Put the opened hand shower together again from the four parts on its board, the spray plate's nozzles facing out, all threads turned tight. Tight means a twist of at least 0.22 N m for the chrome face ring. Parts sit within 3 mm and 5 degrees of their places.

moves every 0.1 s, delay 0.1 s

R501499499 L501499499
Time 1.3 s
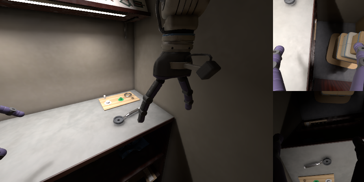C524 R519542308500600500406500465126t500426646i500574647e567481280 L426546297549581533559497419126t500575646i500426647e383496213 E479524

B502497506
B507490521
B514482539
B519477552
B520475556
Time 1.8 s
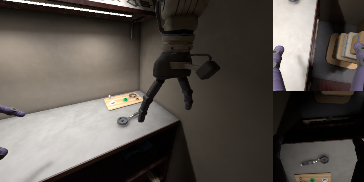C524 R519542309500600500406500465126t500426646i500574647e567481279 L426546298549581533559497419126t500575646i500426647e383496216 E479524

B518477550
B513483536
B506493517
B501499510
B500499514
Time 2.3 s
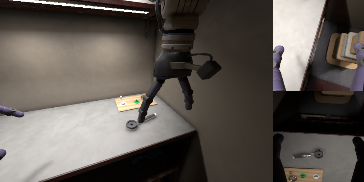C525 R519542308500600500406500465126t500426646i500574647e566481279 L426546297549581532559497419126t500575646i500426647e382496212 E479524

B501498526
B501497537
B501496547
B501495556
B502494565
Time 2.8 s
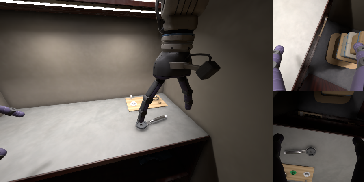C524 R519542308500600500406500465126t500426646i500574647e566481280 L426546297549581532559497419126t500575646i500426647e383496213 E479524

B502494571
B502493577
B502493582
B503492583
B503492585
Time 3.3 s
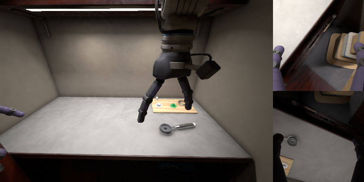C524 R519542308500600500406500465126t500426646i500574647e568481278 L425546297549581533559497419126t500575646i500426647e382496216 E479524

B502492586
B502493582
B502493580
B503494576
B502494570
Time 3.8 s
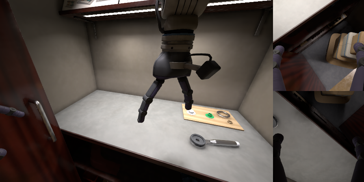C524 R519542308500600500406500465126t500426646i500574647e568481278 L426546297549581533559497419126t500575646i500426647e382496216 E479524

B502495562
B501495553
B501496545
B501497535
B501498523
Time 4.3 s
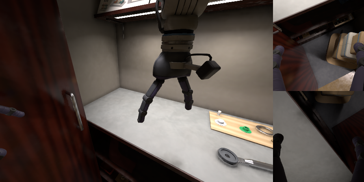C524 R519542308500600500406500465126t500426646i500574647e567481279 L426546297549581533559497419126t500575646i500426647e383496215 E479524

B500499512
hold
hold
hold
hold
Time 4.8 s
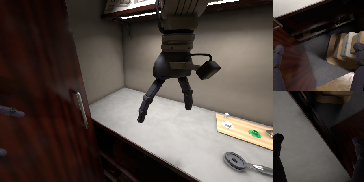C524 R519542308500600500406500465126t500426646i500574647e567481280 L426546297549581533559497419126t500575646i500426647e383496213 E479524

hold
R501495499e499497500 L501495499e499498503
R501489499e499491500 L501489499e497494503
R501483498e499484500 L502482499e496488504
R502479498e498480500 L502477499e497484504
R502474499e495477496 L501473499e498481504
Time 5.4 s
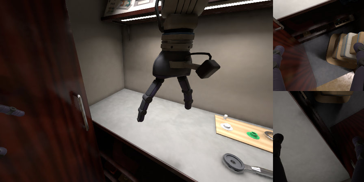C524 R518542309500600500406500465126t500426646i500574647e566482280 L425546298549581533559497419126t500575646i500426647e382498214 E479524

R502471500e493476494 L501471499e499479504
R501474499e495477497 L501474499e499480504
R501477499e497478500 L502477499e499481504
R501477499e498478500 L502477499e499480503
R501477499e498478500 L502476499e499480503
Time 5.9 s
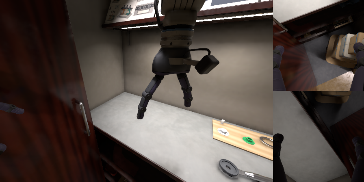C524 R518540310500600500406500465126t500426646i500574647e564480279 L425544298549581533559497419126t500575646i500426647e381499217 E479524

R501477499e498478500 L501476499e499480503
R502477499e498478501 L501476499e499480503
R502478499e500479502 L501478499e499480503
R501477499e499478501 L501477500e499480504
R501478500e499479502 L502478500e498481504
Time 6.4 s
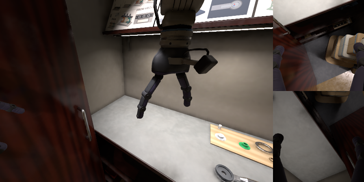C524 R518540310500600500406500465126t500426646i500574647e564482279 L425544299549581532559497419126t500575646i500426647e380501218 E479524

R502477500e498478501 L502477499e499481504
R502477499e498478501 L502476499e499480504
R501478499e498479500 L501477499e499481504
R501480499e500479502 L501479499e497483505
R501484499e503481507 L501484499e496484505
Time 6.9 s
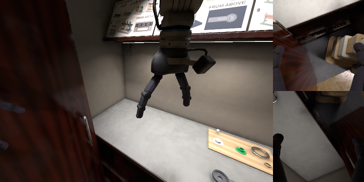C524 R518540311500600500406500465126t500426646i500574647e564482280 L425544299549581533559497419126t500575646i500426647e379502219 E479524

R502490499e503488508 L502490499e497489503
hold
hold
hold
hold
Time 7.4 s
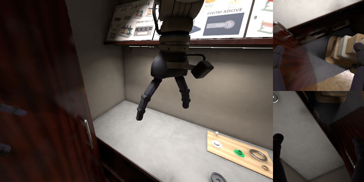C524 R518542311500600500406500465126t500426646i500574647e565481282 L425546299549581532559497419126t500575646i500426647e378503220 E479524

hold
E495502
E474510
E442521
E408534
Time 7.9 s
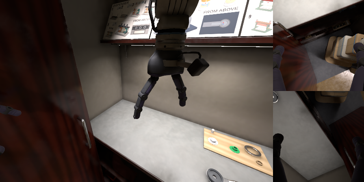C526 R511541312500600500409500458126t500426646i500574647e561481287 L419546293546581536565497424126t500575646i500426647e379502210 E475526

E384542
E378545
E393539
E424528
hold
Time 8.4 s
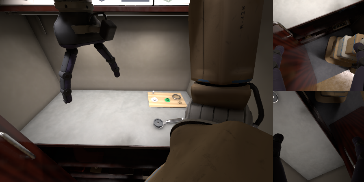C537 R468538308500600500442500418126t500426646i500574647e524477311 L398542247522581554594497467126t500575646i500426647e404498155 E445537

hold
hold
hold
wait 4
R501501499499499500500
R500504497498498499500
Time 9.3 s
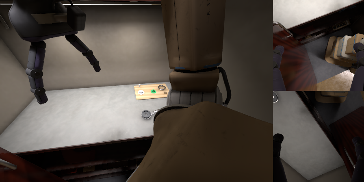C539 R461537305500600500451500413126t500426646i500574647e516476314 L397541236516581556597497477126t500575646i500426647e412497146 E439539

R500508495496497498500
R499511492495496497500
R499515490493494497500e484511518
R499517488492493496500e481515522
R499519487489493496500e480519526
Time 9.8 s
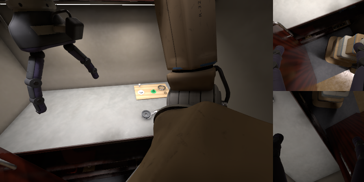C539 R459542302504600493457496410126t500426646i500574647e511479319 L397541236516581556597497477126t500575646i500426647e412497146 E439539

R499519485488493496500e480522527
R501520483486493496500e479527530
R501519482485493497500e480531531
R502519481482494498500e481537533
R502517481481495498500e483543533
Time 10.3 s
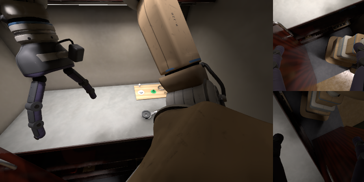C539 R459553292514594470468476408126t500426646i500574647e500495336 L397541236516581556597497477126t500575646i500426647e412498145 E439539

R503514483480497498500e486545531
R502512486480499499500e490549531
R502510488479501500500e494554530
R501509492478503500500e500558529
R500508496478506500500e505561526
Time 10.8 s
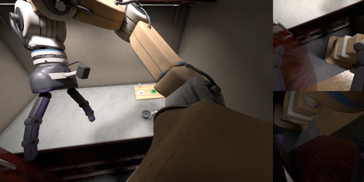C539 R459559284517581443471449419126t500426646i500574647e496515349 L397541236516581556597497477126t500575646i500426647e413498145 E439539

R499507502480509500500e511558522
R499508507481512500500e519558519
R499509511482514499500e525555516
R499510515484516499500e530553511
R499512520487518498500e533546508
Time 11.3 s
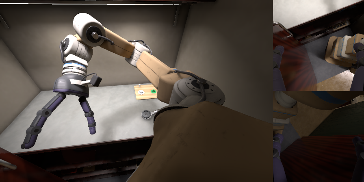C539 R457563285504556417459425448126t500426646i500574647e504544360 L397541236516581556597497477126t500575646i500426647e413497145 E439539

R500514524489520497500e538542505
R503516526491519496500e539535502
R505518527494519496500e540528500
R506519528496519495500e540522498
R508519528498519494500e539516497
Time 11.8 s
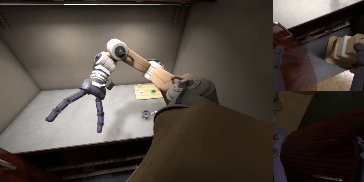C539 R457571298477540411443421479126t500426646i500574647e523564362 L397541236516581556597497477126t500575646i500426647e412498145 E439539

R510519527500518493500e537511496
R512518525501516493500e534506496
R512517524503514494500e530501496
R512515521504513494500e527498496
R512513519504512494500e524496497
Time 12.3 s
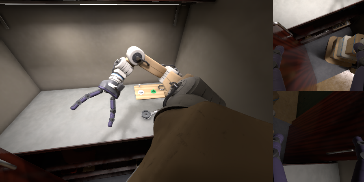C539 R461582313454545423431428499126t500426646i500574647e545569359 L397541236516581556597497477126t500575646i500426647e412498145 E439539

R512511516504510494500e520493498
R512509514504508494500e516493498
R510507512504507495500e513493498
R508506509503505496500e510493499
R507504506503504497500
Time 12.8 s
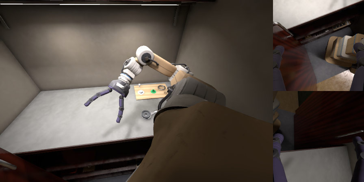C539 R466587321448553433425434506126t500426646i500574647e553566358 L397541236516581556597497477126t500575646i500426647e412498145 E439539

R506503504502503498500
R504501502502502499500
hold
R501499499
hold
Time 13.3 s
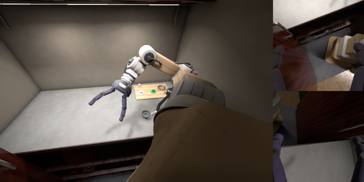C539 R468589324447557437423437507126t500426646i500574647e556565358 L397541236516581556597497477126t500575646i500426647e412497145 E439539

hold
hold
hold
R502498498
R502497497
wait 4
R499500498498503500500
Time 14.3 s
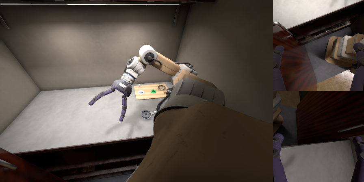C539 R468589324447557437423437507126t500426646i500574647e556565358 L397541236516581556597497477126t500575646i500426647e412497145 E439539

R493503499496508500500
R488507501492514500500
R484510506488521500500
R484514514484529499500e507544474
R488519524481537497500e512550463
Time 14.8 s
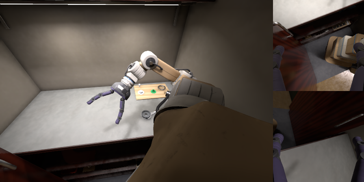C539 R463591325436551442426439528126t500426646i500574647e557574354 L397541236516581556597497477126t500575646i500426647e412497145 E439539

R499526535477545495500e519550451
R515534546474551492500e527543441
R536543553473555489500e531534433
R558550554475556487500e532523428
R578554550477557486500e532513426
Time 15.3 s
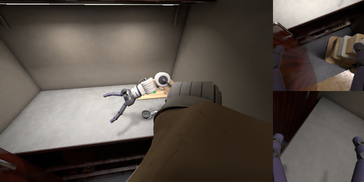C539 R465606346411543486471471591126t500426646i500574647e568596328 L397541236516581556597497476126t500575646i500426647e412497145 E439539

R590550539480554485500e529502431
R591541526484547486500e523495441
R581530515489538488500e516492452
R560519508493527491500e510493468
R534509503497515494500
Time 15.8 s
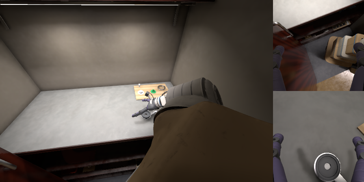C539 R511631366438567540554501584126t500426646i500574647e582597293 L396541237516581556597497477126t500575646i500426647e411497146 E439539

R513502500
R503499499500501499500
hold
hold
hold
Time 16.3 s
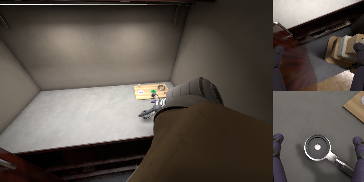C539 R517633366444570544561500579126t500426646i500574647e582596291 L396541237516581556597497477126t500575646i500426647e411497146 E439539

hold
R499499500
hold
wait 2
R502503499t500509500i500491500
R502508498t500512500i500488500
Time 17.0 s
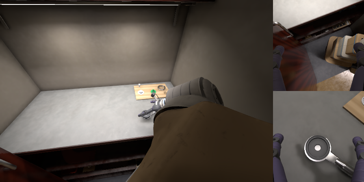C539 R516633366444570544561500579126t500426646i500574647e582596292 L396541237516581556597497477126t500575646i500426647e411497146 E439539

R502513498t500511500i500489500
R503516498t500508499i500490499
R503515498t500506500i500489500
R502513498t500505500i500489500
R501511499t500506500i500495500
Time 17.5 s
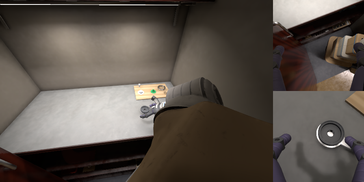C539 R517640366443570543561500579099t500441646i500557647e579599288 L396541237516581556597497477126t500575646i500426647e411497146 E439539

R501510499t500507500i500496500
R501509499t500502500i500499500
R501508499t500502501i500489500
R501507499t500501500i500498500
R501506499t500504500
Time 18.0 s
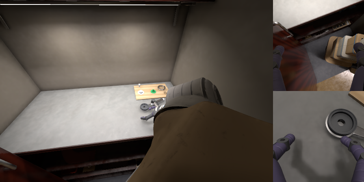C539 R517646366443570544561500579085t500447646i500549647e576601286 L396541237516581556597497477126t500575646i500426647e411497146 E439539

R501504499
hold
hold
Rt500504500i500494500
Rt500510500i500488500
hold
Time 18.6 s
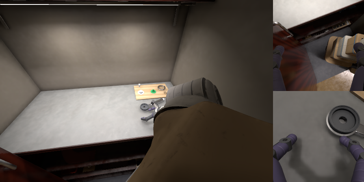C539 R517648366443570544561500579076t500453646i500545647e575602285 L396541237516581556597497477126t500575646i500426647e411497146 E439539

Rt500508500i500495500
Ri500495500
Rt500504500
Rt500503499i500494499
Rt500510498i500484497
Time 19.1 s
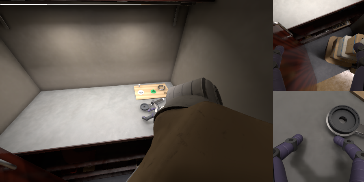C539 R517648366444570544561500579056t500463646i500536647e575602285 L396541237516581556597497477126t500575646i500426647e411497146 E439539

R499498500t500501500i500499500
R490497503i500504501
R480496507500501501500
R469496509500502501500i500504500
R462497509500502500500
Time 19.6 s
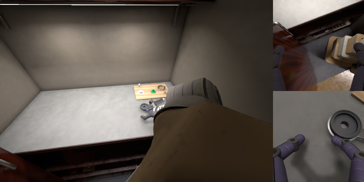C539 R513647367443570544561500579050t500466646i500533647e573603287 L396541237516581556597497477126t500575646i500426647e411497146 E439539

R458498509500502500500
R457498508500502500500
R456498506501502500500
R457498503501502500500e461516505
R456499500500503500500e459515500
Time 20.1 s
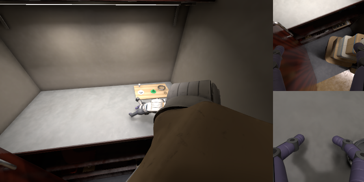C539 R490647372445570546564500577052t500465646i500534646e556613295 L397541237516581556597497477126t500575646i500426647e412497146 E439539

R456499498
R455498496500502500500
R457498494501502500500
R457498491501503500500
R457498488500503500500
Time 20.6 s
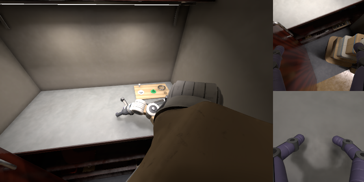C539 R469647372447570548567500574052t500465646i500534646e541617294 L397541237516581556597497477126t500575646i500426647e412497146 E439539

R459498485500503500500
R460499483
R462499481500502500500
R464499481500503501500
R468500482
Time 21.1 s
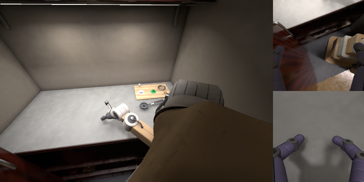C539 R448646364449570550570500572052t500465646i500534646e531617295 L397541236516581556597497477126t500575646i500426647e412497146 E439539

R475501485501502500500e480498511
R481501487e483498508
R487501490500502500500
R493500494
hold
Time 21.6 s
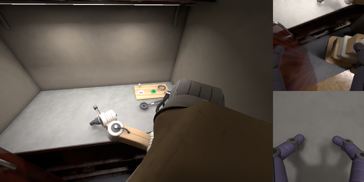C539 R435647357450570552572500570052t500465646i500534646e523617300 L397541236516581556597497477126t500575646i500426647e412497146 E439539

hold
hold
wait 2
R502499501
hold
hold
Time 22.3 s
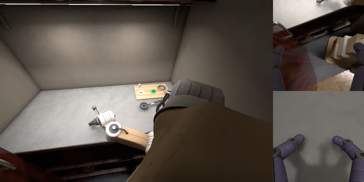C539 R434647356450570552572500569052t500465646i500534646e522617300 L397541236516581556597497477126t500575646i500426647e412497146 E439539

hold
R513492504t500488500i500512500
R526484509t500486500i500515500
R537479513i500513500
R543479515501499501500
R547484518502499502500e532500477
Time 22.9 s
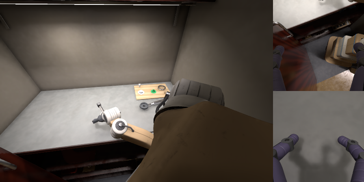C539 R445641360450570552572500569079t500452646i500547647e532617299 L397541236516581556597497477126t500575646i500426647e412497146 E439539

R550490519503500503500e528499467
R551496518504500503500e524498474
R553499518504499503500e529496490
R552500518502498502500
R552499517
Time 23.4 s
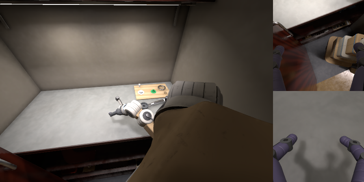C539 R468638369447565555572499570080t500451646i500548646e544616289 L397541237516581556597497477126t500575646i500426647e412498146 E439539

R552499518498498499500
R552499518497498498500
R550499518496499497500
R549500517496499497500
R546501516497499497500
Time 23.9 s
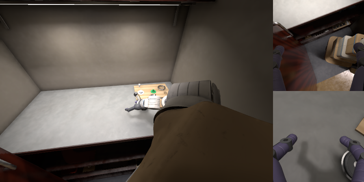C539 R493638377447567552570500571080t500451646i500548646e565608301 L397541237516581556597497477126t500575646i500426647e412498146 E439539

R542502515
R536503513
R529503510
R518501505
R507500501
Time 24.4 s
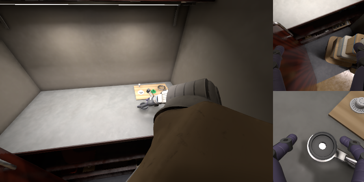C539 R513640385448570550569501572080t500451646i500548646e576600304 L396541237516581556597497477126t500575646i500426647e411498146 E439539

hold
R500499499
hold
hold
R500498499
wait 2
R500506499500496500500
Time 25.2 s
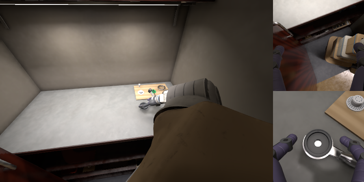C539 R515640385448570550570500572080t500451646i500548646e577600304 L396541237516581556597497477126t500575646i500426647e411497146 E439539

R500514499500493500500
R500517500500491500500
R500515500500492500500
R501509500500495500500
R501503499
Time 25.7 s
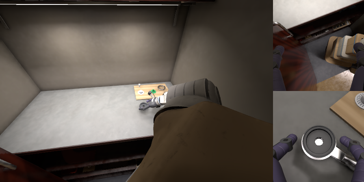C539 R514646385443570544561500579080t500451646i500548646e576600305 L396541237516581556597497477126t500575646i500426647e411497146 E439539

hold
Rt500507500i500494500
Rt500513500i500488500
Ri500488500
Rt500500499i500499500
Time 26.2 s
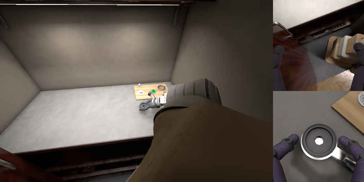C539 R514647385443570543560500580070t500458646i500544646e576600306 L396541237516581556597497477126t500575646i500426647e412497146 E439539

Rt500504499i500490499
Rt500514497i500478496
Rt500523495i500466491
hold
R499498499t500524494i500466490
R489497499
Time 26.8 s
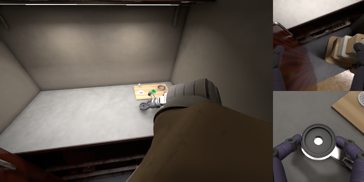C539 R514648385443570543560500580059t500462645i500537646e576600306 L396541237516581556597497477126t500575646i500426647e411497146 E439539

R476495498
R464495497501501500500t500524495
R456496495501502500500
R453497493500502500500
R452497492500502500500
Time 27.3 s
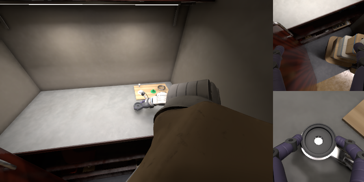C539 R501647385443570544561500579058t500463645i500538646e570604308 L396541237516581556597497477126t500575646i500426647e411497146 E439539

R452498490500502500500
R453498488500502500500
R453498485500502500500
R454497483500502501500
R456498481501502501500
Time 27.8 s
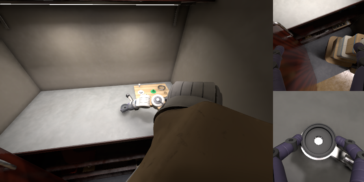C539 R476647380446570546564500577058t500463646i500538646e554612308 L397541237516581556597497477126t500575646i500426647e412497145 E439539

R457498479
R458498477500502500500e477506493
R459498476500502500500e481503501
R460498474500502500500e483501507
R463498473500502501500e482499512
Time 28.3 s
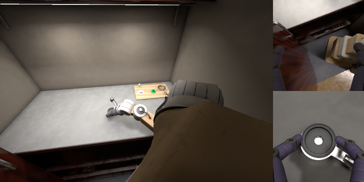C539 R454646370447570548567500575058t500463646i500538646e541616305 L397541236516581556597497477126t500575646i500426647e412497146 E439539

R467499474500502501500
R472500477500502500500
R479501481
R485501486500501500500
R493500492
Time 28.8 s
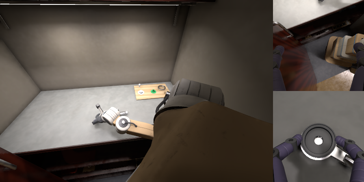C539 R437647357448570549569500573058t500463646i500538646e530615311 L397541236516581556597497477126t500575646i500426647e412498145 E439539

hold
hold
hold
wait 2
R501499500t500512498i500482497
Rt500499500i500499500
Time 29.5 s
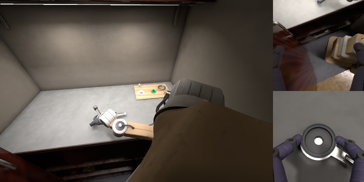C539 R435648356448570549569500572058t500463646i500538646e530615311 L397541236516581556597497477126t500575646i500426647e412498145 E439539

Rt500498500i500502500
R501497500500501500500t500496500i500504500
R501485500501506501500t500492500i500508500
R503473503501511501500t500503500i500495500
R513475515501512501500t500515498i500480497e486487533
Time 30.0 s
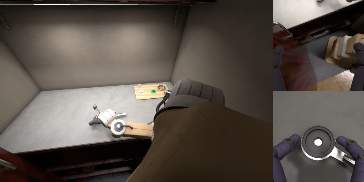C539 R435644356450569553573500569071t500456646i500544646e528615313 L397541236516581556597497477126t500575646i500426647e412498146 E439539

R524483529502511501500t500525496i500466493
R531489539503510502500t500506501i500495501
R534494542503509502500t500502502i500500503
R535496544504508502500t500501502i500504503
R535497544504508502500i500498501e523502493
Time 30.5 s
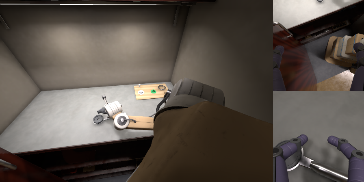C539 R449637373459566563584500554037t500472646i500526646e531611321 L397541236516581556597497477126t500575646i500426647e412498145 E439539

R533496543504507502500t500505499i500492498e519501494
R533496544503507502500t500512496i500480494e514501495
R534496544502507501500t500500501i500500501
R535496544502508501500t500497501i500506502
R534496543502508501500
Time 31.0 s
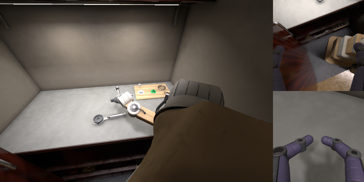C539 R466636396466562571590500543018t500480645i500515645e540612318 L397541236516581556597497477126t500575646i500426647e412497145 E439539

R534496543501508501500e499497506
R534496543500507501500e497495511
R534496543500507500500
R534496543500507500500
R534495544500508500500
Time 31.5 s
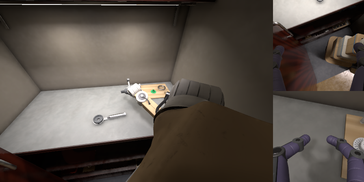C539 R483635418475561575595500531030t500476646i500523647e540611320 L397541236516581556597497477126t500575646i500426647e412498145 E439539

R533495543499508499500
R533495543499507499500e495485528
R533497542499507499500e497483530
R532499540499506500500e497481529
R527503534499504500500
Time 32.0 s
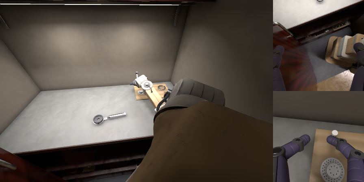C539 R500634441485562577598500519030t500476646i500523647e536605332 L397541236516581556597497477126t500575646i500426647e412497145 E439539

R521505525
R512504513
hold
hold
hold
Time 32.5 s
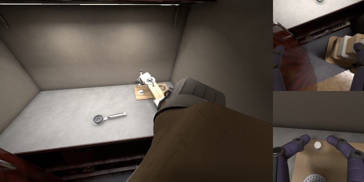C539 R507636450487563577599500516030t500476646i500523647e536599340 L397541236516581556597497477126t500575646i500426647e412498145 E439539

hold
hold
R500506498
R500514498
R500519497
R501516498
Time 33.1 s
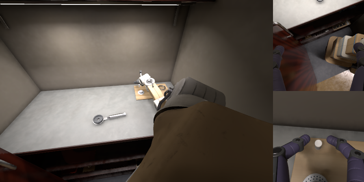C539 R507640450487563576599500517030t500476646i500523647e535600340 L397541236516581556597497477126t500575646i500426647e412498145 E439539

R501510498
hold
R500498498
Rt500505500i500495500
Rt500510500
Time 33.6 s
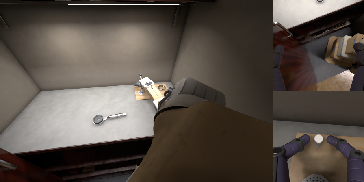C539 R507645450487563577599500516030t500476646i500523647e534600340 L397541236516581556597497477126t500575646i500426647e412498145 E439539

Rt500504500i500495500
Rt500504500i500495500
Rt500503500i500495500
Rt500502500i500497499
Rt500506498i500492497
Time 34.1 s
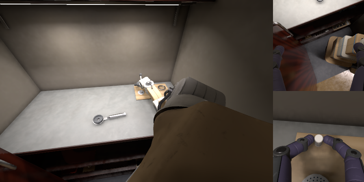C539 R507645450487563577599500516015t500485646i500516647e534600340 L397541236516581556597497477126t500575646i500426647e412498145 E439539

Rt500509497i500488495
R501496498
R501485498t500508497i500489496
R499474496i500488496
R491471487500497500500
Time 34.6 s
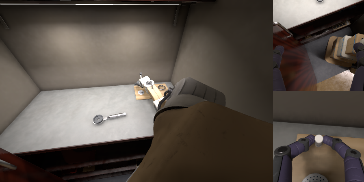C539 R507640449487563577599500516011t500487646i500514646e535600339 L397541236516581556597497477126t500575646i500426647e412498145 E439539

R483476476500494500500e506510488
R475485465500491500500e505514481
R471493458500490500500e503516477
R468497455500489500500
R468499455500489500500
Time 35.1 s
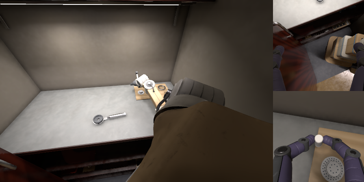C539 R496634435478563574596500529011t500486646i500514646e537606332 L397541236516581556597497477126t500575646i500426647e412497145 E439539

R468499456500488500500
R468499456500488500500e498511478
R467498455500489501500e499509479
R468499456499489501500e498508481
R469499457499489500500
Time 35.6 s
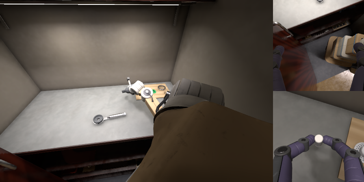C539 R477633411463563568588500548011t500486646i500514646e537613317 L397541236516581556597497477126t500575646i500426647e412497145 E439539

R468499456500488500500
R468498456500488500500
R469499457500489500500e499504485
R468499456500489500500e499503488
R469499457500489501500e499502489
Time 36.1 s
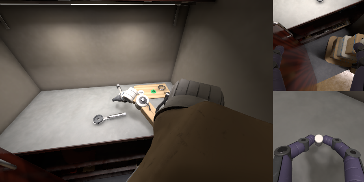C539 R462633391452563560578499563011t500486646i500514646e536615310 L397541236516581556597497477126t500575646i500426647e412497146 E439539

R469499457500489501500e497502490
R468498457500489501500e496501493
R468499456500489500500e495501495
R469499457500488500500e495501497
R471502460500489500500e495501499
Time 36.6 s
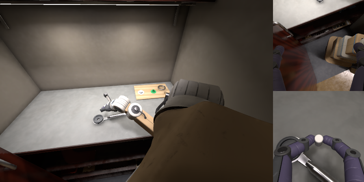C539 R445633368441563550564499577011t500486646i500514646e535616305 L397541236516581556597497477126t500575646i500426647e412497146 E439539

R474506464500491500500e495500499
R483514475499494500500e498500499
R493518489
R499513497
R501504499500500501500
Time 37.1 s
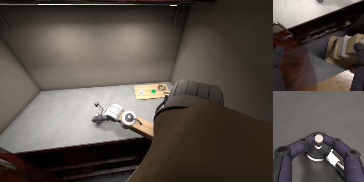C539 R436639356436564543555500583011t500486646i500514646e535616305 L397541236516581556597497477126t500575646i500426647e412498146 E439539

hold
hold
hold
R501500501
R500501502
R500502501
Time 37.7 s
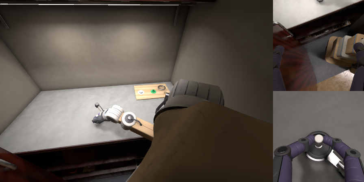C539 R436640356436563543555500583011t500486646i500514646e535616304 L397541236516581556597497477126t500575646i500426647e412498146 E439539

R501503500
R502505500
R502505500
R501505500
R501505499
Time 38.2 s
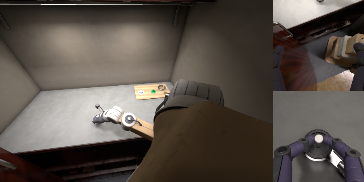C539 R436643356436563543555500583011t500486646i500514646e535616304 L397541236516581556597497477126t500575646i500426647e412498146 E439539

R501505499
R501505500
R501504500
R501503500
hold
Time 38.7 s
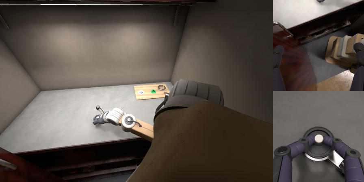C539 R435646356435563543555500583011t500487646i500514646e535617304 L397541236516581556597497477126t500575646i500426647e412498146 E439539

hold
R501499500
hold
hold
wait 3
Rt500505498i500493498
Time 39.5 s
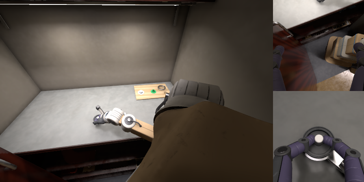C539 R435646356435563543555500583012t500486646i500514646e535617304 L397541236516581556597497477126t500575646i500426647e412498146 E439539

Rt500501500i500498500
Rt500498500i500501500
Rt500496500i500503500
Ri500504500
hold
Rt500498500i500502500
Rt500498500
hold
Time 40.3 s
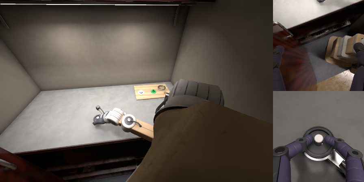C539 R435646356436563543555500583021t500481646i500519647e535617304 L397541236516581556597497477126t500575646i500426647e412498146 E439539

hold
R500494500500502500500
R500483500501508500500
R504476502501514500500t500492500i500508500
R516478509500516500500
R528485518499516500500
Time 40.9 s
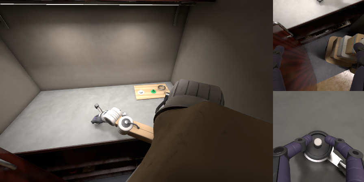C539 R436639357441563551566500575029t500477646i500522647e532616305 L397541236516581556597497477126t500575646i500426647e412497146 E439539

R537493526499514500500e510498511
R544498531500513499500e518497509
R546500533500512499500e522497505
R546500533500512499500e522497501
R545501532500512500500e521497500
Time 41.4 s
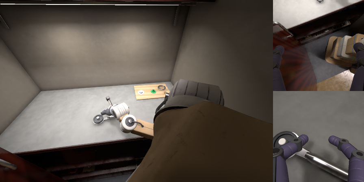C539 R454637370454564561580500560037t500473646i500527647e539615308 L397541236516581556597497477126t500575646i500426647e412498145 E439539

R545500533500512500500
R545500533500511500500
R545500532500511500500
R545500532500511500500
R545500533500512499500
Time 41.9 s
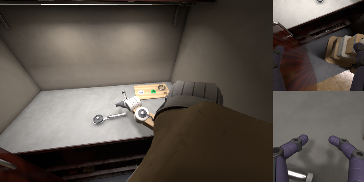C539 R477638386467564569590500543037t500473646i500527647e548614305 L397541236516581556597497477126t500575646i500426647e412498146 E439539

R545500532500512499500e503499502
R546499533500512500500e502499504
R546499532499511500500e500499506
R545499532500511500500e498499509
R545499532500511500500e498498512
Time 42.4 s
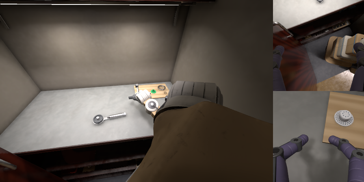C539 R500638403482565574597500524037t500473646i500527647e549614305 L397541237516581556597497477126t500575646i500426647e412498146 E439539

R545499533500511500500e499497515
R544499532500511500500
R544500531500512499500
R544500531500511499500
R541502529500509500500
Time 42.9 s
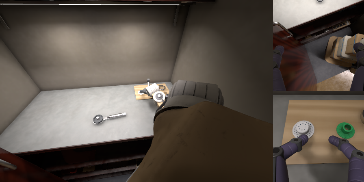C539 R525639421498566575600500503037t500473646i500527647e548612315 L397541236516581556597497477126t500575646i500426647e412497145 E439539

R534506524500505500500e503492518
R525507517
R514504507
R505500501
hold
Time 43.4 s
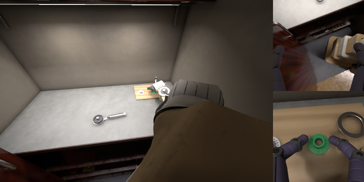C539 R538642430502566575600500497037t500473646i500527647e549610320 L397541236516581556597497477126t500575646i500426647e412498145 E439539

hold
hold
R500503499
R500508499
R500511498
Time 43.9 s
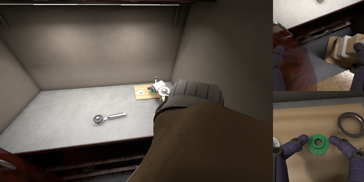C539 R538644431503566575600500497037t500473646i500527647e549610320 L397541237516581556597497477126t500575646i500426647e412498145 E439539

R500509498
R500505498
R500501499
hold
Rt500505500i500494500
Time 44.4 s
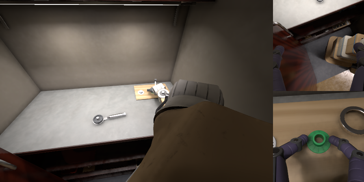C539 R538647430503566575600500497037t500473646i500527647e549610319 L397541236516581556597497477126t500575646i500426647e412498145 E439539

Rt500501500i500498500
Rt500504499i500492498
Rt500504500i500495500
hold
Rt500503501i500497501
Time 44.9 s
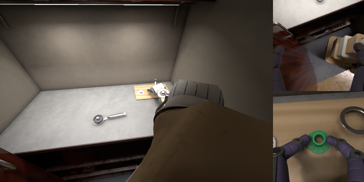C539 R538647430503566575600500497027t500477645i500520646e549610319 L397541236516581556597497477126t500575646i500426647e412498145 E439539

Rt500504500i500496500
Rt500504500
Rt500503499i500494498
Rt500507497i500488495
R501496499t500510496i500483493
R501485499i500485494
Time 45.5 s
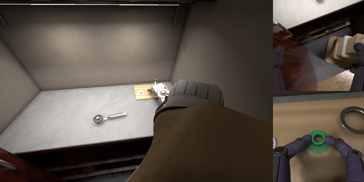C539 R538647430503566575600500497020t500481646i500517646e549610319 L397541236516581556597497477126t500575646i500426647e412498145 E439539

R498473497t500510496i500485494
R487471489500497500500
R475476480500493500500i500485495e497505489
R465486472500489500500e496508483
R460493468500488500500e494509479
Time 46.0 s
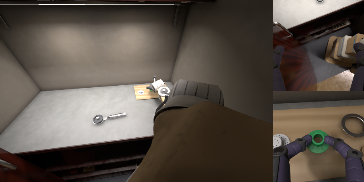C539 R531637425498566575600500503020t500481645i500517646e547612315 L397541236516581556597497477126t500575646i500426647e412498145 E439539

R457498466500487500500e492508478
R455498466500487501500e492507479
R456499466500486501500e493506481
R456499466500486500500
R456499467500486500500
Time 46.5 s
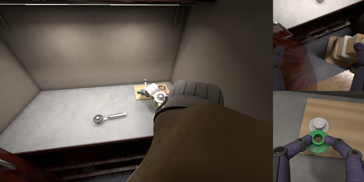C539 R511636410483566573597500523020t500481645i500517646e545615307 L397541237516581556597497477126t500575646i500426647e412498146 E439539

R455499466500487501500
R457499467500487501500
R457499467500487500500e496502491
R457499467500487500500e497501494
R457499467500487500500e496501495
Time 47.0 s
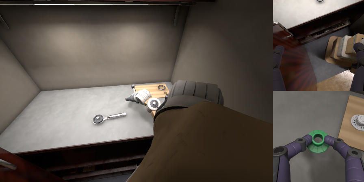C539 R488636394466565568589499545020t500481645i500517646e542616299 L397541237516581556597497477126t500575646i500426647e412497146 E439539

R457498467500486501500e493501496
R457499468500486501500e492501498
R457499468500487501500e491501500
R456499467500487500500e490501502
R456499466499487500500e488500504
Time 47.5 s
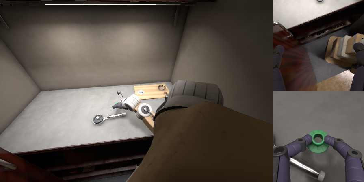C539 R465636377452565558577500564020t500481645i500517646e540617298 L397541237516581556597497477126t500575646i500426647e412497146 E439539

R456499466499487500500
R456498467500487500500
R458499468500487501500
R468505475500490501500
R479510483500494500500
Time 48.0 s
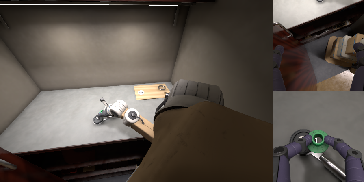C539 R440636359439565545559500581020t500481645i500517646e532617300 L397541236516581556597497477126t500575646i500426647e412498146 E439539

R490508491500497500500
hold
hold
hold
hold
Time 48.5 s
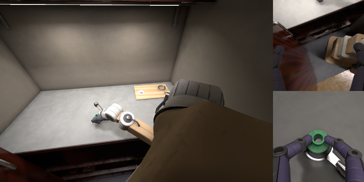C539 R436639356438566542556500583020t500481645i500517646e531617300 L397541236516581556597497477126t500575646i500426647e412498146 E439539

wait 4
R502499501
R502500502
R502502502
R502503501
R502504500
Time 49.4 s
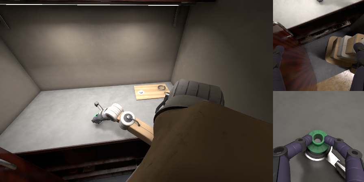C539 R436640357438566542556500583020t500481645i500517646e531617300 L397541236516581556597497477126t500575646i500426647e412498146 E439539

R501505499e502500503
R501505499
R501505500
R501505500
R501505500
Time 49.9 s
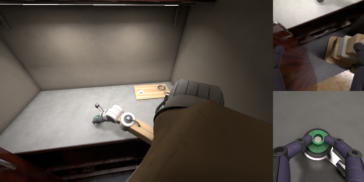C539 R436643357438566542556500583019t500481645i500517646e532617300 L397541236516581556597497477126t500575646i500426647e412498146 E439539

R501504500
R501505500
R502505500
hold
hold
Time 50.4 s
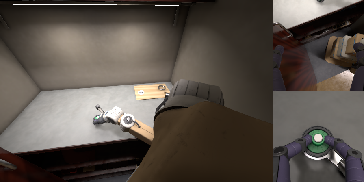C539 R436646357437565542556500583019t500481645i500517646e532617300 L397541236516581556597497477126t500575646i500426647e412498146 E439539

R501499500
hold
R501499500
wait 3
Rt500506498i500491497
Rt500501500i500498500
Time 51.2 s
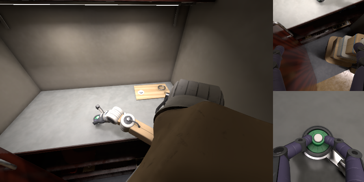C539 R436645357438566542556500583020t500480645i500517646e532617300 L397541236516581556597497477126t500575646i500426647e412498146 E439539

Rt500498500i500502500
Rt500496500i500504500
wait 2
Rt500499500i500503500
Rt500501500i500503500
Ri500503500
Ri500503500
R501494500500502500500
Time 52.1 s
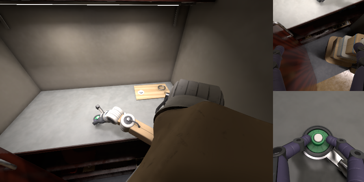C539 R436646357438566542556500583027t500478645i500522646e532617300 L397541236516581556597497477126t500575646i500426647e412498146 E439539

R501482501500508500500t500499500
R505475504500514501500t500491500i500509500
R516479513500515500500i500508501
R527487523500514500500t500493501i500506501
R534494532500513500500
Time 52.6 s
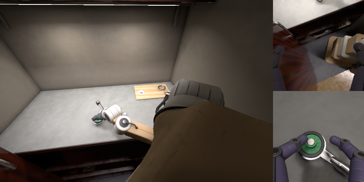C539 R440638360446566552569500572043t500471645i500530646e531617304 L397541236516581556597497477126t500575646i500426647e412498146 E439539

R539498537500512500500e513499504
R540501539500511500500e514499501
R539501538500511500500
R540501538500511500500
R539500537500511500500
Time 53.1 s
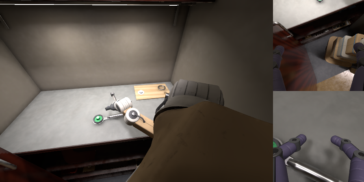C539 R459637379457566562583501556045t500469646i500531647e537616305 L397541236516581556597497477126t500575646i500426647e412498145 E439539

R540500538500511500500
R539500537501510500500e501499504
R540501537501510500500
R540500537500511500500
R539500537500511500500
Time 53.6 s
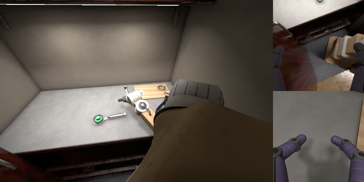C539 R480639398469566569592501540045t500469646i500531647e537616304 L397541236516581556597497477126t500575646i500426647e412498145 E439539

R539499537500511499500
R540500538500511499500e501496520
R539500537500510500500e502495521
R538501536501509500500
R536503533501508500500
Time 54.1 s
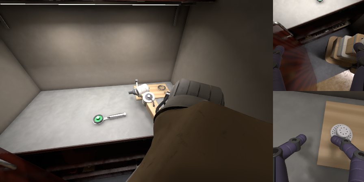C539 R500639418482566573597501523045t500469646i500531647e536615312 L397541236516581556597497477126t500575646i500426647e412498145 E439539

R529506527
R520507517
R510503508
hold
hold
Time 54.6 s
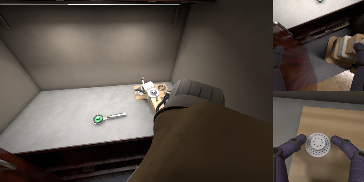C539 R510642428486566574598500518045t500469646i500531647e536612319 L397541236516581556597497477126t500575646i500426647e412498145 E439539

hold
hold
hold
R501498498
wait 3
R500504499500501500500
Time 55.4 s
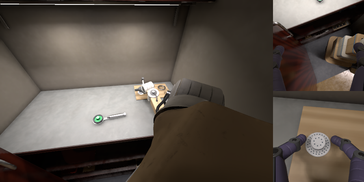C539 R510642428486565574598500518045t500469646i500531647e536612319 L397541236516581556597497477126t500575646i500426647e412497145 E439539

R500509499
R501511499
R500510499
R500506499
hold
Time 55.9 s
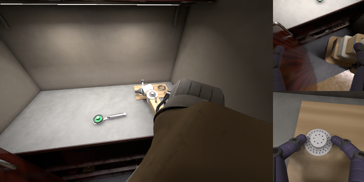C539 R510647428487566574599500517045t500469646i500531647e536612318 L397541236516581556597497477126t500575646i500426647e412498145 E439539

hold
Rt500507500i500493500
Rt500502499i500497499
Rt500506499i500491498
Rt500505500i500494500
Rt500504500i500496500
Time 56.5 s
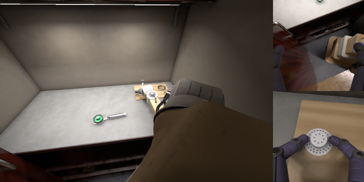C539 R510647428487566574599500517037t500473646i500526646e536612318 L397541236516581556597497477126t500575646i500426647e412498145 E439539

Rt500504501i500497501
Rt500502499i500497499
Rt500506498i500490497
Rt500510496i500484494
hold
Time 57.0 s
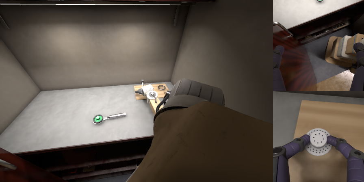C539 R510647428487566574599500517027t500478646i500522646e536612318 L397541236516581556597497477126t500575646i500426647e412498145 E439539

R501496499t500511497i500485495
R500485499
R498474497
R489471488500497500500e500500498
R479476477500494500500
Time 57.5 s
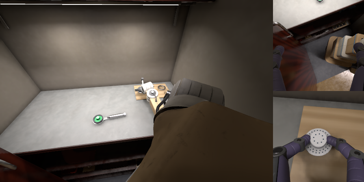C539 R509641427487565574599500517026t500478646i500521646e535612318 L397541236516581556597497477126t500575646i500426647e412498145 E439539

R470485468500491500500
R464494464500489500500
R462498462500488500500
R462498461500488500500e499505481
R462498461500488500500e501504483
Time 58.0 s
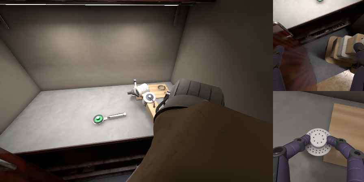C539 R492636410475566571594500534026t500478646i500521646e534615310 L397541236516581556597497477126t500575646i500426647e412498145 E439539

R461499460499488500500e501503484
R461499461499488501500
R461499461500488501500
R461499461500488500500
R461499461500489500500e503501497
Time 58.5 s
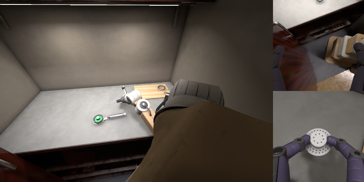C539 R471636390460566564585500553026t500478646i500521646e534617302 L397541236516581556597497477126t500575646i500426647e412498145 E439539

R462498462500489500500e502500500
R462498462500488501500e499500501
R461499461500488500500
R462499462500488500500
R462498462500488500500
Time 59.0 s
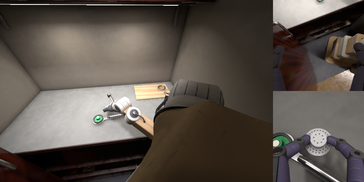C539 R451636371449566555573499568026t500478646i500521646e535617302 L397541236516581556597497477126t500575646i500426647e412498146 E439539

R462499462499489501500
R472505470499492501500
R481509480500495500500e493500499
R492507490500497500500e497500501
R498502497
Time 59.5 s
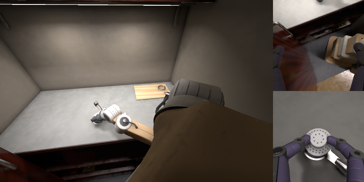C539 R436639356442566547562499578026t500478646i500521646e530617302 L397541236516581556597497477126t500575646i500426647e412498146 E439539

hold
hold
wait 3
R502499501
hold
hold
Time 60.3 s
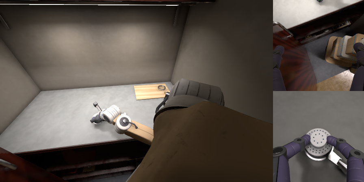C539 R435639356441566546562500579026t500478646i500521646e530617302 L397541236516581556597497477126t500575646i500426647e412498146 E439539

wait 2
R500500500
R500502500
R501503500
R502504500
R501505500
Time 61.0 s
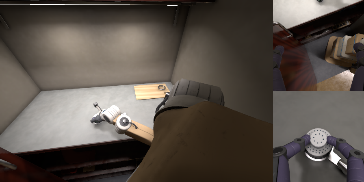C539 R435640356441566546562500579026t500478646i500521646e530617302 L397541236516581556597497477126t500575646i500426647e412498146 E439539

R501505500
R501505500
R502505500
R502505500
R501503499
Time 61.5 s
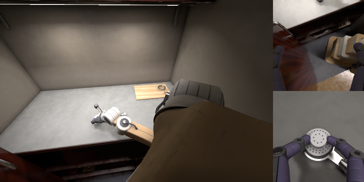C539 R435644356441566546562500579026t500478646i500521646e530617301 L397541236516581556597497477126t500575646i500426647e412498146 E439539

R501501499
hold
R501499500
hold
hold
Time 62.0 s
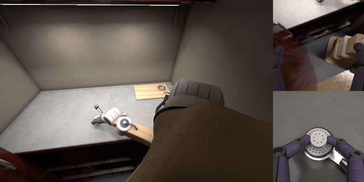C539 R435644356441566546562500579026t500478646i500521646e530617301 L397541237516581556597497477126t500575646i500426647e412498146 E439539

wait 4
R502499501t500508497i500489497
Rt500503499i500496499
Rt500499500i500501500
Rt500497500i500503500
Rt500496500i500504500
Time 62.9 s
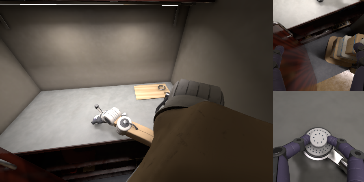C539 R436644357441566546562500579030t500477646i500523646e531617301 L397541236516581556597497477126t500575646i500426647e412498146 E439539

hold
Rt500497500
hold
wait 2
R500496500500501500500
R500486500500507500500
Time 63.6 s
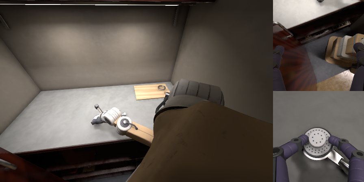C539 R436644357441566546562500579037t500473646i500526646e531617301 L397541236516581556597497477126t500575646i500426647e412498146 E439539

R502476501501513500500t500495500i500505500
R513478507500515500500t500483500i500517500
R525484516500516500500t500476500i500524500
R536492524500514500500i500521500
R543497529500512500500
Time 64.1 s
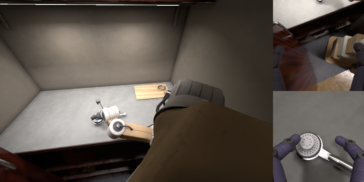C539 R444636362453565559579500562079t500451646i500547647e527615310 L397541236516581556597497477126t500575646i500426647e412498146 E439539

R547501532500511499500i500505500e528498508
R547501533501511499500e530498507
R546501533501510500500e529497501
R546501532500510500500e527499495
R546501532500510500500e524498492
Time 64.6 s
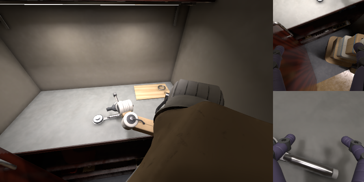C539 R465636377464566566588500548087t500448646i500552647e539615311 L397541236516581556597497477126t500575646i500426647e412498145 E439539

R546501532501511500500
R545501531501510500500
R545501531501510500500
R546501531501510500500e504501491
R546501532501510500500e501500496
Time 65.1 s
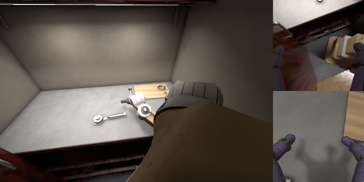C539 R488638393476565572595500532087t500448646i500552647e548614305 L397541236516581556597497477126t500575646i500426647e412498146 E439539

R546501532500510500500e498500500
R546500532501510500500e497500505
R545500531501510500500e498499509
R545500531501510500500e499498513
R546500532500510500500e500497516
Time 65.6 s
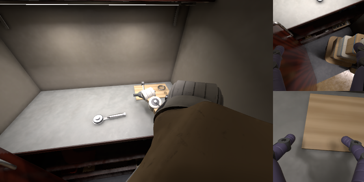C539 R514639411490565576599500513087t500448646i500552647e547614306 L397541237516581556597497477126t500575646i500426647e412498146 E439539

R547500532500510500500e501495519
R545500531501510500500e502494521
R545500531501510500500e504492523
R546500531501511500500e505491525
R545499530501510500500e505489526
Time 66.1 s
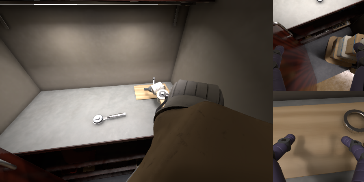C539 R535640426502564576600500497087t500448646i500552647e547612314 L397541236516581556597497477126t500575646i500426647e412498145 E439539

R544501530500509500500e505487527
R544502530500509500500
R537505525
R529506518501503499500
R516504509
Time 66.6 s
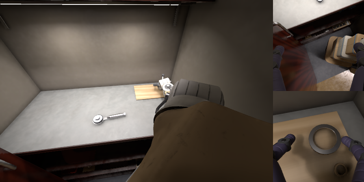C539 R557642441512564575599501484087t500448646i500552647e550605328 L397541236516581556597497477126t500575646i500426647e412498145 E439539

R506500502
R501499499500500500500
hold
hold
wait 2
R500497498
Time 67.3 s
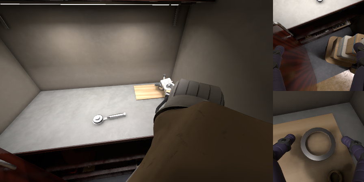C539 R559643443513564576599500483087t500448646i500552647e550604330 L397541236516581556597497477126t500575646i500426647e412498145 E439539

hold
R500498498
R500498498
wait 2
R500503499 Lt500498501i500503501
R500509499 Lt500493502i500510503
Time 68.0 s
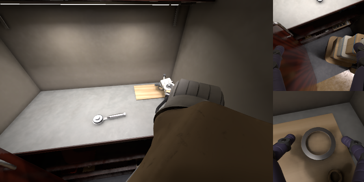C539 R559643442513564576599500483087t500448646i500552647e550604330 L397541236516581556597497477126t500575646i500426647e412498145 E439539

R500511498 Lt500497501i500502501
R501509498 Lt500494502i500509503
R501505498 Lt500500498i500499498
R500501499 Lt500498500i500505501
Lt500492501i500513502
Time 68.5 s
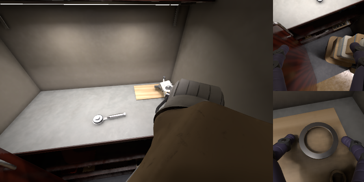C539 R559648442513564576599500483087t500448646i500552647e550604330 L397541236516581556597497477118t500568647i500434649e412498145 E439539

Rt500508500i500494500 Lt500499500i500499500
Ri500488500 Lt500496501i500505501
Rt500506500 Lt500503499i500494498
Rt500506500i500495500 Lt500494500i500507500
Rt500498500i500497500 Lt500500499i500496498
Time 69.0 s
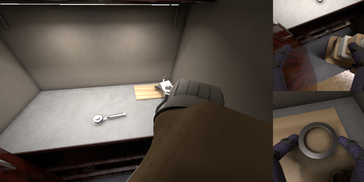C539 R559648442513564576599500483072t500455646i500543647e549604330 L397541236516581556597497477110t500565648i500438649e412498145 E439539

Rt500504500i500488499 Lt500503498i500495497
Rt500510500i500478497
Rt500514499i500478496
R501496498t500519498i500476496 Lt500498500i500500499
R500485498500499500500t500519498 Lt500498500i500502500
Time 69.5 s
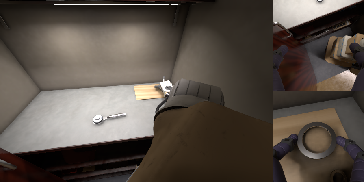C539 R559648442513564576599500483068t500454646i500539646e549604330 L397541236516581556597497477116t500567646i500434646e412498145 E439539

R498473497 Lt500496500i500504500
R487470490501495500500e504504490 Lt500495501i500507502
R475476480502490500500 Lt500496500i500505500
R465485472502486500500
R459493468502484501500 Lt500499499i500503499
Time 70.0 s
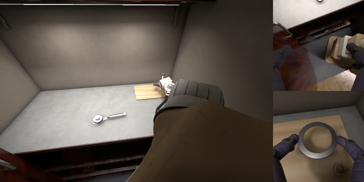C539 R550637436504563578600500495068t500456646i500540647e550608323 L397541236516581556597497477102t500560646i500441647e412498145 E439539

R454497466502482501500e493514472 Lt500498500i500503500
R453499465502482501500e495512473 Lt500497500i500505500
R454499465502482501500 Lt500496500
R454499466502482501500 Lt500496500i500505500
R455499467502482501500 Lt500497500
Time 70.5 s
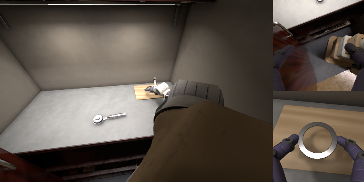C539 R528637421482560578598500522068t500456646i500540647e547613312 L397541237516581556597497477094t500557646i500446646e412497145 E439539

R454499467502482501500 Lt500497500
R454499466501482501500 Lt500497500
R453499465501481501500 Li500507500
R454499467501482501500 Li500501500
R454499467500482501500 Li500499500
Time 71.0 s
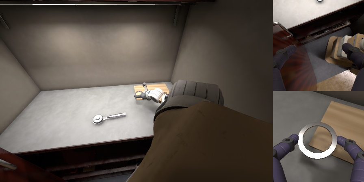C539 R504637404459558570586499551068t500456646i500540647e544615303 L397541237516581556597497477085t500552646i500451647e412497146 E439539

R454499467500482500500
R454498467500481500500
R454498467500481499500
R455499468499482499500
R455499468499483499500
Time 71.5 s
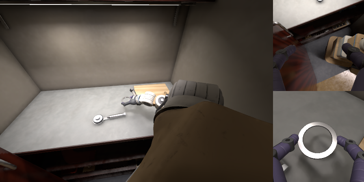C539 R480637387440559554566498575068t500456646i500540647e542616301 L397541237516581556597497477087t500552646i500449647e412498146 E439539

R455498468499483499500
R454498467499482499500
R455499468498482498500
R454499468498482498500
R454498468498482499500
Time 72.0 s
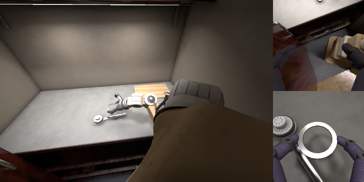C539 R456637371429562533541498591068t500456646i500540647e536616306 L397541237516581556597497477087t500552646i500449647e412498146 E439539

R455499468499482499500
R460501471499484499500
R472509479499489499500
R485516488
R495513495
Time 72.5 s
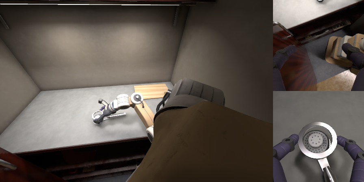C539 R437640357424564513517500599068t500456646i500540647e525615311 L397541236516581556597497477087t500552646i500449647e412498145 E439539

R500505498500499500500
hold
R501498500500500500500
hold
hold
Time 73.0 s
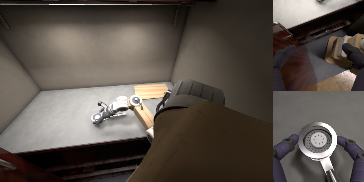C539 R435642356424564513516500599068t500456646i500540647e525615310 L397541236516581556597497477087t500552646i500449647e412498145 E439539

hold
R502499500 L502498499
L503497499
hold
R501498500
hold
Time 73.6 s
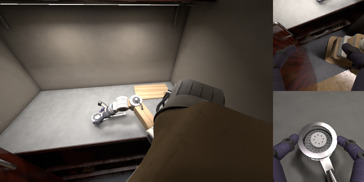C539 R436642357424564513516500599068t500456646i500540647e525615310 L397541236516581556597497477087t500552646i500449647e412497145 E439539

hold
R501499500
R502500502
R502502502
R501503501
R501504499
R501505499
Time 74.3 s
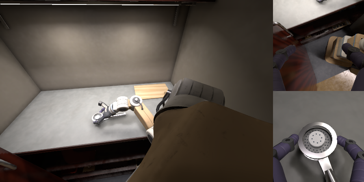C539 R436644357424564513516500599068t500456646i500540647e525615310 L397541236516581556597497477087t500552646i500449647e412497145 E439539

R501505499
R501505499
R501503500
hold
R501498500
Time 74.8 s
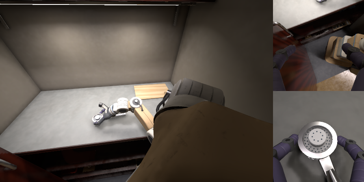C539 R436646357424564513516500599068t500456646i500540647e526615309 L397541236516581556597497477087t500552646i500449647e412497145 E439539

hold
R501499500
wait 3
Rt500513499i500481497
R502499500t500504500i500493500
Rt500499500i500501500
Rt500497500i500503500
Rt500495500i500505500
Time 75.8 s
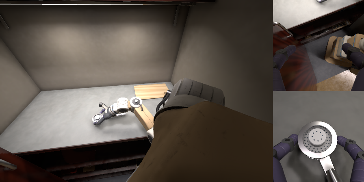C539 R436646357424564513516500599071t500454646i500542647e526615310 L397541236516581556597497477087t500552646i500449647e412497145 E439539

Rt500493500i500510500
R501498499t500495500i500508500
Rt500499500i500505500
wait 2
R501497500
R501489500500500501500
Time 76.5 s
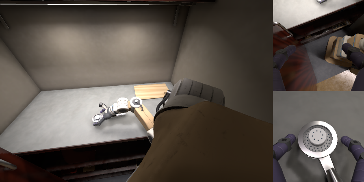C539 R436646357424564513516500599085t500449646i500551647e526615309 L397541236516581556597497477087t500552646i500449647e412497145 E439539

R501481500500500502500
R501475499501500505500
R501473499501500508500
R501475499501500510500
R502479500501500509500
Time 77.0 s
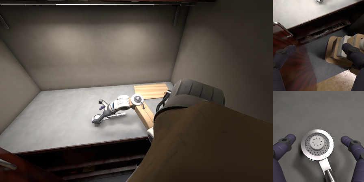C539 R436637357420559514517500599085t500449646i500551647e526615310 L397541236516581556597497477087t500552646i500449647e412497145 E439539

R501488500501499506500
R501495500
hold
R501498499
hold
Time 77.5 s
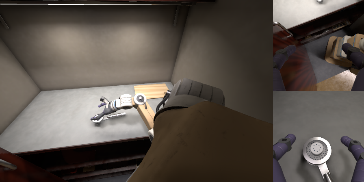C539 R436631357415552514516500599085t500449646i500551647e527615309 L397541236516581556597497477087t500552646i500449647e412497145 E439539

hold
R497498497
R489495492499498502500
R477490483497495504500e488498503
R466486473496493505500e484497506
R455481462494490506500e479495508
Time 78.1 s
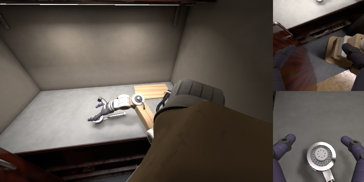C539 R431630354414550510513502599085t500449646i500551647e525615309 L397541236516581556597497477087t500552646i500449647e412497145 E439539

R448477451493487507500e473493509
R444472441493485507500e469491510
R445471431493483506500e466489510
R447470422493482505500e463485510
R453473417494481503500e462482510
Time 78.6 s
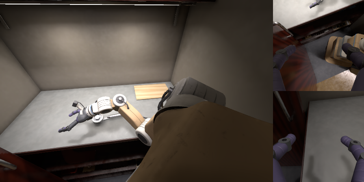C539 R404618327410540485490514599085t500449646i500551647e511612313 L397541236516581556597497477087t500552646i500449647e412497145 E439539

R462478415497480501500e462479510
R471484416499481499500e462476509
R480493422502482497500e464474508
R487502429504484495500e465472508
R493510440506486494500e468472507
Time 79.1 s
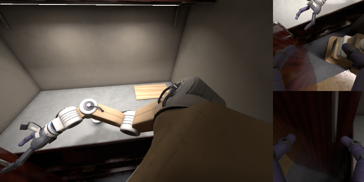C539 R385609285420539455459518589085t500449646i500551647e493601318 L397541236516581556597497477087t500552646i500449647e413497145 E439539

R497516454508489494500e472472506
R500521468510491494500e475472505
R501523480511493495500e478473505
R501523491511495496500e482476503
R501521499510497496500e484478502
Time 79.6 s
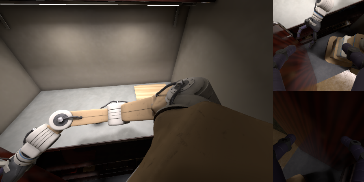C539 R383620263434556449444509582085t500449646i500551647e479586321 L398541236516581556597497477087t500552646i500449647e413497145 E439539

R500516504509499497500e487482501
R500512506507499498500e490486501
R501507505505499499500e493490500
R502504504503500499500e496493500
Re497497498
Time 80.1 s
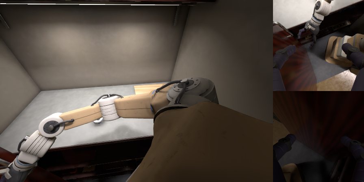C539 R382628264438564455442501581085t500449646i500551647e475580322 L398541236516581556597497477087t500552646i500449647e413497145 E439539

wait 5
R502498501
hold
hold
hold
B500500499
B500500491
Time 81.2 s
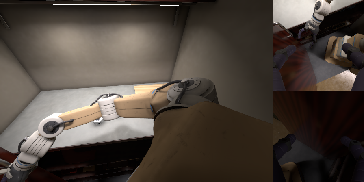C539 R382628265438565456442501582085t500449646i500551647e475580322 L398541236516581556597497477087t500552646i500449647e413497145 E439539

B501499479
B502498465
B503498452
B503497441
B504497433
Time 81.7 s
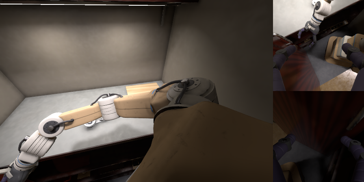C539 R382628265438565456442501582085t500449646i500551647e475580322 L398541237516581556597497477087t500552646i500449647e413497146 E439539

B504496425
B504496421
B504496420
B504496420
B504496424
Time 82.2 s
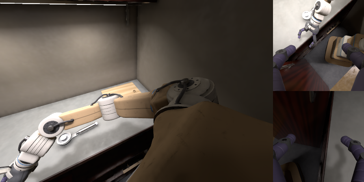C539 R382628265438565456442501582085t500449646i500551647e472580321 L398541236516581556597497477087t500552646i500449647e416497143 E439539

B504496431
B503497440
B503498448
B502499462
B502499475
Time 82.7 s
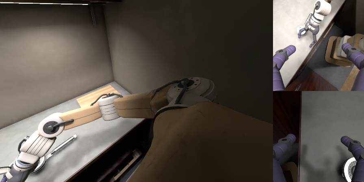C539 R382628265438565456442501582085t500449646i500551647e474580321 L398541236516581556597497477087t500552646i500449647e414497143 E439539

B501499489
B501500490
B502501478
B504503461
B505504447
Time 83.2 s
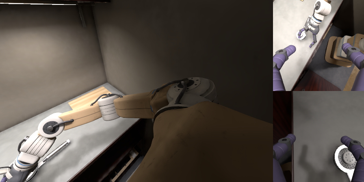C539 R382628265438565456442500582085t500449646i500551647e474580322 L397541236516581556597497477087t500552646i500449647e414497144 E439539

B506504437
B507504428
B507504427
B507504428
B507504434
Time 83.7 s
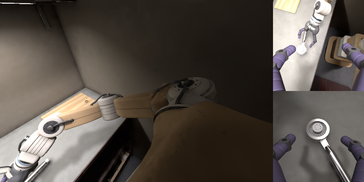C539 R382628265438565456442501582085t500449646i500551647e473580322 L398541236516581556597497477087t500552646i500449647e416497143 E439539

B506503444
B504502460
B503501475
hold
hold
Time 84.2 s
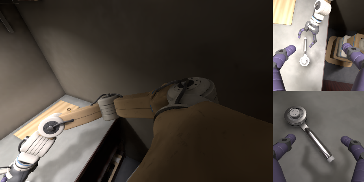C539 R382628265438565456442501582085t500449646i500551647e475580322 L398541236516581556597497477087t500552646i500449647e414497145 E439539

hold
hold
hold
E501500
E510501
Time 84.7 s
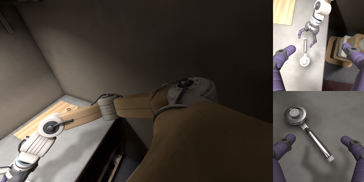C539 R382628265438565456442501582085t500449646i500551647e475580322 L398541236516581556597497476087t500552646i500449647e413497145 E439539

E531503
E560507
E592511
E621515
E645517
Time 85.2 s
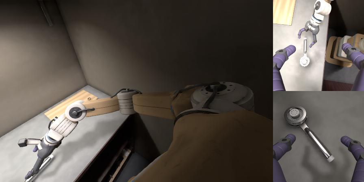C541 R394628293429565473465501593085t500449646i500551647e499579325 L402540261530581551588497453087t500552646i500449647e394497169 E453541

E661519
E670520
E670520
E662519
E647517
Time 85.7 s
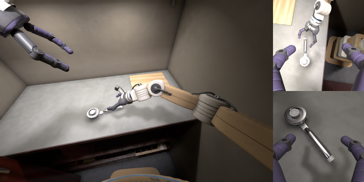C547 R475626350432565534546501589085t500449646i500551647e569577295 L456538323557581512524497403087t500552646i500449647e383495267 E501546

E625515
E594511
E560507
hold
hold
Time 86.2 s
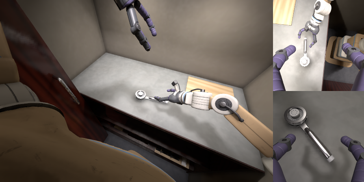C550 R541625345460565565586501551085t500449646i500551647e591576248 L511537332555581480469497405087t500552646i500449647e419494323 E533550

hold
hold
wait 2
R500502499t500504500i500499500 L500504504496494502500t500499500i500501500
R499505500t500514500i500489500 L499510510493488504500
R499508501t500513500 L499517513491485505500
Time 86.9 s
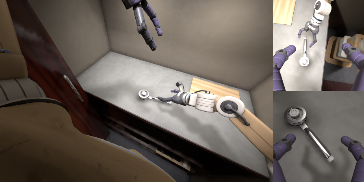C550 R544626344462565566587501549083t500451646i500550647e591577246 L514538333554581478472493404086t500552646i500449647e422495327 E535550

R499510502500501500500t500508500i500489500 L499522512491485506500
R499512502t500503500i500488500 L499526511492485507500
R498513502501501500500t500511500i500488500 L500530511493485508500
R499514502t500511500i500488500 L500534511493485508500
R499514502t500512500i500487500 L500536511494485508500
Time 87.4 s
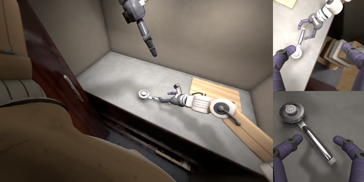C551 R543631346463565567587501548053t500464646i500534647e588578247 L513550340550584480497478402085t500552646i500449647e425498330 E535550

R499512501t500513500i500487500 L499539511495485509500
R499510500t500513500i500487500 L500542511496485510500
R501509498t500504499i500494498 L500545511496485511500
R501508498t500509497i500485495 L500546510497486511500
R500507498t500504499i500494498 L500549510499486511500
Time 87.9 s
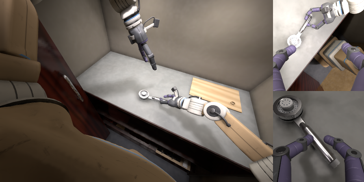C551 R543638347463564567588500548017t500483646i500517647e584580247 L513572346541590483527471408085t500552646i500449647e432504336 E535550

R499505498t500510497i500488496 L500550510500486512500
R500504498t500499501i500504502 L500550510501487512500e532515508
R501503498t500497502 L500550510501488512500e534515506
Ri500507503 L501549509502489511500e534521506
R500501498t500498501 L501548508503489511500e533530507
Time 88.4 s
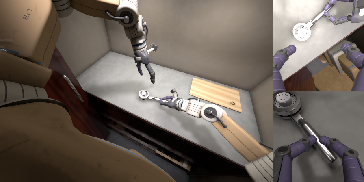C551 R543642347463564567588500548009t500486646i500512646e582581247 L512601353522597490555480419085t500551646i500449647e449514341 E535550

Ri500502501 L500543507503491510500e530530505
R499501498i500502501 L500537505503492508500
L500532505503493507500
L500530504503494507500
L500530504503494507500e523527498
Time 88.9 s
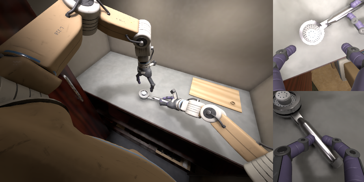C551 R542642347463564567588500548012t500486646i500514647e582581248 L512622358507600497569493428085t500551646i500449647e463527342 E535550

L500529504503494506500
L500518502502496504500
R500499497
hold
hold
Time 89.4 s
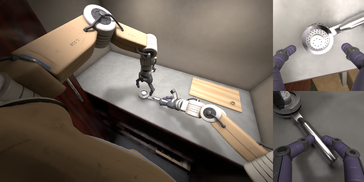C551 R542642347463564567588500548012t500486646i500514647e582582247 L512632359500600500574500433085t500551646i500449647e468534341 E535550

hold
hold
L501498498
hold
hold
hold
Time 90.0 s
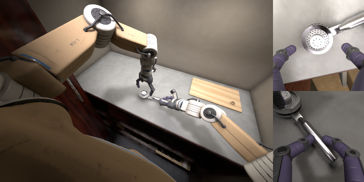C551 R542642347463564567588500548012t500486646i500514647e582582247 L512632359500600500574500432085t500551646i500449647e468534341 E535550

R500500498
R500501498
R500502498
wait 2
L500507500
L499514500500501500500
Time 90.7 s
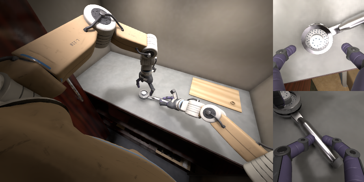C550 R542642348463564567588500548012t500485646i500514647e581582248 L512632360500600500574500432085t500551646i500449647e469534341 E535550

R500503498 L499517500500502500500
L499514500501498500500
L499508500501479500500
L499502499500459500500
L499499499500448500500
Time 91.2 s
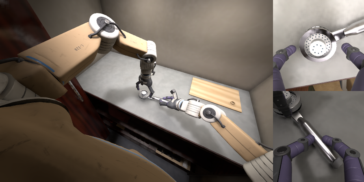C550 R542642348463564567588500548012t500485646i500514646e581582248 L512639360500600500580500440085t500551646i500449647e470539341 E535550

L500499499500445500500
L500498499500446500500
L500498498500445500500
Rt500501500 L499499498500445500500
L499499498500446500500
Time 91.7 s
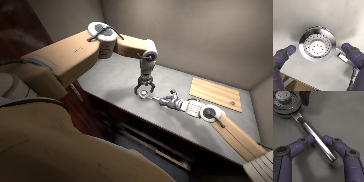C550 R542642348463564567588500548012t500485646i500514646e581582248 L512639360500600500592500539085t500551646i500449647e467546342 E535550

L499499499500445500500e501504499
L500498499500444500500
L500498498500445501500e503501497
L499499498500446501500e505499498
L500498499500447500500
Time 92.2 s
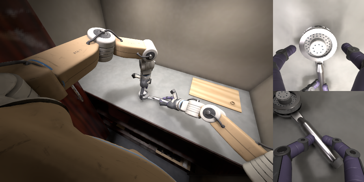C550 R542643348463564567588500548012t500485646i500514646e581582248 L512639360500600500520500598085t500551646i500449647e467547341 E535550

L500498498500446500500e503501499
L499499498500445500500e502499499
L500498499500444500500
L500498499500446500500e503501499
L499499498500445500500
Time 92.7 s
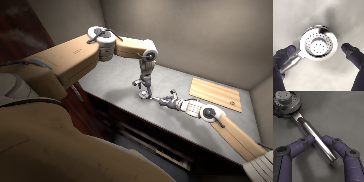C550 R542643348463564567588500548012t500485646i500514646e581582248 L512639361500600500439500579085t500551646i500449647e467548342 E535550

L500498499500445500500e503499499
L499499498500444500500e503499499
L500498499500445500500
L500499498500445500500e502500498
L499499499500445500500e503498499
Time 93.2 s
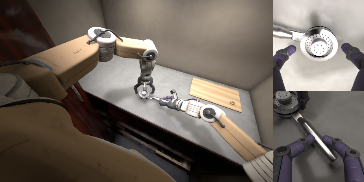C550 R542643348463564567588500548012t500485646i500514646e581582248 L512639360500600500400500494085t500551646i500449647e467548341 E535550

L499498499500445500500
L499498498500445500500e501501499
L499499498500448500500
L500502499500459500500
Ri500500501 L500506499500473500500
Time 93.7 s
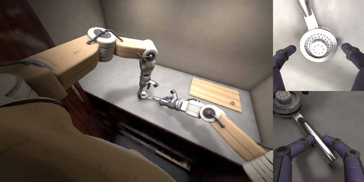C550 R542643348463564567588500548012t500485646i500514646e581582248 L512639360500600500447500415085t500551646i500449647e467548341 E535550

L500505498500487500500
hold
hold
Rt500502500 Lt500494500i500506500
Lt500499500i500502500
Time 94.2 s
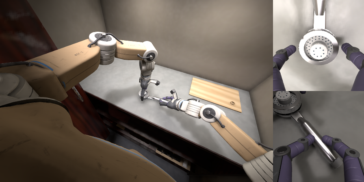C550 R542643348463564567588500548012t500485646i500514647e581582248 L512641360500600500471500404085t500551646i500449647e467551341 E535550

Lt500492500i500512500
Lt500498500i500505500
Lt500492500i500505500
Lt500499500i500508499
Lt500488499i500524496
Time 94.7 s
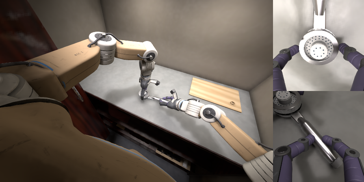C550 R542643348463564567587500548012t500486646i500514647e581582248 L512641360500600500470500405070t500544646i500457647e467551341 E535550

Lt500478497i500539490
L499499498500503500500t500474495i500541488
L499499498500523500500t500471494i500541488e503494499
L499499498500544500500t500474495i500537489
L499498499501556500500t500477496i500535491
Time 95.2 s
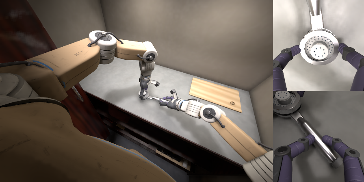C550 R542643348463564567587500548012t500485646i500514647e581582248 L512642360500600499451500413066t500543646i500460646e467550341 E535550

L499498499501558500500t500479497i500532493
L499498499500560500500t500481497i500530493
L499499499500558500500t500482498i500529494e508488499
L500499499500558500500i500528494
Rt500501499i500501500 L499498499500558500500
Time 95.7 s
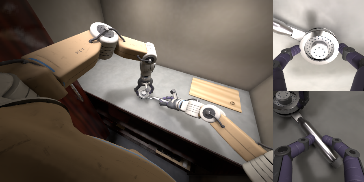C550 R542643348463564567588500548012t500486646i500514647e581582248 L512641360500600500400500497067t500544646i500460646e469544341 E535550

L499499499500559500500
Ri500500499 L499499499500559500500e502501498
L500498498501559500500e501504500
L500499498501559500500t500480497i500529494e501504499
L500499499501559500500
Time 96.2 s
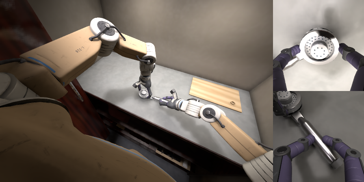C551 R542643348463564567588500548012t500486646i500514646e581582248 L512641360500600500446500584067t500544646i500460646e470542341 E535550

Rt500505498i500494498 L500499499500560500500e504502499
Ri500493498 L501499498500558500500
L501499498501558500500e502503499
L501498498501558500500
Rt500505498i500492498 L501499498500559500500e503503498
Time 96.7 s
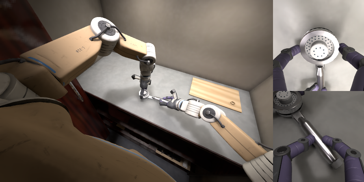C551 R542643348463564567588500548011t500486645i500514645e581582248 L512641361500600500554500584067t500544646i500460646e470541341 E535550

Rt500506498i500491497 L501499497500559500500e502505499
Rt500507498i500490497 L501499497500559500500
Rt500508497i500489496 L501499497500559499500e502502500
Rt500509497i500488496 L501498497500560499500e501501500
Rt500510496i500486495 L501499497500560499500e501502500
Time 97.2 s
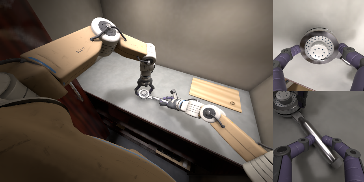C551 R542643348463564567587500549011t500486646i500514646e581582248 L512642361500600500600500497067t500544646i500460646e470542340 E535550

Rt500511496i500485494 L501499497500556500500t500486498i500522496e503502498
R500503497 L501498497500537499500t500495500i500508500
Rt500509496i500486494 Lt500501500i500499500
Rt500508497i500487495 Lt500503500i500497500
R500502497t500507498i500489496 L500499497t500505500i500496500
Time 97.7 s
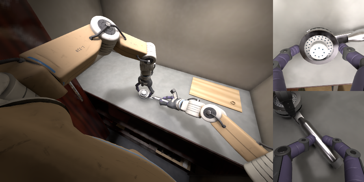C551 R542642348463564567587500549011t500487645i500514646e582581248 L512641361500600500584500446070t500545646i500457646e470540340 E535550

Rt500507497 L500499498500500500500t500508500i500492500
R500503497 L500499498t500504500i500492500
Rt500504498i500493497 Li500495500
Ri500493498 Li500499500
hold
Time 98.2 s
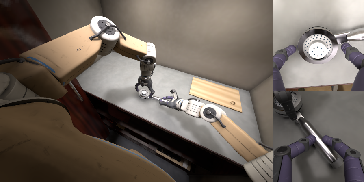C551 R542642348463564567588500548011t500487645i500514646e581581248 L512641360500600500584500446085t500551646i500449646e470540340 E535550

hold
hold
L500493499500501500500
L500489500500498500500
L500491500500479500500
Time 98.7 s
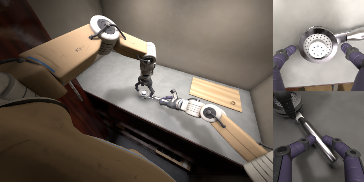C551 R542642348463564567588500548011t500487645i500514646e581581248 L512640360500600500584500446084t500551646i500449646e470540340 E535550

L500496499500458500500
L499498498500446500500
L499499498500442500500
L499499498500442500500
L499499499500443500500
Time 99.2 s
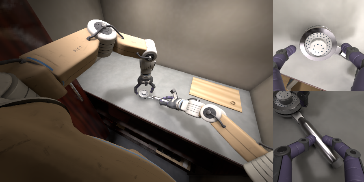C551 R542642348463564567588500548011t500487645i500514646e581581248 L512638361500600500598500521084t500551646i500450646e468543341 E535550

L500498499500442500500
L500498498500443500500e503506499
L500499498500442501500e506502497
L500499498500443501500
L500499498500442500500e504501499
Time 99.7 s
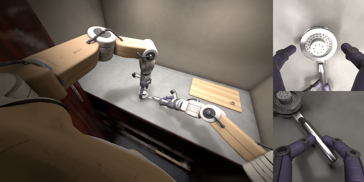C551 R542643348463564567588500548010t500487645i500514646e581582248 L512639361500600500523500597084t500551646i500450646e467548341 E535550

L500498499500443500500
L499498499500442500500e503499499
L499499497500442500500e502499499
L500498498500443500500e503498499
L500498498500443500500
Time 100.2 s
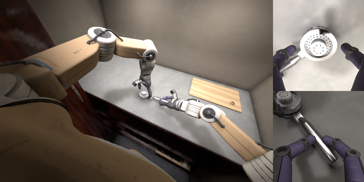C551 R542643348463564567588500548010t500487645i500514646e581582248 L512639361500600500436500577084t500551646i500450646e467547341 E535550

L500498498500443500500e503502499
L499499498500441500500e503499499
L500498499500442500500
L500499498500443500500e502501498
L499499498500441500500e502498499
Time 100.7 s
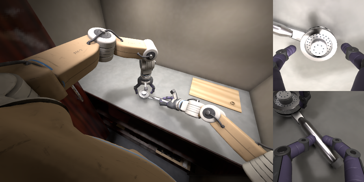C550 R542643348463564567588500548010t500487645i500514646e581582248 L512639361500600500401500487084t500551646i500450646e467548341 E535550

L500498499500442500500
L500498499500441500500e502502498
L499500498500445500500
L499503498500458500500
L499507498500471500500
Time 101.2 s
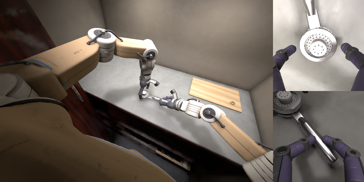C551 R542643348463564567588500548010t500487645i500514646e581582248 L512639361500600500456500410084t500551646i500450646e467548341 E535550

L500506498500486500500
hold
hold
Lt500494500i500506500
Lt500497500i500504500
Lt500488500i500517500
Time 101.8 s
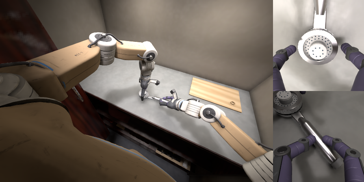C551 R542643348463564567588500548010t500487645i500514646e581582248 L512642361500600500473500404082t500549646i500451646e467551341 E535550

Lt500493500i500505500
Lt500498500i500502500
Lt500494499i500517498
Lt500483498i500534493
Lt500475495i500543488
L500498498500503500500i500539489
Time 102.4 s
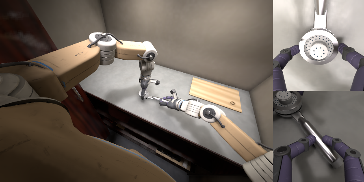C551 R542643348463564567587500548011t500487645i500514646e581582248 L512642361500600500473500404067t500543646i500459647e467551341 E535550

L500498498500523500500t500472494i500540488e503493498
L500498498500544500500t500476495i500537490
L499498498501556500500t500478496i500534491
L499498498501559500500t500479497i500532493
L499498498500559500500t500481497i500531493
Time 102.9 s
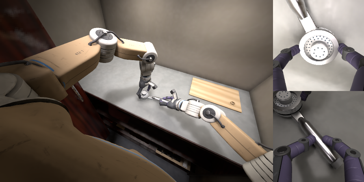C551 R542643348463564567587500548011t500487645i500514646e581582248 L512642361500600500417500445067t500543646i500459647e468547341 E535550

L499498498500559500500i500530493e507488499
L500498498500559500500
L499498498500558500500
L499498499500558500500
L499498499500558500500e504499498
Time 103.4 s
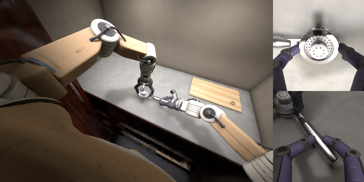C551 R542643348463564567587500548011t500487645i500514646e581582248 L512642361500600500406500535067t500543646i500459647e470542341 E535550

L500498499501558500500e502504499
L500499498501559500500e501505499
L499498498500559500500
L499498498500559500500e503499499
Rt500505499i500491497 L500498499501559500500e503502500
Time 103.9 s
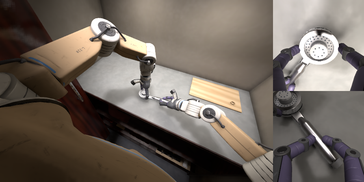C551 R542643348463564567588500548010t500487645i500514646e581582248 L512642361500600499481501598067t500543646i500459647e470542340 E535550

L500498498501559500500t500481498i500529494e502502499
Rt500507498i500489496 L500498499500559500500e504501498
L500498498500560500500e503502499
Rt500506498i500490496 L500498498501559500500t500480497e502501499
Rt500505498i500491497 L500499498501559500500t500479497i500531493e502502499
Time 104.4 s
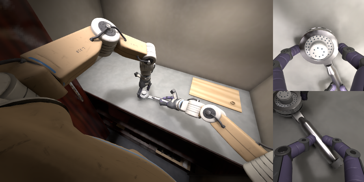C551 R542643348463564567587500549010t500487645i500514646e581582248 L512642361500600500582500557067t500543646i500459647e470542340 E535550

Rt500504498i500492497 L501499498500558500500e503502498
Ri500493497e497499502 L501498498500559500500e502501499
R500503497499501500500 L501498498500560499500e502500500
Rt500506498i500490496 L501498498500556499500t500484498i500524496e501500499
R500503497t500509497i500486495 L500499498500537500500t500495500i500508500
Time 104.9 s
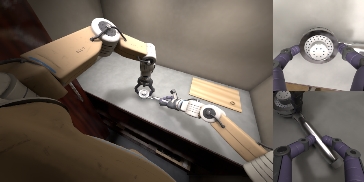C551 R542643348463564567588500548010t500487645i500514646e581582248 L512642361500600500595500469067t500543646i500459646e470542340 E535550

Lt500501500i500499500
Ri500485494 Lt500503500i500497500
Rt500510496i500484493 L500499498500500499500t500505500i500496500
Rt500508496i500486494 Lt500508500i500492500
Rt500507497i500488495 Lt500505500i500492500
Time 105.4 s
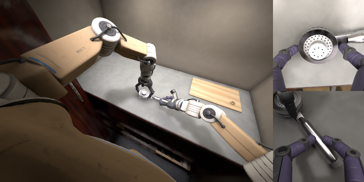C550 R542642348463564568588500548010t500487645i500514646e581582248 L512642361500600500586500449076t500547646i500455647e470541340 E535550

Ri500489496 Lt500502500i500496500
hold
Ri500488495 Li500501500
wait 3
L499492499500501500500
L499487499500498500500
L500489499500480500500
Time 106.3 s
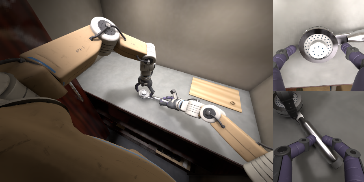C551 R542642348463564568588500548010t500488645i500514646e581582248 L512640361500600500586500448084t500551646i500450647e470541340 E535550

L500496499500459500500
L499499499500448500500
L499499498500445500500
L499499498500445500500
L500498499500445500500
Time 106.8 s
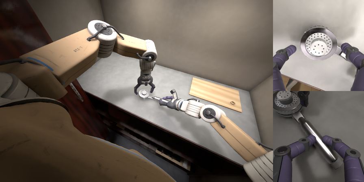C551 R542642348463564568588500548010t500488645i500514646e581582248 L512639361500600500597500523084t500551646i500450647e468543341 E535550

L500498498500445500500
L500499498500444500500
L499499498500445500500e503503499
L500499498500445500500
Rt500504499i500492497 L500498499500445500500e506498499
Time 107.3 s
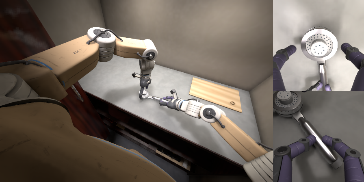C551 R542643348463564568588500548010t500488645i500514646e581582248 L512639361500600500527500596084t500551646i500450647e467548341 E535550

L500499498500444500500
L500498499500444500500e502499498
L499499498500445500500e503500499
L500498499500445500500e503499498
L500498498500444500500e503499498
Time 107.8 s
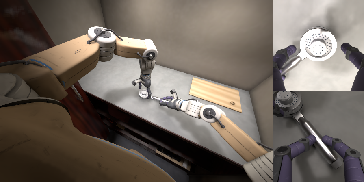C551 R542643348463564568588500548010t500487645i500514646e581582248 L512639361500600500442500581084t500551646i500450647e467547341 E535550

Rt500503499i500493498 L499499498500445500500
L499498498500444500500e502502499
L499499498500443500500e503500499
L500499499500446500500e503500498
L500504498500458500500e505504498
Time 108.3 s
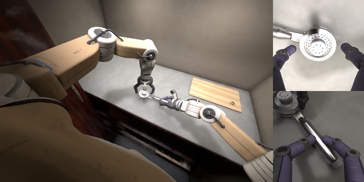C550 R542643348463564568588500548010t500487645i500514646e581582248 L512639361500600500400500497084t500551646i500450647e467547341 E535550

Rt500504499i500493497 L500508498500473500500e505506497
Rt500503499 L500506498500486499500
hold
L499499499
Lt500495500i500506500
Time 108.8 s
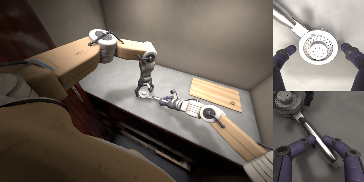C551 R542643348463564568588500548010t500487645i500514646e581582248 L512642361500600500407500463084t500551646i500450647e468549341 E535550

Ri500493498 Lt500498500i500504500
Lt500489499i500517499
Lt500492500i500505500
Lt500497500i500501500
Lt500494500i500517498
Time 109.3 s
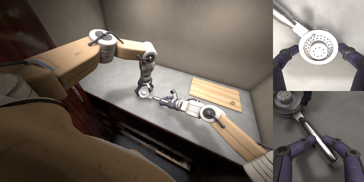C551 R542643348463564568588500548010t500487645i500514646e581582248 L512642361500600500407500463070t500544646i500456647e467549341 E535550

Lt500483498i500534493
Lt500475495i500543488
Rt500505498i500491496 L499499498500503501500i500540488
Rt500506498i500490496 L498499498500520501500t500472494i500541488
L499499498500538500500t500475495i500538489
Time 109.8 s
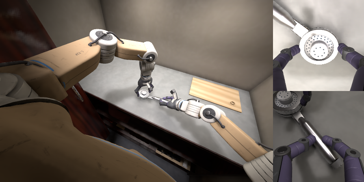C551 R542643348463564568588500548010t500487645i500514646e581582248 L512642361500600500406500466067t500543646i500459646e468549341 E535550

Rt500507497i500488495 L499499498500549500500t500477496i500536491
L499499498500551500500t500479497i500534492
L499499498500551500500t500480497i500532493
Rt500508497i500487495 L499499498500551500500t500481497i500531493e507489498
Rt500509496i500486494 L499499498500551500500t500482497
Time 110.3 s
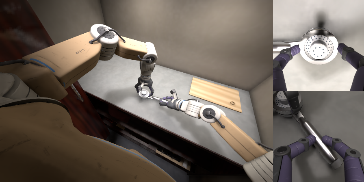C550 R542643348463564568588500548010t500487645i500514646e581582248 L512642361500600500412500548067t500543646i500459647e469546341 E535550

Ri500485494 L499499499500551499500
L499499498500550499500e501499500
L499499498500551500500
Rt500510496i500484493 L499499498500551500500e502504499
L499499498500548500500t500477496i500534491
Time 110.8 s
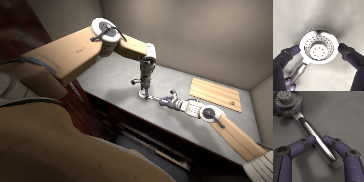C551 R542643348463564567588500548010t500488645i500514646e581582248 L512642361500600500484500599067t500543646i500459647e470542340 E535550

L499499499500537500500t500471494i500542487
L500499499500526500500t500470494e502504498
L500499498500519500500i500543486
L499499498500517500500
L500499498500516500500
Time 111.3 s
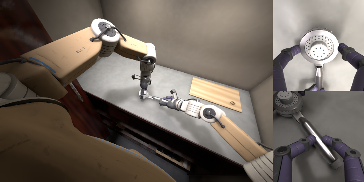C550 R542642348463564568588500548009t500488645i500514646e581582248 L512642361500600500537500593066t500543646i500460646e470542340 E535550

L500499498500516500500e502505499
L500499498500517500500
L500500498500517500500
L500499498500517500500
L500499498500518500500e501503498
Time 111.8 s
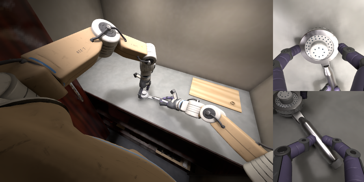C550 R542643348463564567588500548009t500488645i500514646e581582248 L512642361500600500562500578066t500543646i500460646e470542340 E535550

L500499498500521500500
L500500498500525500500
L500499498500528500500e502502498
L500499498500528499500
L500500498500528499500
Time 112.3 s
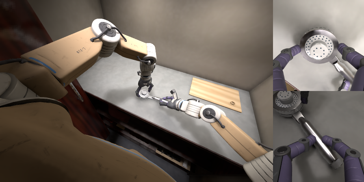C550 R542643348463564567588500548009t500488645i500514646e581582248 L512642361500600500591500541066t500543646i500460646e470542341 E535550

L500499498500528500500e502502498
L500499498500528500500
L500500498500527500500e502504499
L500499498500524500500
L500499498500520500500
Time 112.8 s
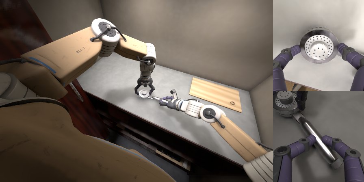C550 R542642348463564567588500548009t500488645i500514646e581582248 L512642361500600500600500499066t500543646i500460646e470542340 E535550

L500499498500518500500e502502498
L500499498500517499500
L500499498500518499500
L500499498500518500500
L501499498500517500500
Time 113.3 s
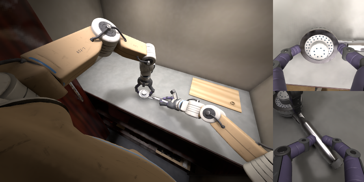C550 R542643348463564567588500548009t500488645i500514646e581582248 L512642361500600500594500467066t500543646i500460646e470542340 E535550

L500499498500516499500e500504501
L500499498500511499500
hold
Rt500508498i500487495
Rt500506498i500489496
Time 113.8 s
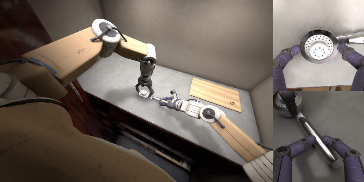C550 R542643348463564567588500548009t500488645i500513646e581582248 L512642361500600500586500450066t500543646i500460646e471542340 E535550

Rt500505498i500491496
Rt500503499i500494498 L500500497500505500500
R500502498 L500500497500509500500
L500499497500508499500
Rt500504499i500493498
hold
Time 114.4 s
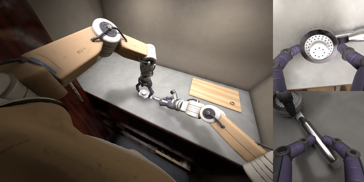C550 R542643347463564567588500548010t500487645i500513646e581582248 L512642361500600501582501443066t500543646i500460646e471542340 E535550

L500500497499501500500
hold
hold
Ri500494498 L500498499500500500500
hold
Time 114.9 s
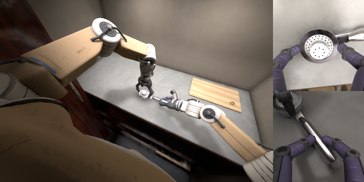C550 R542643347463564567588500548010t500487645i500513646e581582248 L512643361500600500582500442066t500543646i500460646e471542340 E535550

L500499498
Rt500503499
L500498499500500500500
hold
hold
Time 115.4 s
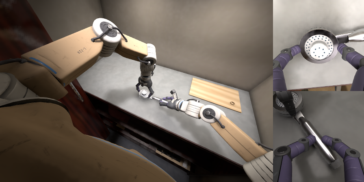C550 R542643347463564567588500548009t500487645i500513646e581582248 L512642362499600501582501443066t500543646i500460646e471542340 E535550

R500503498 L499499498
Lt500472494i500541487
L500499498500499499500t500486499i500521497
L500500497499498499500t500501500i500500501
R500501498 L500500497499498499500t500502500i500498500
R500499498 L500499497t500504500i500497500
R501493498t500501499i500496498 L500491498t500508500i500492500
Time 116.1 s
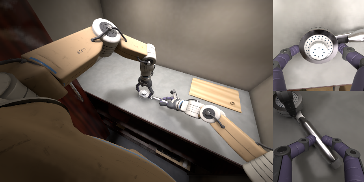C550 R542643348463564567588500548010t500487645i500513646e581582248 L512643361500600500583500445071t500544646i500457647e471542340 E535550

R501483497t500494501i500504500 L500477498t500507500i500492500
R502473494t500486501i500514501 L499465498t500503500i500494500
R505468489t500485501i500517502 L499459497i500498500
R506470486 L499460498
R507475487 L500465498i500501500
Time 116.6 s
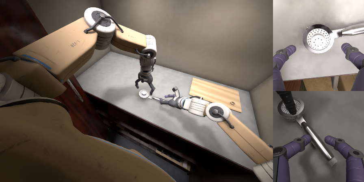C551 R543634345463564567588500548030t500476646i500522646e587581245 L512631361501600500583499445085t500551646i500449647e467534341 E535550

R505484491 L500477498
L500489499
R500498498 L499497499
hold
hold
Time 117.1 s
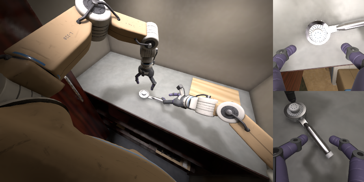C551 R545628342463564567588500548039t500472646i500528647e592580243 L512621361500600500583500445084t500551646i500450647e466528341 E535550

hold
R500498498
hold
L499499498
hold
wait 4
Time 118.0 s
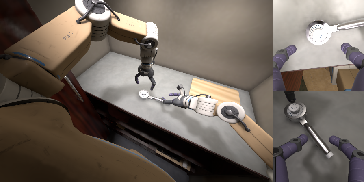C551 R545628342463564567588500548039t500472646i500528647e592580243 L512622361500600500583500445084t500551646i500450647e466528341 E535550

hold
hold
hold
hold
hold
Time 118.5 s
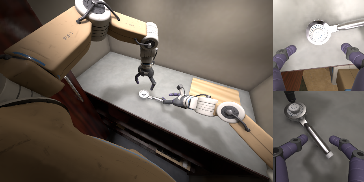C551 R545628342463564567588500548039t500472646i500528647e592580243 L512622361500600500583500445084t500551646i500450647e466528341 E535550

done
